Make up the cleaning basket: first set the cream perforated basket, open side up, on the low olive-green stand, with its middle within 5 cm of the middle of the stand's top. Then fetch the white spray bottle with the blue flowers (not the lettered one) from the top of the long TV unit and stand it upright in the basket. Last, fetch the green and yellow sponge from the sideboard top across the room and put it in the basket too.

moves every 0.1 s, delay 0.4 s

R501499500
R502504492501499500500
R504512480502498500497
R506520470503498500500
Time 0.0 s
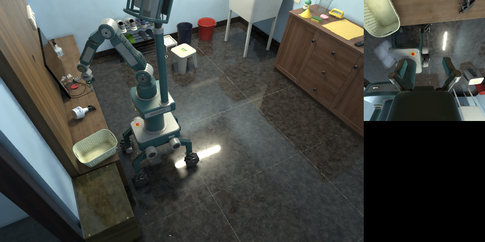C548 R334798600499600500460500592070

R507524463503497501500
R508527459503497501500
R509528458503497500496
R508527458504497500500
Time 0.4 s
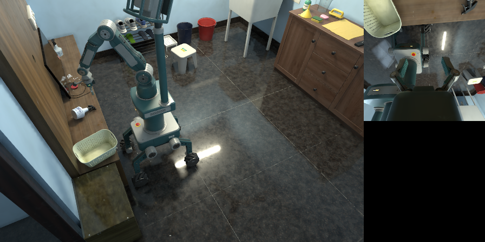C548 R335803595500600502459498591067

R507527459504497501497
R508527459503496501500
R508528458503496500500
R508528458503497500500
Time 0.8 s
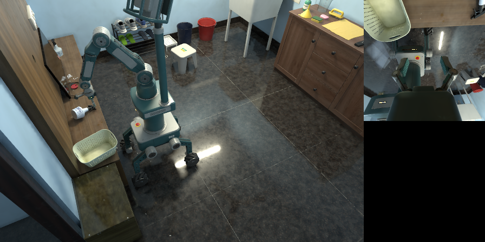C548 R338815576499600508455493589063

R508528459503497500496
R507527459503497500500
R507527459503497501500
R507528459503497501500
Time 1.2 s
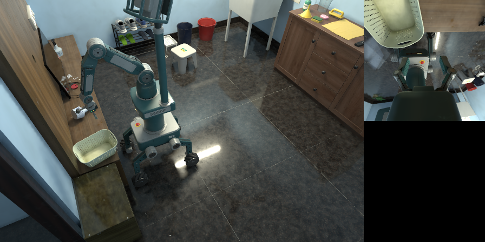C548 R342828557498599514450487586060

R507528459503496500496
R507527458503496500500
R507527458503497500500
R507527460503497500500
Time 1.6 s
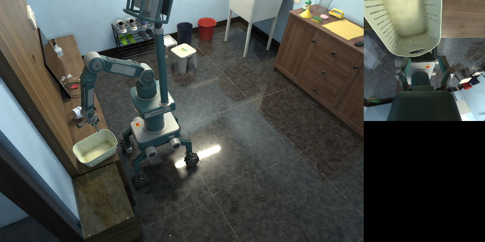C548 R345841539497598519446482582056

R507527461503497501497
R506523465503497501500
R505518472502498500500
R504511483501499500500
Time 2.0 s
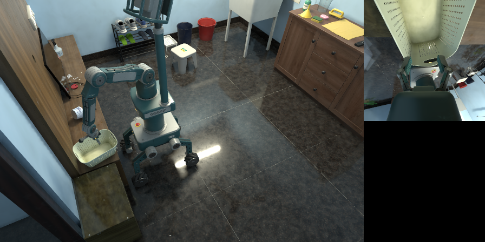C548 R348854520496597524442478578052

R502504494500499500500
hold
hold
hold
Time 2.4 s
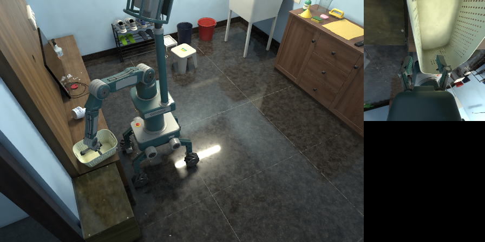C548 R351864505495596529439474575049

hold
hold
R500497501
hold
R500497501
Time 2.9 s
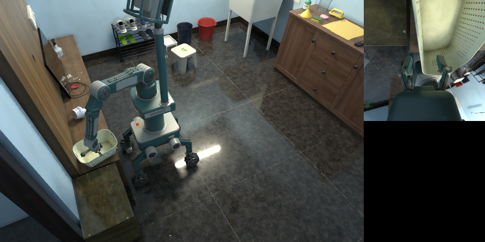C548 R351865505495596529439474575049

hold
hold
R501511503500500500493
R502524505500500500486
R502529506
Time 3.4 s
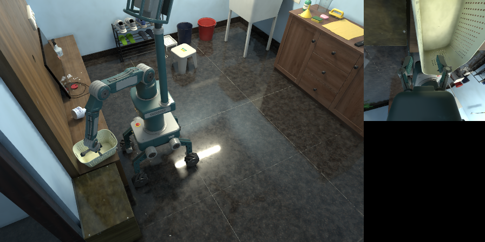C548 R351864505495596529439474575049

R502527505500500500495
R502523505
R502516504
R501508502
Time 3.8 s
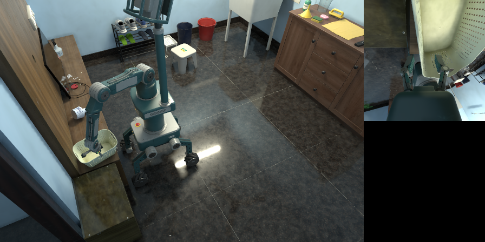C548 R351870506495596529439474575036

hold
hold
R501498501500500500468
hold
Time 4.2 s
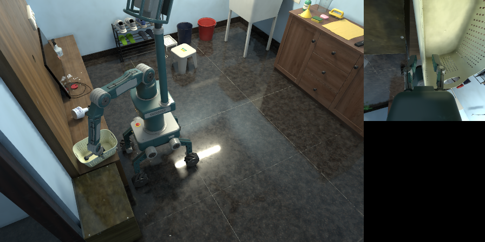C548 R352881507495596529439474575032

hold
R500498501
hold
hold
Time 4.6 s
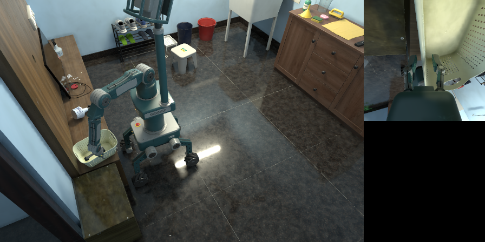C548 R352881507495596529439474575028

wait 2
R508485498500500501500
R517472494501499501500
R522469489501496501500
R524475485501491501500
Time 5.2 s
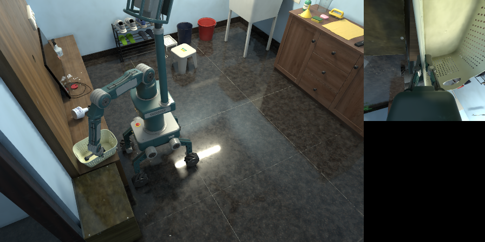C548 R352881507495596529439474575002

R523483484501487501500
R521490485501484501500
R520495485501482500500
R519497482500482500500
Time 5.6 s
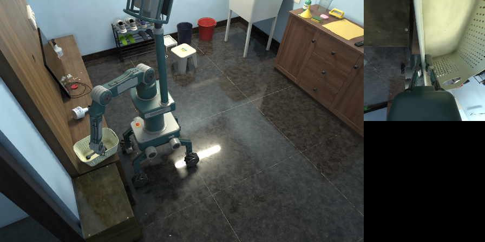C548 R358873505493595529437473573002

R517497482500482500500
R516497483500482500500
R516498483500482500500
R515499483500482501500
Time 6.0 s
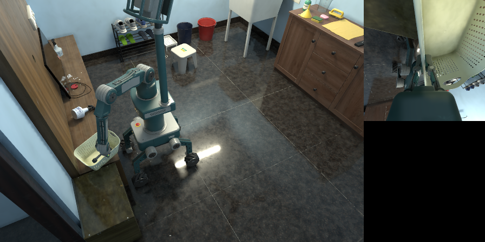C548 R367868497485595528422472556002

R513498484500482501500
R512498484500482500500
R511498484500482500500
R510498484500482501500
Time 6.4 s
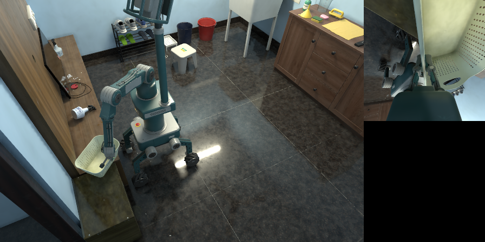C548 R375868489479595523409472532002

R509498481500482501500
R509498478500482500500
R507499478500482500500
R505500479499482501500
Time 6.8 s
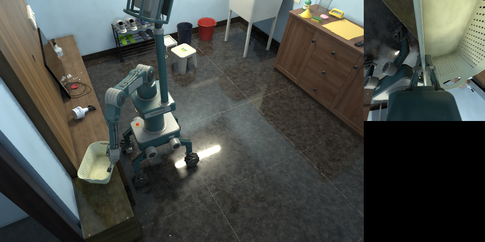C548 R380868482473595516404472505002

R503502481499483501500
R501503480500485500500
R500507472500490500500
R500512464
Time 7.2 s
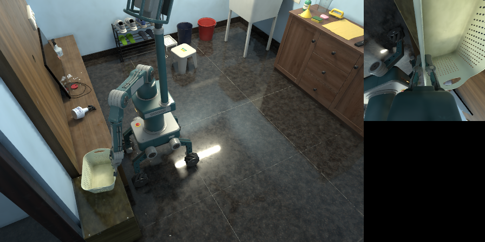C548 R384868472469595508407472478002

R500515469
R500516480
R500515489
R500514496
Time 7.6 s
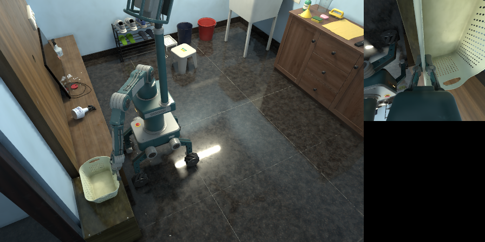C548 R384871462468595501414472458002

R500507500
hold
R501499501
hold
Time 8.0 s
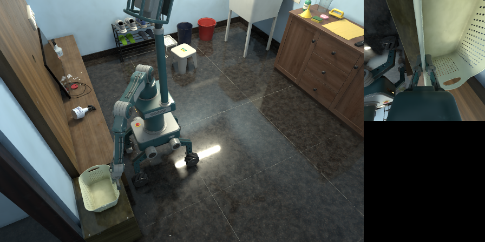C548 R384879451468595501414472458002

R500499501500500500522
hold
hold
hold
R501495501
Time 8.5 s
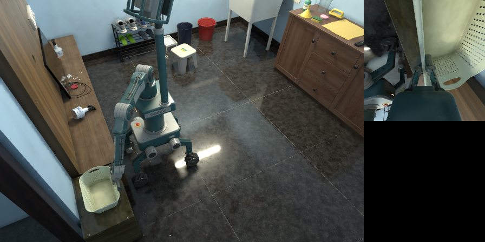C548 R384881451468595501414471458002

R504482501
R507467501
R506455507499500499500
R502451516500500497503
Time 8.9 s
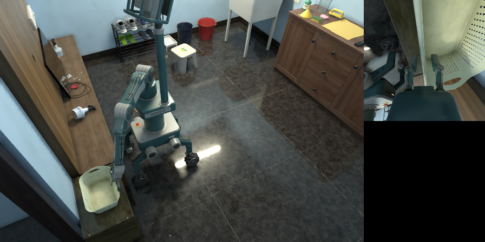C548 R384881451468595501414471458028

R493456527500500495500
R486464537500500493503
R482468542500500491500
R481470544500500491500
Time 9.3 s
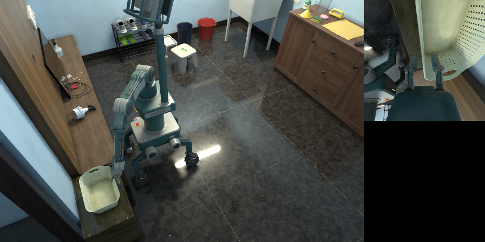C548 R387869452469595500414472458028

R480471545501500490500
R480473545501500489505
R480476546500500489500
R480479547500500490503
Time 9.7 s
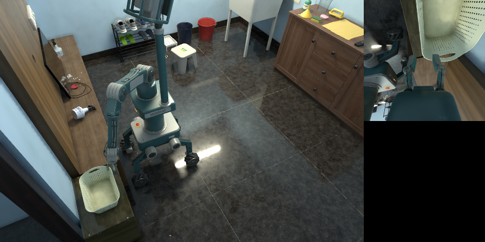C548 R381853466478598499412480458033

R479482548500500493500
R478484548500499496500
R478487549500499499503
R478489549501499500505
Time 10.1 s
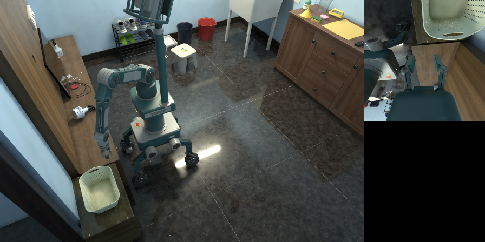C548 R373842486493600500410494458038

R477490549
R477492549500499500500
R477494550500499500500
R477495550501499500504
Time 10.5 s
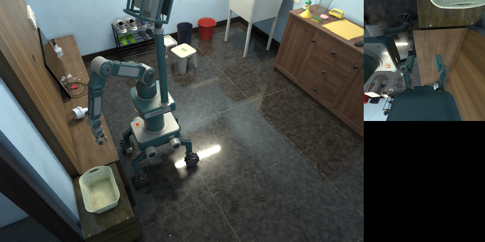C548 R363836507500600499410499457044

R477497550
R478498550500499500503
R477498550
R477498550500499501503
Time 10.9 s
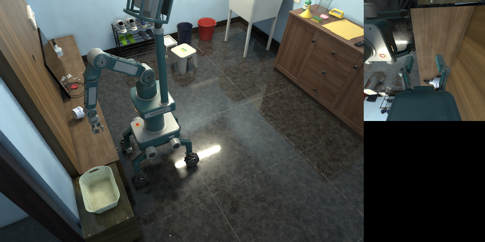C548 R352833529500600499411500455046

R477499549
R476499549501499500500
R477498549501498500500
R478498547500499500504
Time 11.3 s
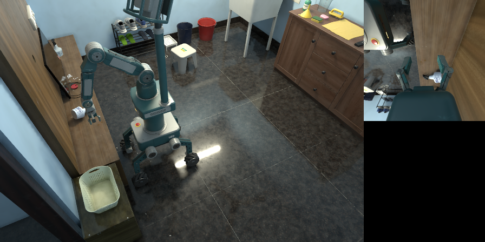C548 R342832550501600499411500454053

R481499540500499500500
R486499531
R492499517
R497499505501500501500
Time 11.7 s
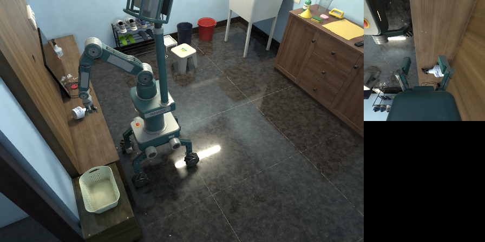C548 R332832572500600499412500452056

hold
hold
hold
hold
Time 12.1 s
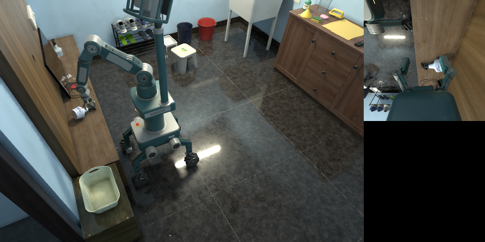C548 R325832585501600499413500451060

hold
R501499499
hold
hold
hold
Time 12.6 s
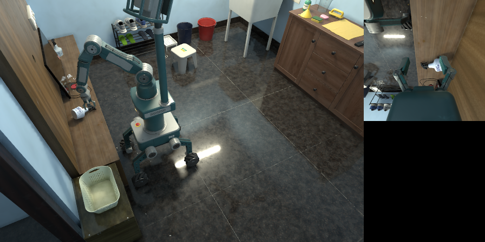C548 R325832585500600500413500451060

B500499500
B500497500
B500493500
B500489500
B500485500
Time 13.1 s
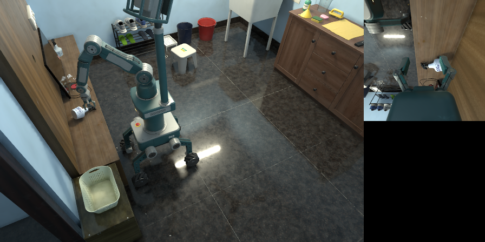C548 R325832585500600500413500451060

B500481500
B500478501
B501475501
B501472500
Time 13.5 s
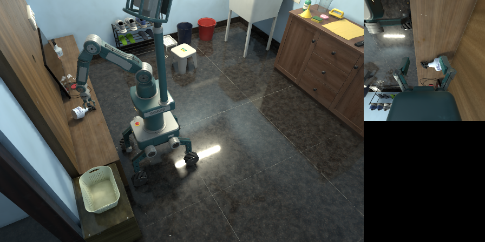C548 R324832588500600500413500451060

B500468500
B500465501
B500461501
B501458501
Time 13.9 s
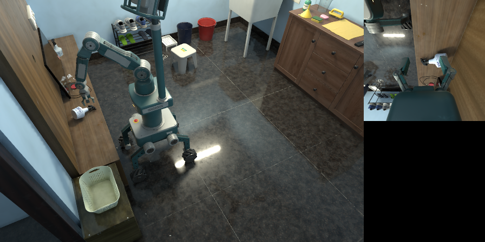C548 R320832597500600500413500451060

B501455501
B501452500
B500450500
B500447501
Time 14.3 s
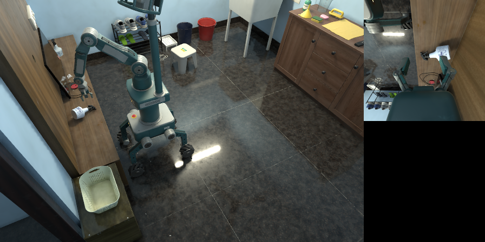C548 R313832612500600500413500451060

B500444501
B501442501
B501439501
B501437501
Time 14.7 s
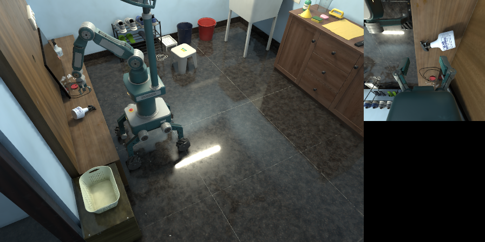C548 R304832631500600500413500451060

B501435501
B501434501
B501432501
B501431501
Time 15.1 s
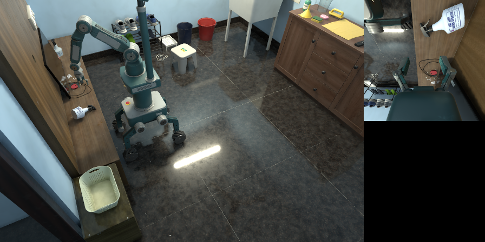C548 R293832654500600500413500451060

B501429501
B500428501
B500427501
B501426501
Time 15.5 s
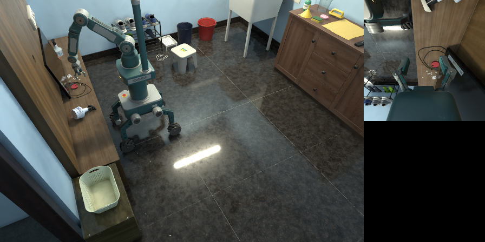C548 R281832681500600500413500450060

B501426502
B501425502
B501425501
B501425501
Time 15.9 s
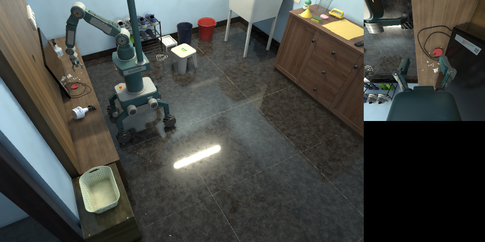C548 R268832710500600500413500450060

B501425501
B501425501
B501425501
B501426501
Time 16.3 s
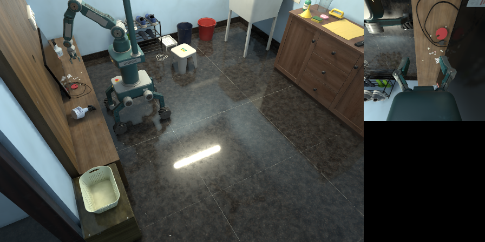C548 R253832739500600500414500450060

B501427501
B501428501
B500429501
B500431501
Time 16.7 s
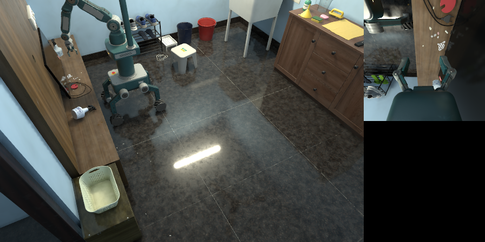C548 R239832769500600500414500449060

B501432501
B501434502
B501435502
B501437501
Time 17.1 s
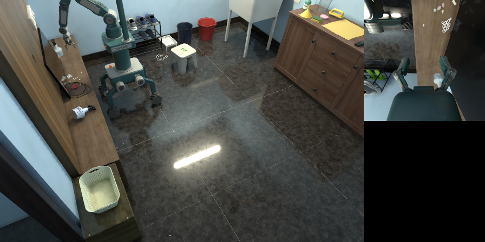C548 R226832797500600500414500449060

B501440500
B500442501
B500445501
B501447501
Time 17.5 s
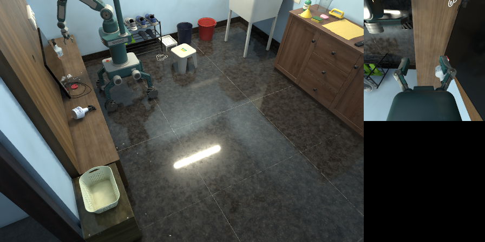C548 R213832823500600500414500449060

B501450501
B501452501
B500455500
B500458500
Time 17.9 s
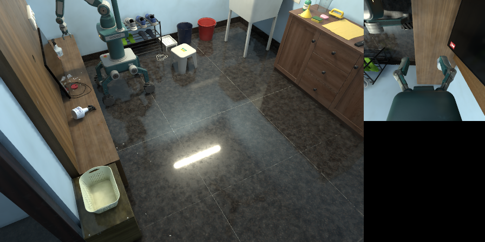C548 R202832845500600500414500449060

B500462501
B501465501
B501469500
B500472500
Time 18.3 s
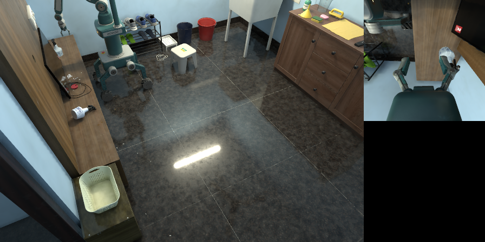C548 R193832864500600500414500448060

B500475501
B500478501
B500482500
B500486500
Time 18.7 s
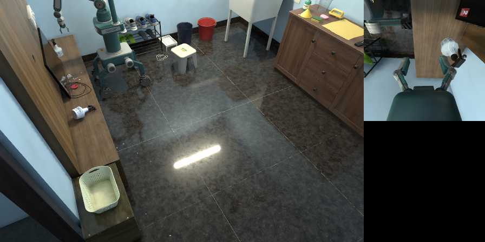C548 R186832877500600500414500448060

B500489500
B500493500
hold
hold
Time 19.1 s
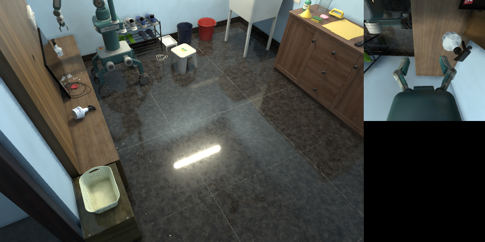C548 R182832885500600500414500448060

R488503498500502500500
R475508496500505500500
R466511495500507500500
R460512495500508500500
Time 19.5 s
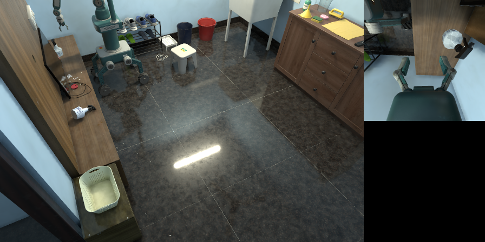C548 R181832887500600500414500448060

R457513495500508500500
R457514494500508501500
R458513494501508501500
R461512495501508501500
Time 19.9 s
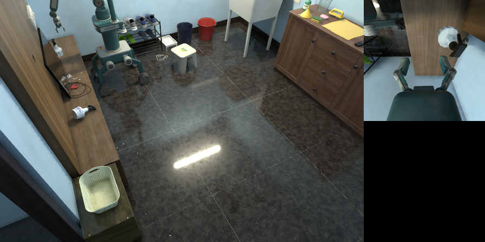C548 R169836885500600500411500455060

R468510496500506501500
R475507497500505501500
R486503498
R496500499
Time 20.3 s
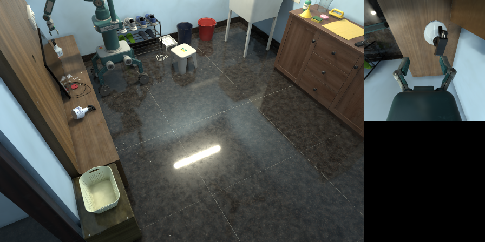C548 R150842883500600500406500467060

hold
hold
hold
hold
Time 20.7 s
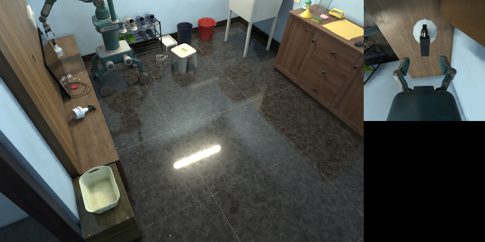C548 R141846881500600500404500472060

hold
R500498501
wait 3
R501510500500502500494
R500523499499503500487
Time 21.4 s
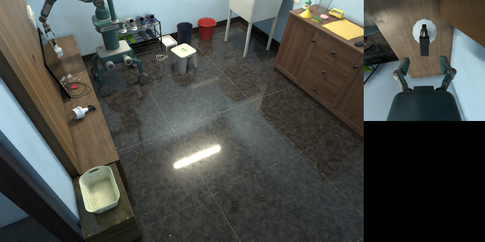C548 R141845881500600500404500472060

R500529499499503500500
R500527500500504500492
R500522500500503500500
R500516499500502500500
R500507499
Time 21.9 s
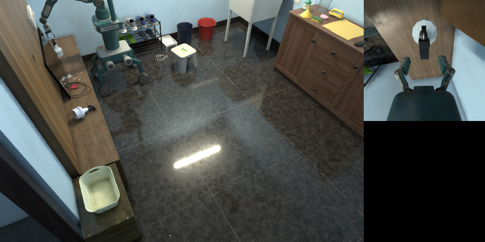C548 R141851881500600500403500474051

R501501500
hold
R501498500500500500460
R501498500500500500460
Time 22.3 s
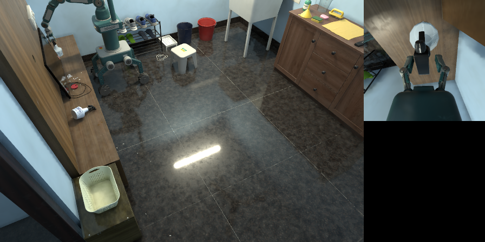C548 R140861881500600500402500479044

R500498500500500500460
hold
hold
hold
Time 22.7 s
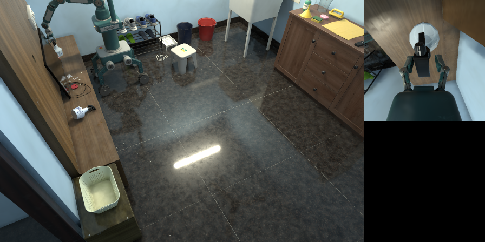C548 R140862881500600500402500479040

hold
hold
R503486501
R507473500500501501500
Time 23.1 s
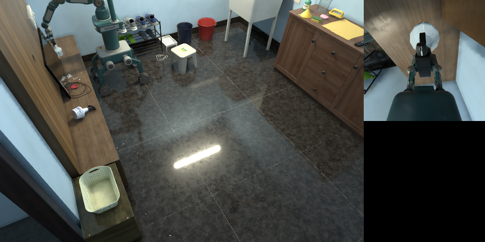C548 R140862881501600500402501479020

R515463497500503501500
R525462494500506500500
R536467490500508499500
R543475486500510499500
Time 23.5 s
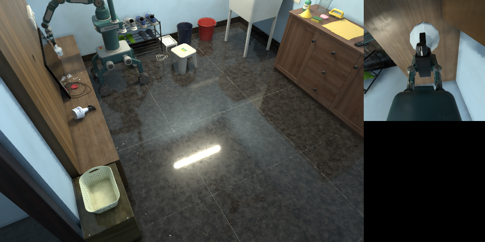C548 R141860881501600500402501479020

R546479485500511500500
R547479484500512500500
R546480484500512499500
R545480483500511499500
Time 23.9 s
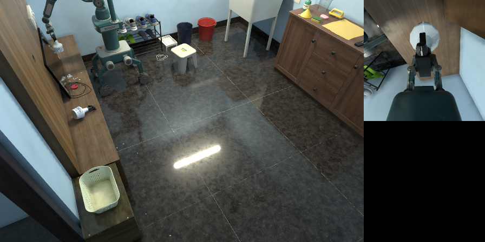C548 R151846878500600500401500487020

R544481479500512499500
R542482475500512499500
R539483471500512500500
R536484467500512500500
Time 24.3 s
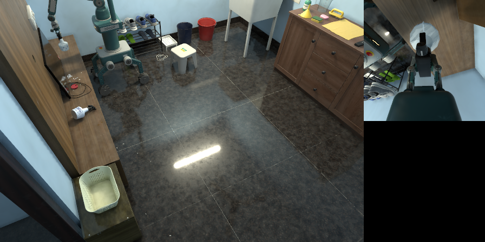C548 R171838872500600500400500505020

R532485463500512499500
R528486459500512500500
R525488457500512500500
R522489455499512500500
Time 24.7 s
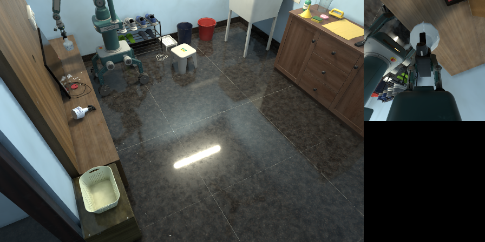C548 R190831861499600500403500523020

R520490454499511500500
R519490453500511500500
R519490454500511500500
R519489454499511500500
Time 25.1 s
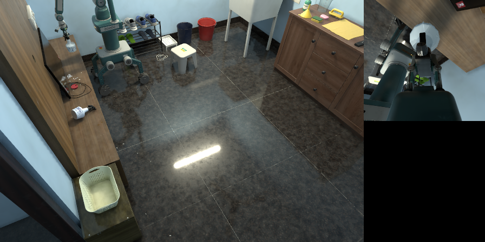C548 R203826843500600500408500540020

R519490455499511500500
R518490457500511500500
R515492464500509500500
R512493473499507500500
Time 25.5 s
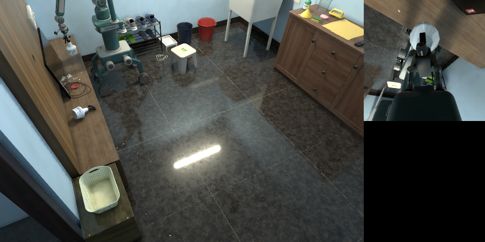C548 R212822823500600500417500555020

R507495485
hold
R500497501
hold
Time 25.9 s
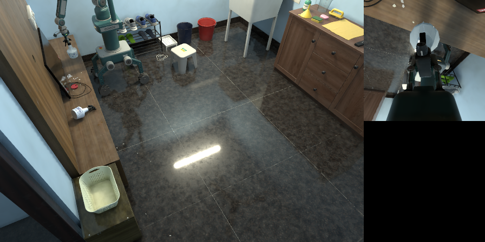C548 R220819804500600500426500568020

hold
hold
hold
R500498502
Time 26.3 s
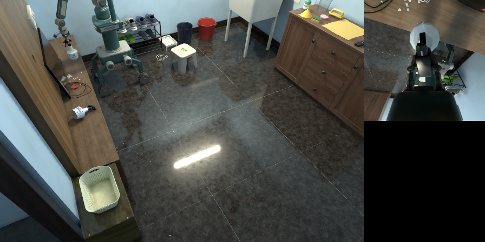C548 R221818800500600499429501570020

hold
hold
hold
hold
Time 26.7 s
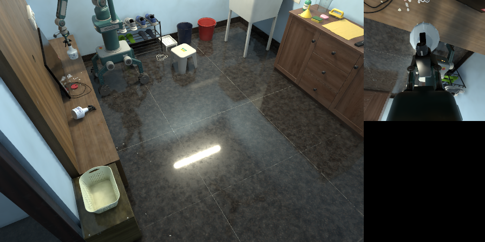C548 R221818800500600499428501570020

B500502500
B500506500
B500511500
B500514500
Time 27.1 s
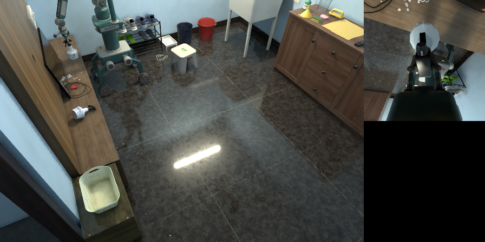C548 R221819800500600499428501570020

B500517500
B500520500
B500524500
B499527500
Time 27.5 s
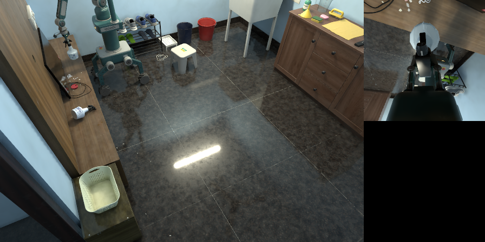C548 R222818798500600499428501570020

B499530501
B500533501
B500536500
B500539500
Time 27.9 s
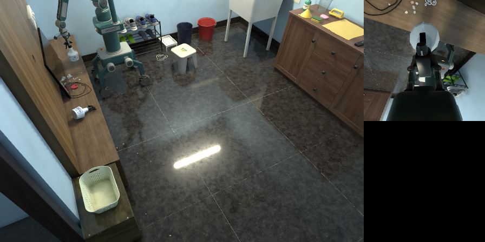C548 R226818790500600499428501570020

B499542500
B499545500
B499548501
B500550501
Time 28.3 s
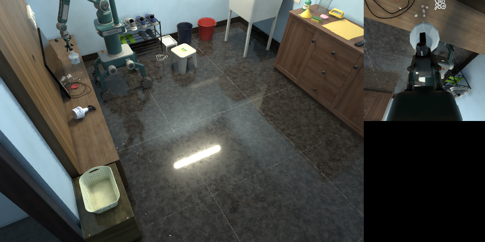C548 R233818777500600499428501570020

B500553500
B500555500
B499557501
B499559501
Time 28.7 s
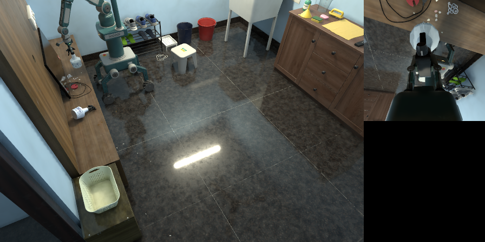C548 R242818760500600499428501570020

B499562500
B500564500
B500566501
B499567501
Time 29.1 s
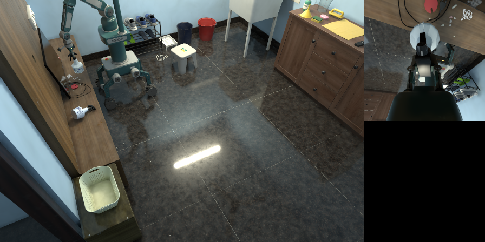C548 R252818738500600499428501570020

B499568500
B499570500
B499571501
B499572501
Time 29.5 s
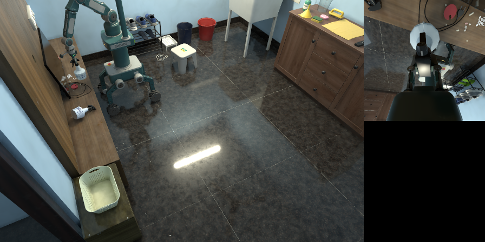C548 R265818713500600499428501569020

B500574501
B500575500
B499575500
B499575501
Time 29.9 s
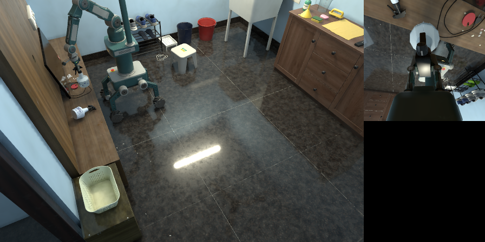C548 R279818685500600499428501569020

B499575501
R500497501 B499575501
B499575501
B500575500
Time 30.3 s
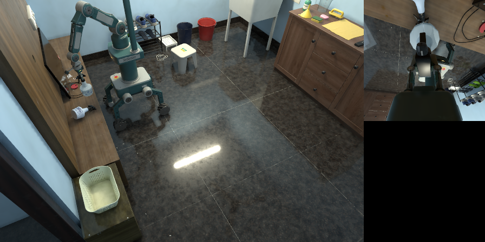C548 R294819655500600499428501569020

B500575500
B499575501
B499574501
B499573500
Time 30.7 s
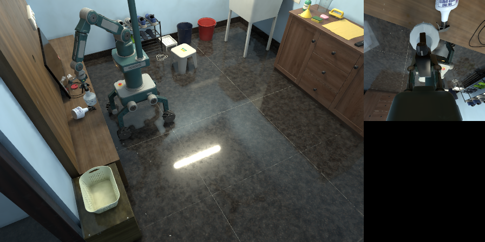C548 R310818626500600499428501569020

B499572500
B499571501
B500570501
B500569501
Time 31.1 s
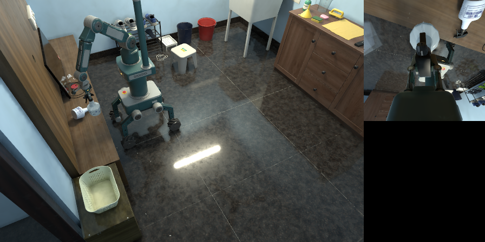C548 R325818596500600499428501569020

B499567500
B499565500
B499563501
B500562501
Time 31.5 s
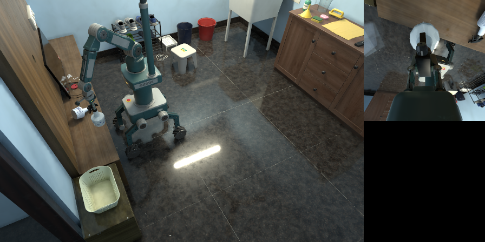C548 R339818568500600499427501569020

B500560500
B499557500
B499555501
B499552501
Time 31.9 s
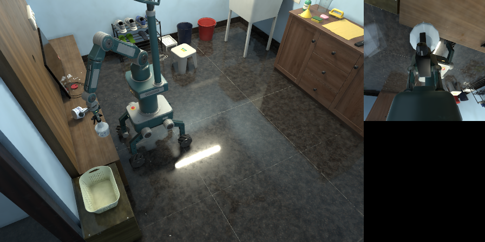C548 R353818542500600499427501569020

B500550500
B500548500
B500545500
B499542500
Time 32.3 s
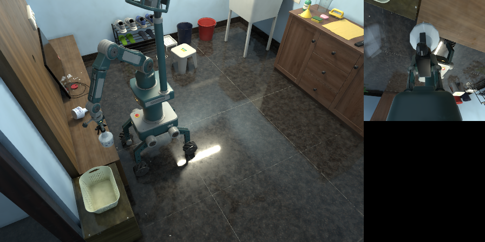C548 R365818519500600499427501569020

B499539501
B500536501
B500533500
B500529500
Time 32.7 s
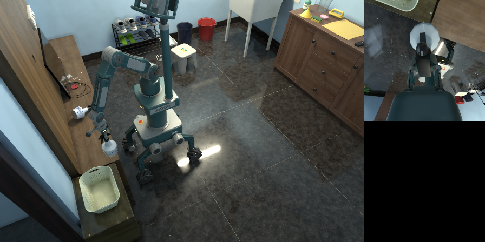C548 R374818500500600499427501569020

B500526500
B500523500
B499520500
B499517500
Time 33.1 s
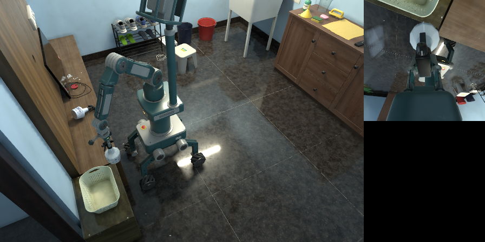C548 R382818485500600499427501568020

B500514500
B500510500
B500506500
hold
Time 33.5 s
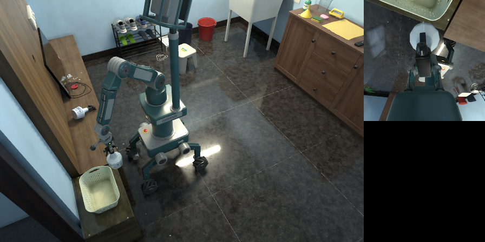C548 R387818476500600499427501568020

hold
R486498493
R471499484
R461500478
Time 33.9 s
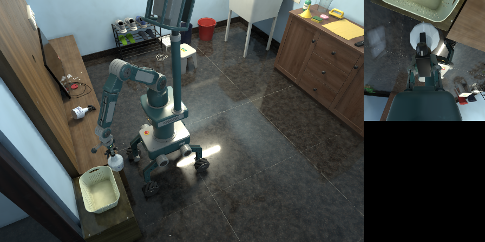C548 R389818472500600499427501568020

R456500475
R453500474
R454503475
R462517479
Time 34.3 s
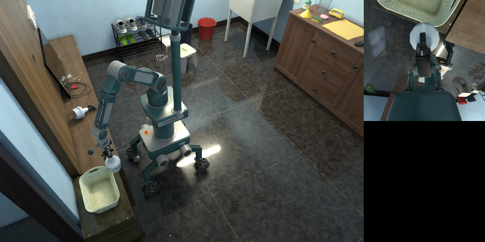C548 R383819469501600499427501568020

R472533485
R486544493
R497549499
R501549501
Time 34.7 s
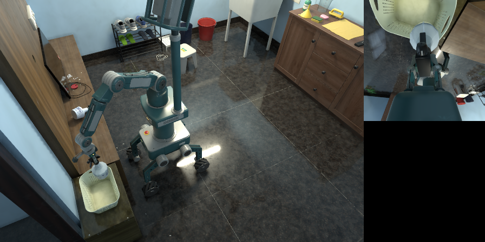C548 R363820457501600500427501568020

R501546501
R501536501
R501527502
R501519501
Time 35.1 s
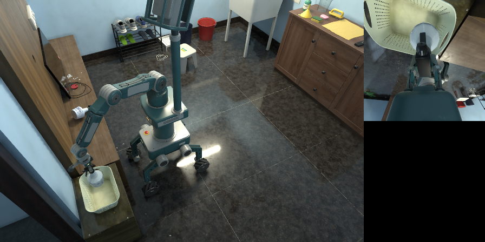C548 R355839453500600499427501568020

R501514501
R501506501
hold
hold
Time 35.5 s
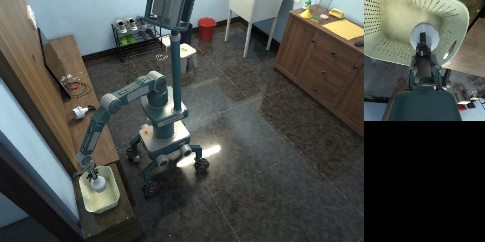C548 R355857453500600499427501568020

R500497501
hold
hold
hold
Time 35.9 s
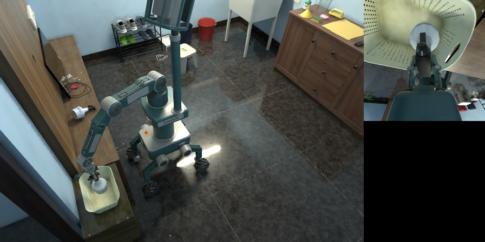C548 R355861453500600499427501568020

R500498501500500500525
hold
hold
hold
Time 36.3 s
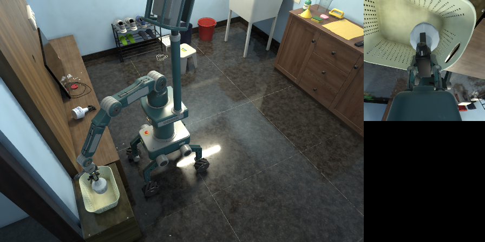C548 R355861453500600499427501568020

hold
hold
R501493501
R501478500
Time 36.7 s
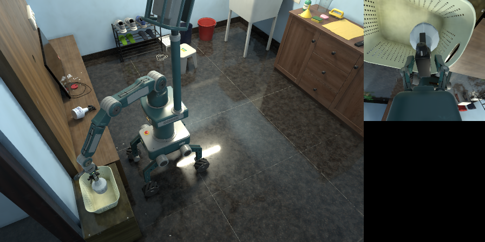C548 R355861453500600499427501568045

R502464500
R504456502500502500500
R507455504500506500503
R509461504500512500500
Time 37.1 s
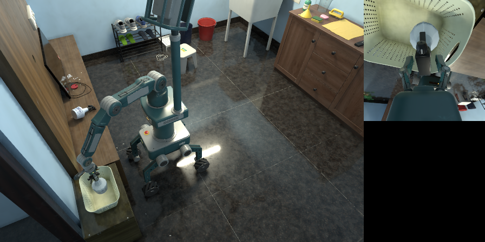C548 R355859453500600499427501568045

R512467505500517500505
R513469506500518500500
R514469506501518499500
R515470506501518499500
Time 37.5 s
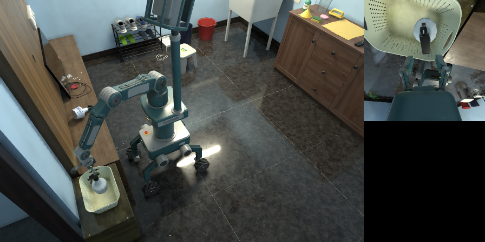C548 R357841453500600499432501573047

R515470506500519500505
R514470506500519500500
R514470506500518500500
R515470505500518500500
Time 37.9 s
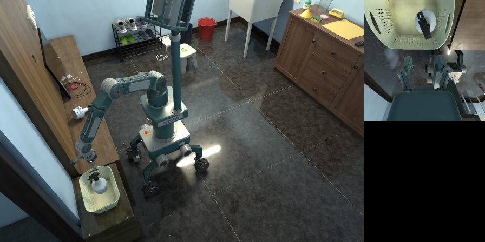C548 R363828455500600499454501589050

R515470506500518500504
R514470506500518500500
R514470506500518499503
R514470506501518499500
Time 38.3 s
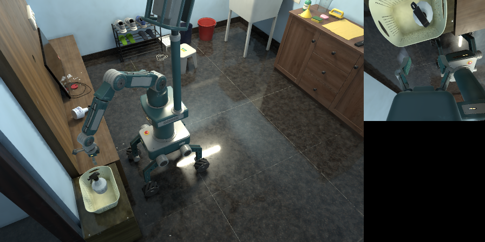C548 R369815458499600499481501598055

R515470506501518500500
R515470506500518500500
R514469506500518500504
R514470506500518500500
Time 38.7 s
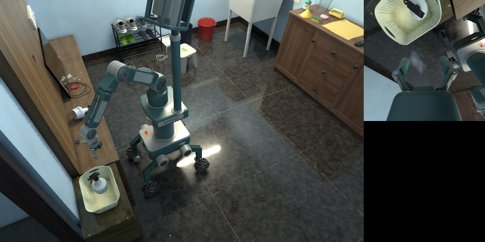C548 R376803460500600499509501600062

R514470506500518500503
R514471506500517500500
R513473506500515500500
R511478505500513500500
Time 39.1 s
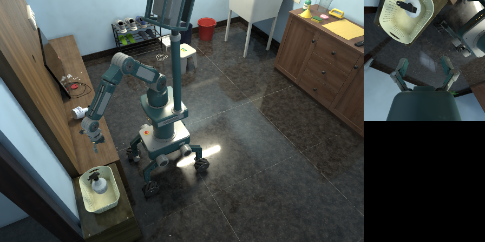C548 R382790462500600500536501593066

R508484504500510500500
hold
R501497501
hold
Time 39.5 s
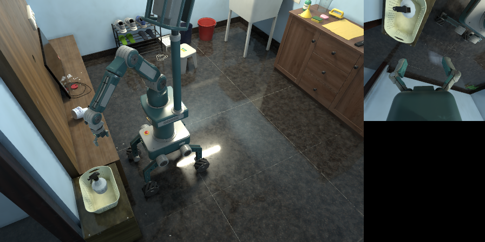C548 R388778464499600499558501581069

hold
hold
hold
B498501503
B494504508
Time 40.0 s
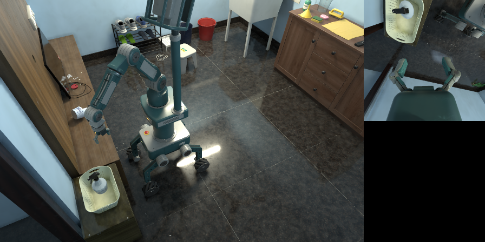C548 R389776465500600500563501577069

B488507515
B482510522
B476513529
B471515536
B466517542
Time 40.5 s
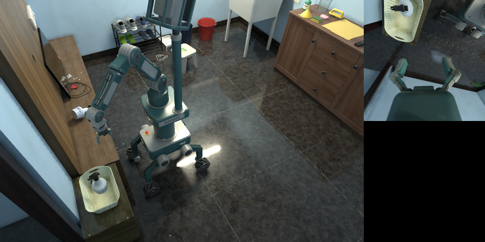C548 R393776463500600499562501579069

B462520547
B457522553
B453524558
B449525563
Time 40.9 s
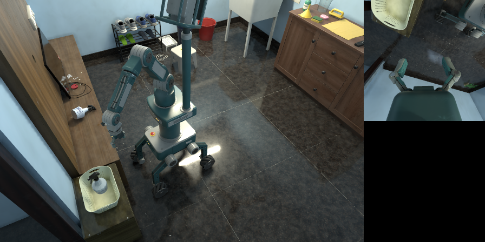C548 R417776457500600500554501584069

B446526567
B442527571
B440529574
B438530576
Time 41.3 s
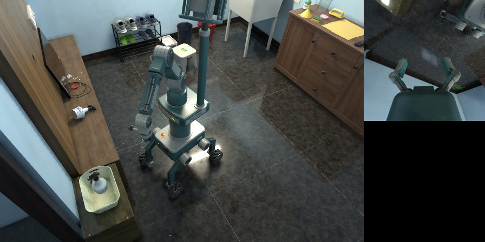C548 R459776451500600500539501592069

B437530578
B435531579
B435531580
B435531580
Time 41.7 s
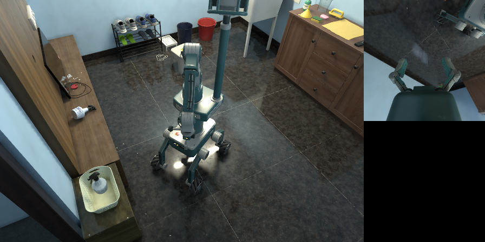C548 R515776455500600499518501598069

B436530579
B436530578
B438530577
B440529574
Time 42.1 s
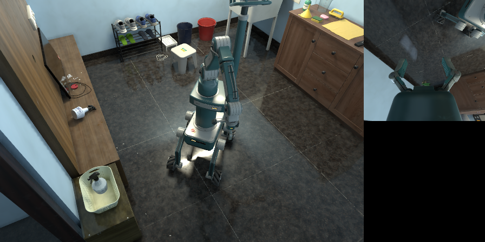C548 R574776474500600499493501600069

B443528571
B445527567
B449525563
B453523559
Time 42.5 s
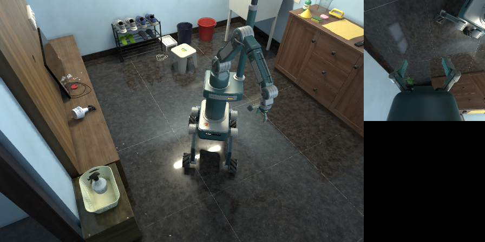C548 R625776505500600499470501595069

B457522554
B462520548
B467518542
B472515536
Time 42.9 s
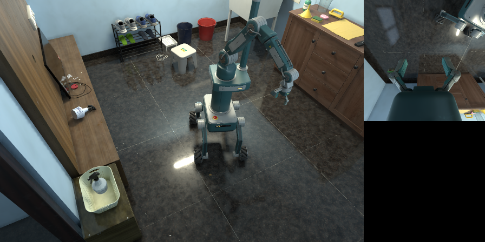C548 R662776541500600499451501587069

B476512529
B482510523
B487507516
B493504509
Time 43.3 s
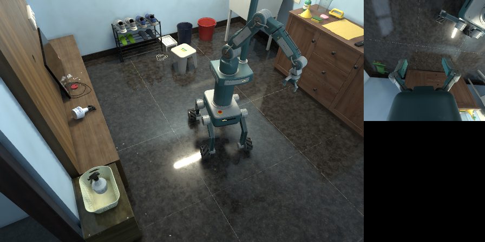C548 R683776569500600499439501580069

B498502504
B502504505
B504510511
B506517519
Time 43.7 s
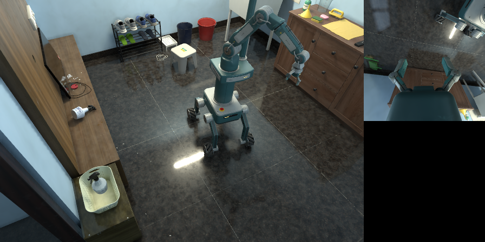C548 R691776583500600499435501576069

B508523526
B510528533
B512533540
B513538546
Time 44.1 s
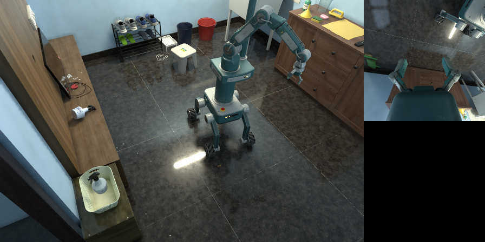C548 R696776586501600500433501574069

B514543551
B516548557
B517552562
B518555566
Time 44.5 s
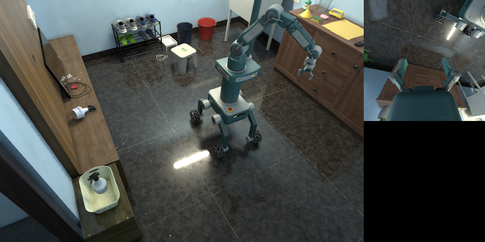C548 R720776597501600500425501566069

B518559571
B519562575
B520565577
B520567579
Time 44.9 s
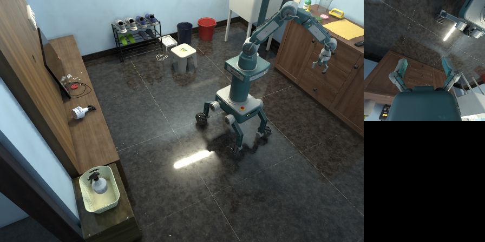C548 R755776621501600500414501551069

B520568580
B521568582
B521569582
B521569582
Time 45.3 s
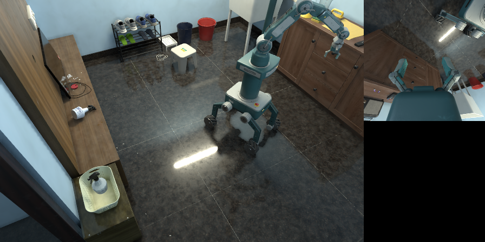C548 R792776660501600500405501530069

B521568581
B520567580
B520565578
B519563574
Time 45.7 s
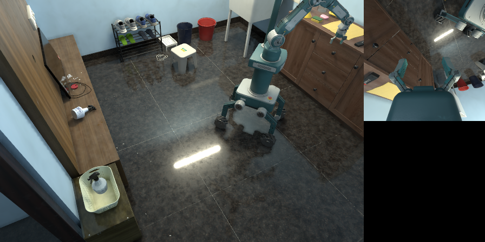C548 R821776712501600500400501506069

B519560571
B518556568
B517553564
B516549558
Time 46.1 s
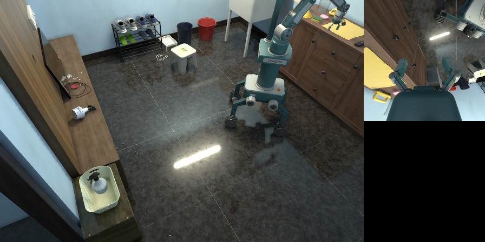C548 R836776767501600500402501481069

B514544553
B513539548
B512534541
B510529535
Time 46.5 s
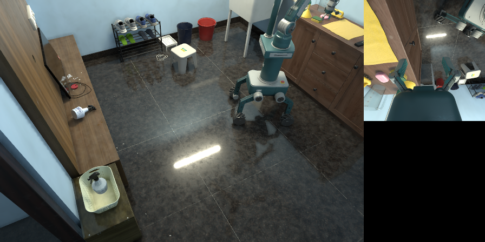C548 R839776815501600500408501462069

B508523528
B506517521
B505512514
B503506508
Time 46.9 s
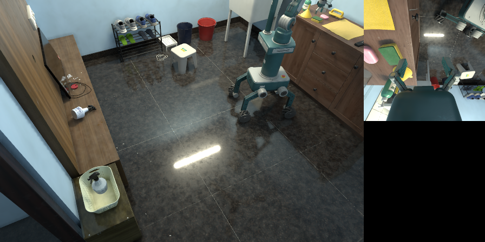C548 R835776847501600500414501449069

hold
hold
hold
hold
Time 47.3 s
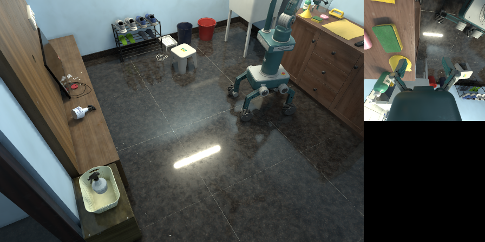C548 R831776860501600500417501444069

hold
R510507507
R522516514500499500500
R530524518
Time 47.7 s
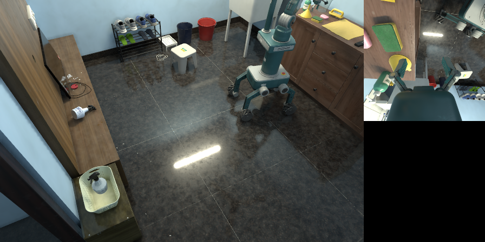C548 R831776860501600500417501444069

R534526521500499500500
R536527522
R535525520500499500500
R530521517
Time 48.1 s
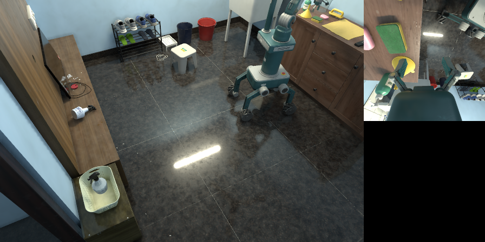C548 R838781865500600500417500443069

R522516513501499499500
R512508506501499499500
R504501501
R500498499
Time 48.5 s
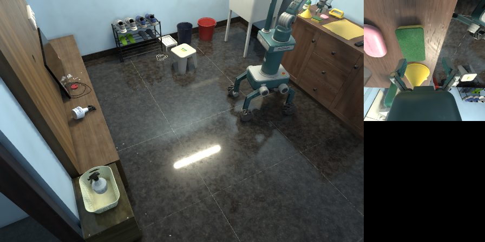C548 R853793874499600499418499442069

hold
hold
hold
hold
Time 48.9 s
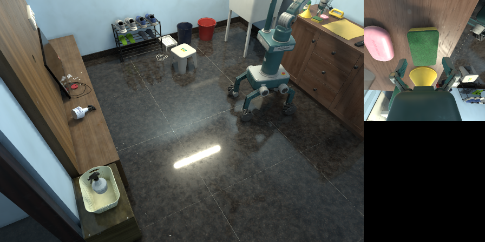C548 R858797877500600500419500442069

hold
R499497499
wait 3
R499510500
R499521500
R499524500
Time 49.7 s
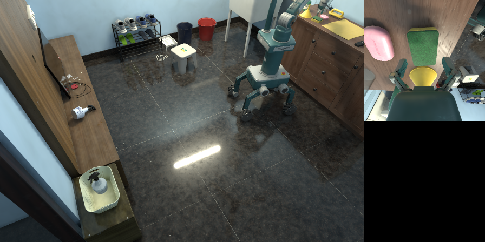C548 R858796877500600500419500442069

R499521500
R499518500
R499512500500500500476
R500503500
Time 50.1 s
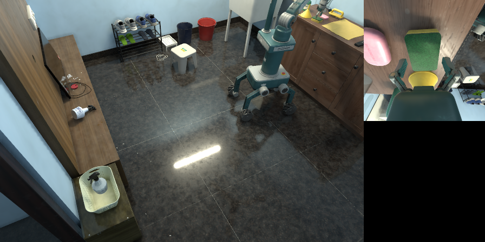C548 R858803878500600500419500442069

R500496499
R499494499
R499497499
R499498499500500500496
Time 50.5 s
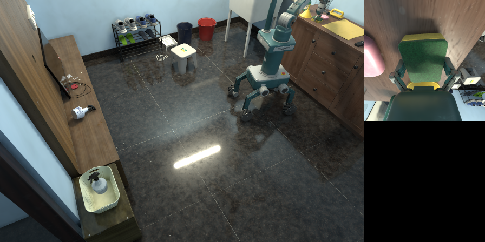C548 R858810878500600500419499442066

hold
R499499499500500500490
R500499499500500500490
R499499499500500500505
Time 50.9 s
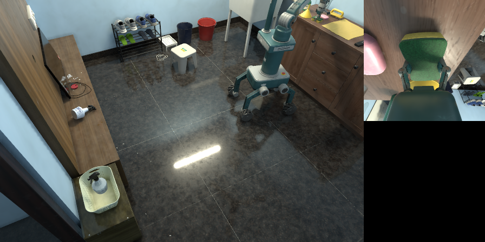C548 R858809878500600500419500442046

R499497498
R499484498
R498469497501499500497
R493463490501496500500
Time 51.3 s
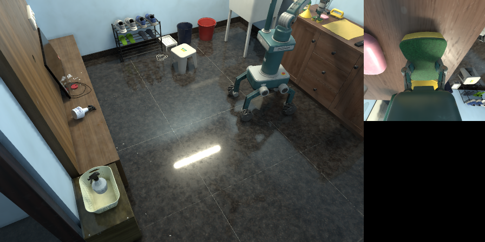C548 R858809878500600500419500442038

R487465480500492500500
R480474470500487500500
R475483464500484500500
R473488461500482500500
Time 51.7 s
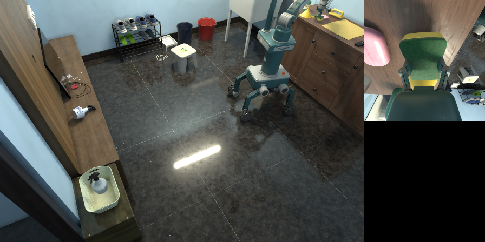C548 R857800877500600500420500440045

R473489459500482500500
R473490460500483500500
R474491462500484501500
R478492468500486501500
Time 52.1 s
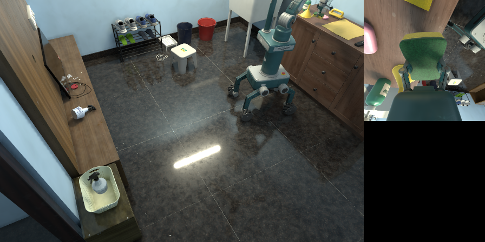C548 R848791864500600500434501425045

R483494475500489500500
R491496486499494500500
R497497495
R499498499
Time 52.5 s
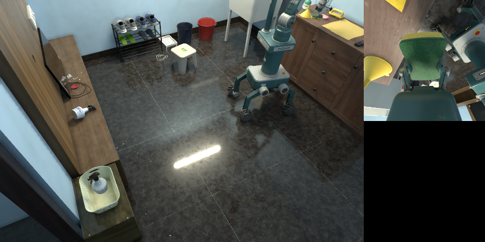C548 R837788847500600501455501411045

hold
hold
hold
B500498499
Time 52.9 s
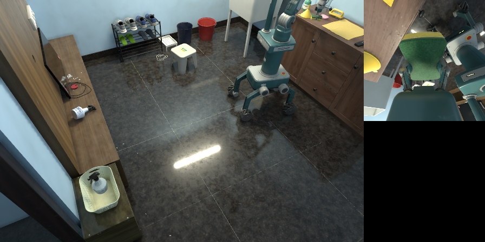C548 R834787842500600500462500408045

B499494495
B497489489
B496483482
B495477476
B494472471
B492467466
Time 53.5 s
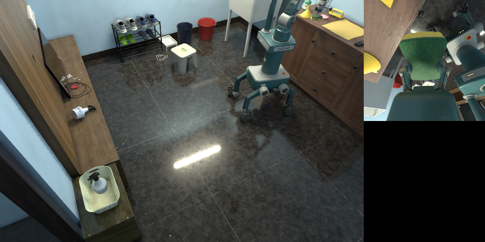C548 R835787841500600500461500408045

B490462460
B489457454
B488453450
B486449446
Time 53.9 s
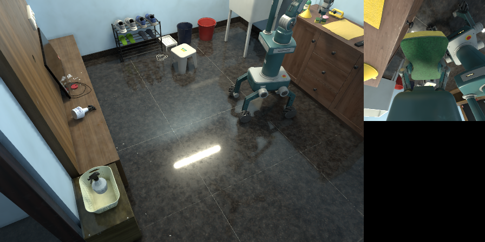C548 R838787824500600500455500411045

B485446441
B484442438
B483439435
B482436432
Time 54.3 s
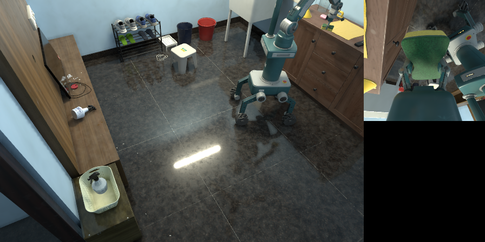C548 R842787789500600500443500418045

B481434429
B480432427
B480431426
B480431425
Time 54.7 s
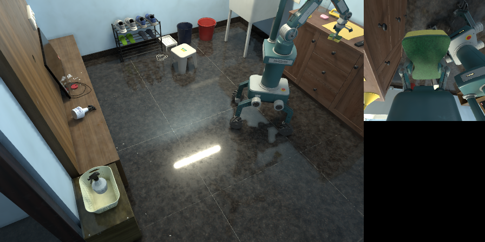C548 R838787741500600500428500430045

B480430425
B480430425
B480431425
B480432426
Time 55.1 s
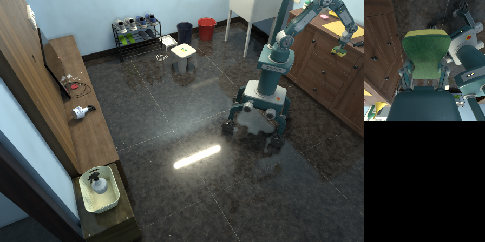C548 R823787687500600500415500448045

B481433428
B482435430
B482437433
B483440436
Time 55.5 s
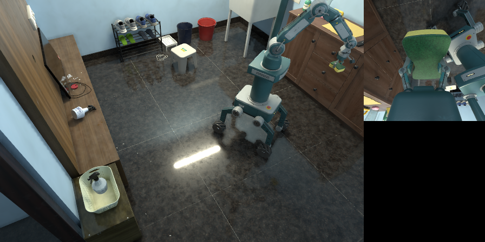C548 R796787636500600500405500469045

B484443439
B486447443
B487451447
B488455451
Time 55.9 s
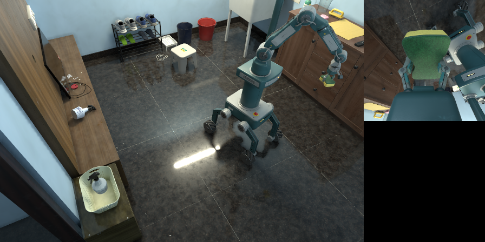C548 R759787595500600500401500490045

B489459456
B491464462
B493469467
B494474472
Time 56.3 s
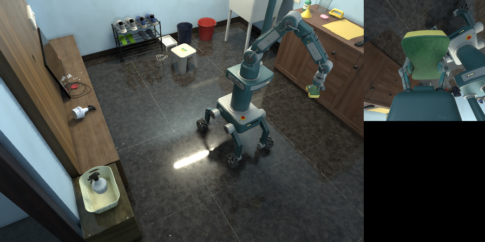C548 R724787568500600500400500508045

B495480478
B497485484
B498491490
hold
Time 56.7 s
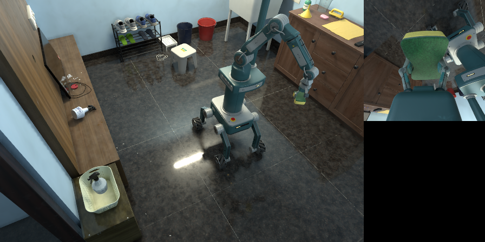C548 R697787554500600500402500520045

B503499497
B508497492
B514494485
B519492478
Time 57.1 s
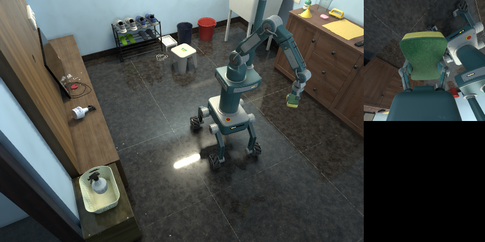C548 R684787548500600500403500525045

B525490472
B530488466
B535486460
B539484454
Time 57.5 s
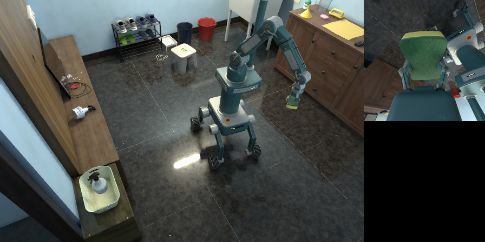C548 R683787543500600500404500527045

B543482449
B547480444
B551478439
B554477436
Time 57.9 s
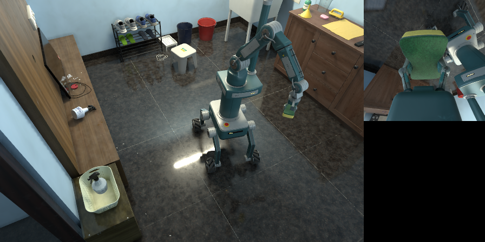C548 R670787522500600500407500537045

B557475432
B560474429
B562473427
B564471424
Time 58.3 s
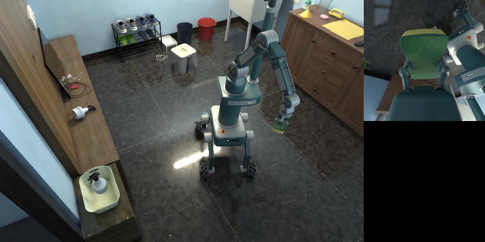C548 R646787490500600500415500552045

B565470422
B566470422
B566471422
B566471421
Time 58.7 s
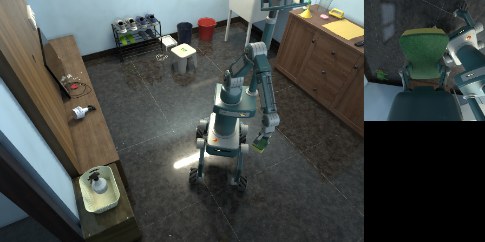C548 R609787457500600500428500569045

B566471421
B565471423
B563471425
B561472427
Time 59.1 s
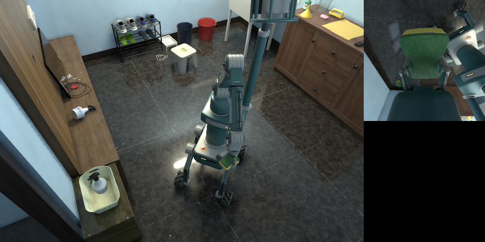C548 R559787430500600500447500585045

B559474429
B557476432
B554477436
B550478441
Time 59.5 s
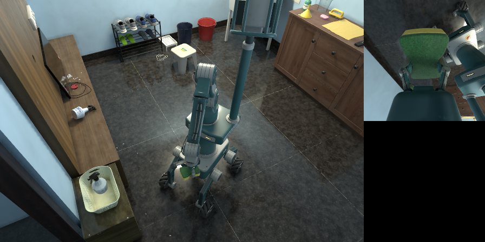C548 R505787415500600500468500595045

B546480445
B542482450
B538485455
B534487460
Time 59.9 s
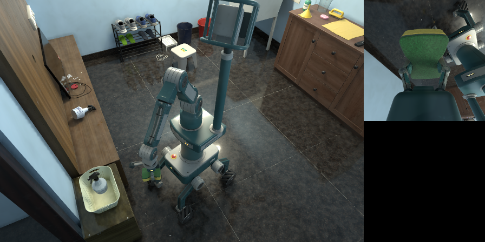C548 R456787414500600500489500599045

B529489466
B524491472
B518493479
B513495485
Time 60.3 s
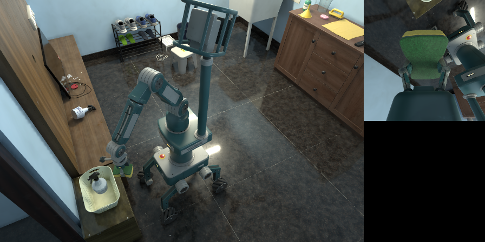C548 R420787420500600500504500600045

B507497491
hold
hold
hold
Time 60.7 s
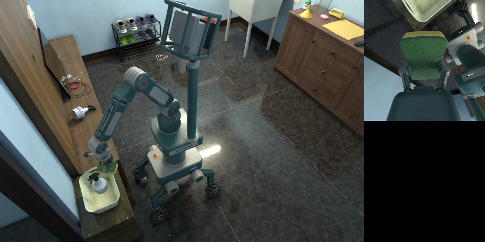C548 R400787425500600500513500599045

hold
hold
R493512501500496500500
R484526501500491500500
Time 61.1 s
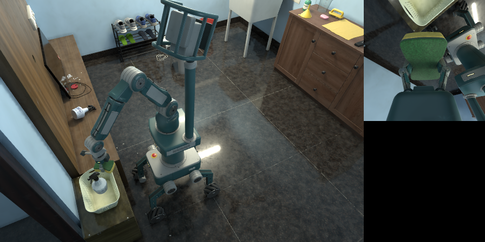C548 R396787427500600500515500599045

R478536501500488500500
R475540501500486500500
R475543501499485500500
R474544501499485500500
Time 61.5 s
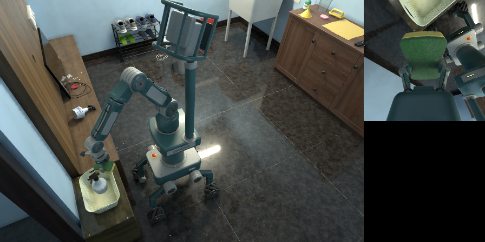C548 R395789426500600500512500599045

R474544501500485500500
R474544501500485500500
R476544501499485501500
R477545501499486501500
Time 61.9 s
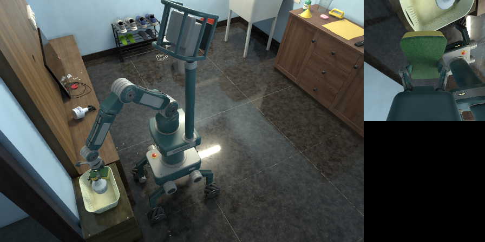C548 R384807426500600500492500600045

R481547501500488500500
R485548501500491500500
R491549501499495501500
R495550500
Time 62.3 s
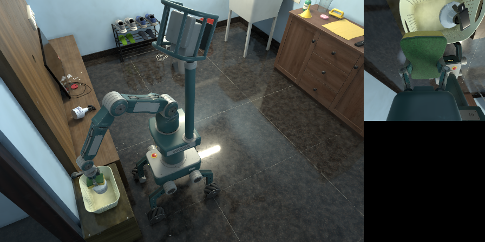C548 R373827426500600500469500595045

R498551500
R500551501
R501551501500500500500
R501550500
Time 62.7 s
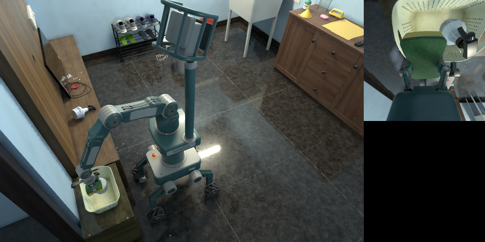C548 R366849426500600500457500590045

R501548500
R501545501
R500538501
R500531500
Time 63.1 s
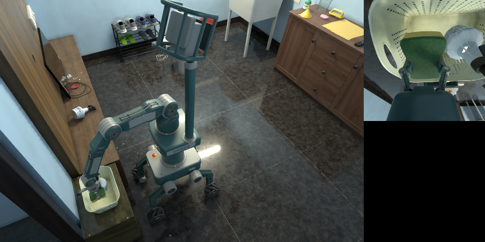C548 R365873426500600500456500590045

R501524500
R501518501
R500509501
hold
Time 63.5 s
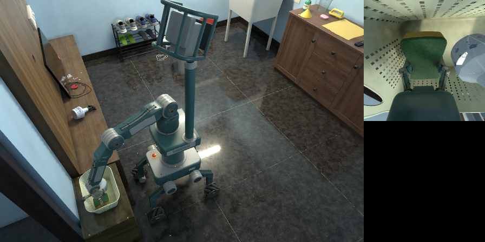C548 R365893426501600500456500590045

hold
R500498501
hold
hold
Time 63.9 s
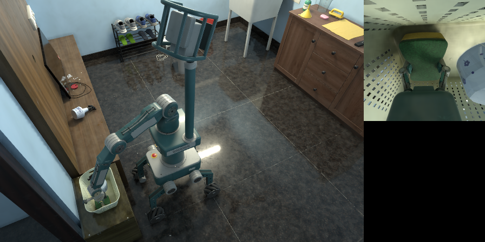C548 R365902426500600500456500590046

hold
hold
hold
hold
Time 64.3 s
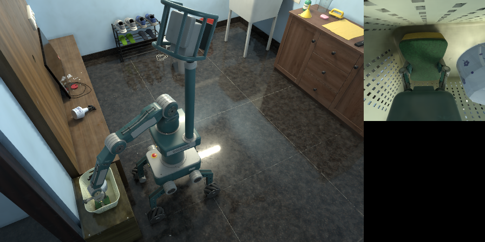C548 R365901426500600500456500590045

hold
R500498501500500500521
hold
hold
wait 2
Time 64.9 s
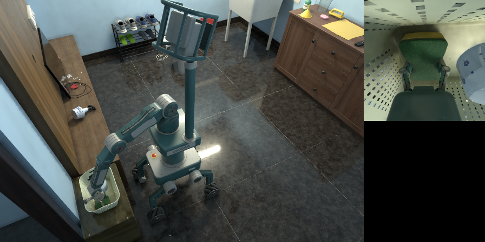C548 R365901426500600500456500590045

R501491500
R501480500
R500468500
R501459500
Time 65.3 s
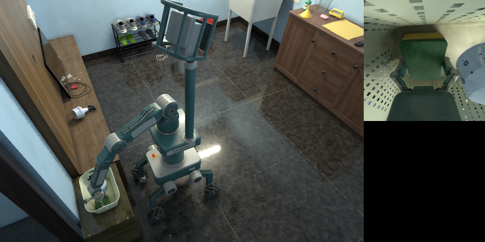C548 R365901426500600500456500590066

R500453500
R500450501
R501449501
R501449501
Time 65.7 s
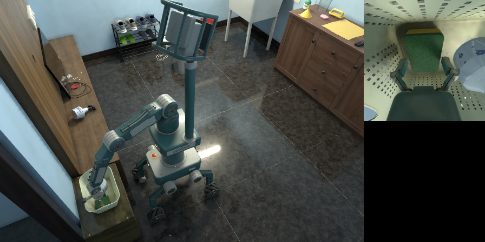C548 R365894426500600500456500590066

R504450503
R509451505
R517454508
R524458512
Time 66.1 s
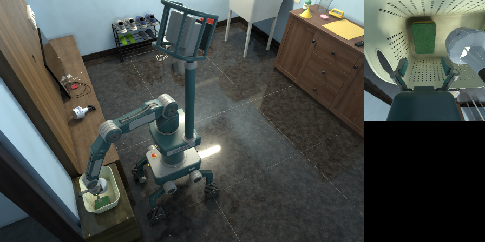C548 R365873426500600500456500590066

R529462515500500500500
R530466515
R528472514
R523477512
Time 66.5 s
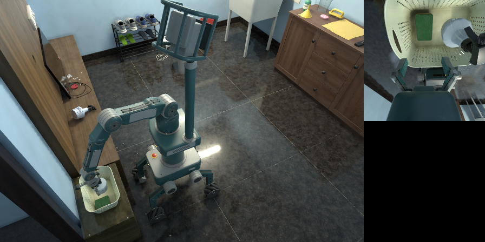C548 R369852428500600500456500590066

R515485508
R506493504
hold
hold
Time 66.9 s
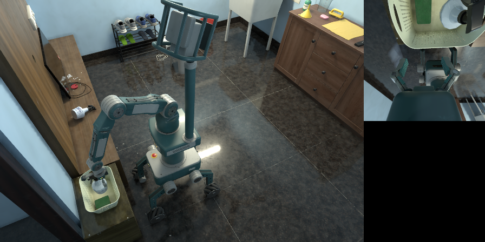C548 R382838434499600500456500590066

hold
hold
R500499500
hold
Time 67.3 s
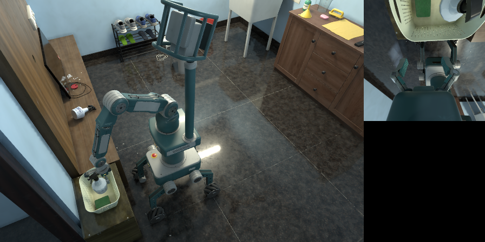C548 R386834436500600500456500590066

hold
hold
hold
hold
hold
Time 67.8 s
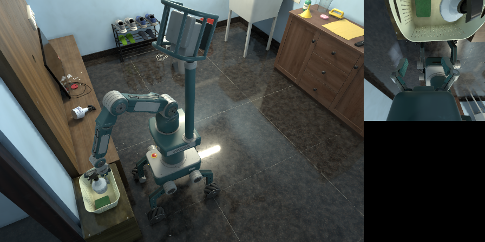C548 R386835435500600500456500590066

hold
hold
hold
hold
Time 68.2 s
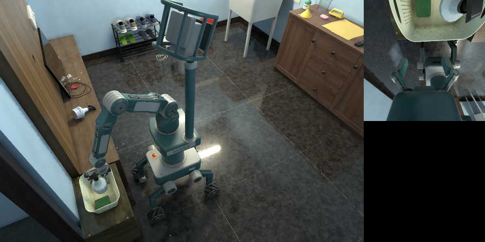C548 R386835435500600500456500590066

hold
hold
hold
hold
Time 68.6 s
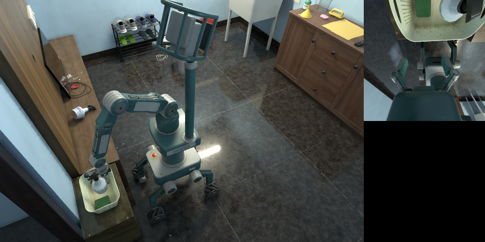C548 R386835435500600500456500590066

done
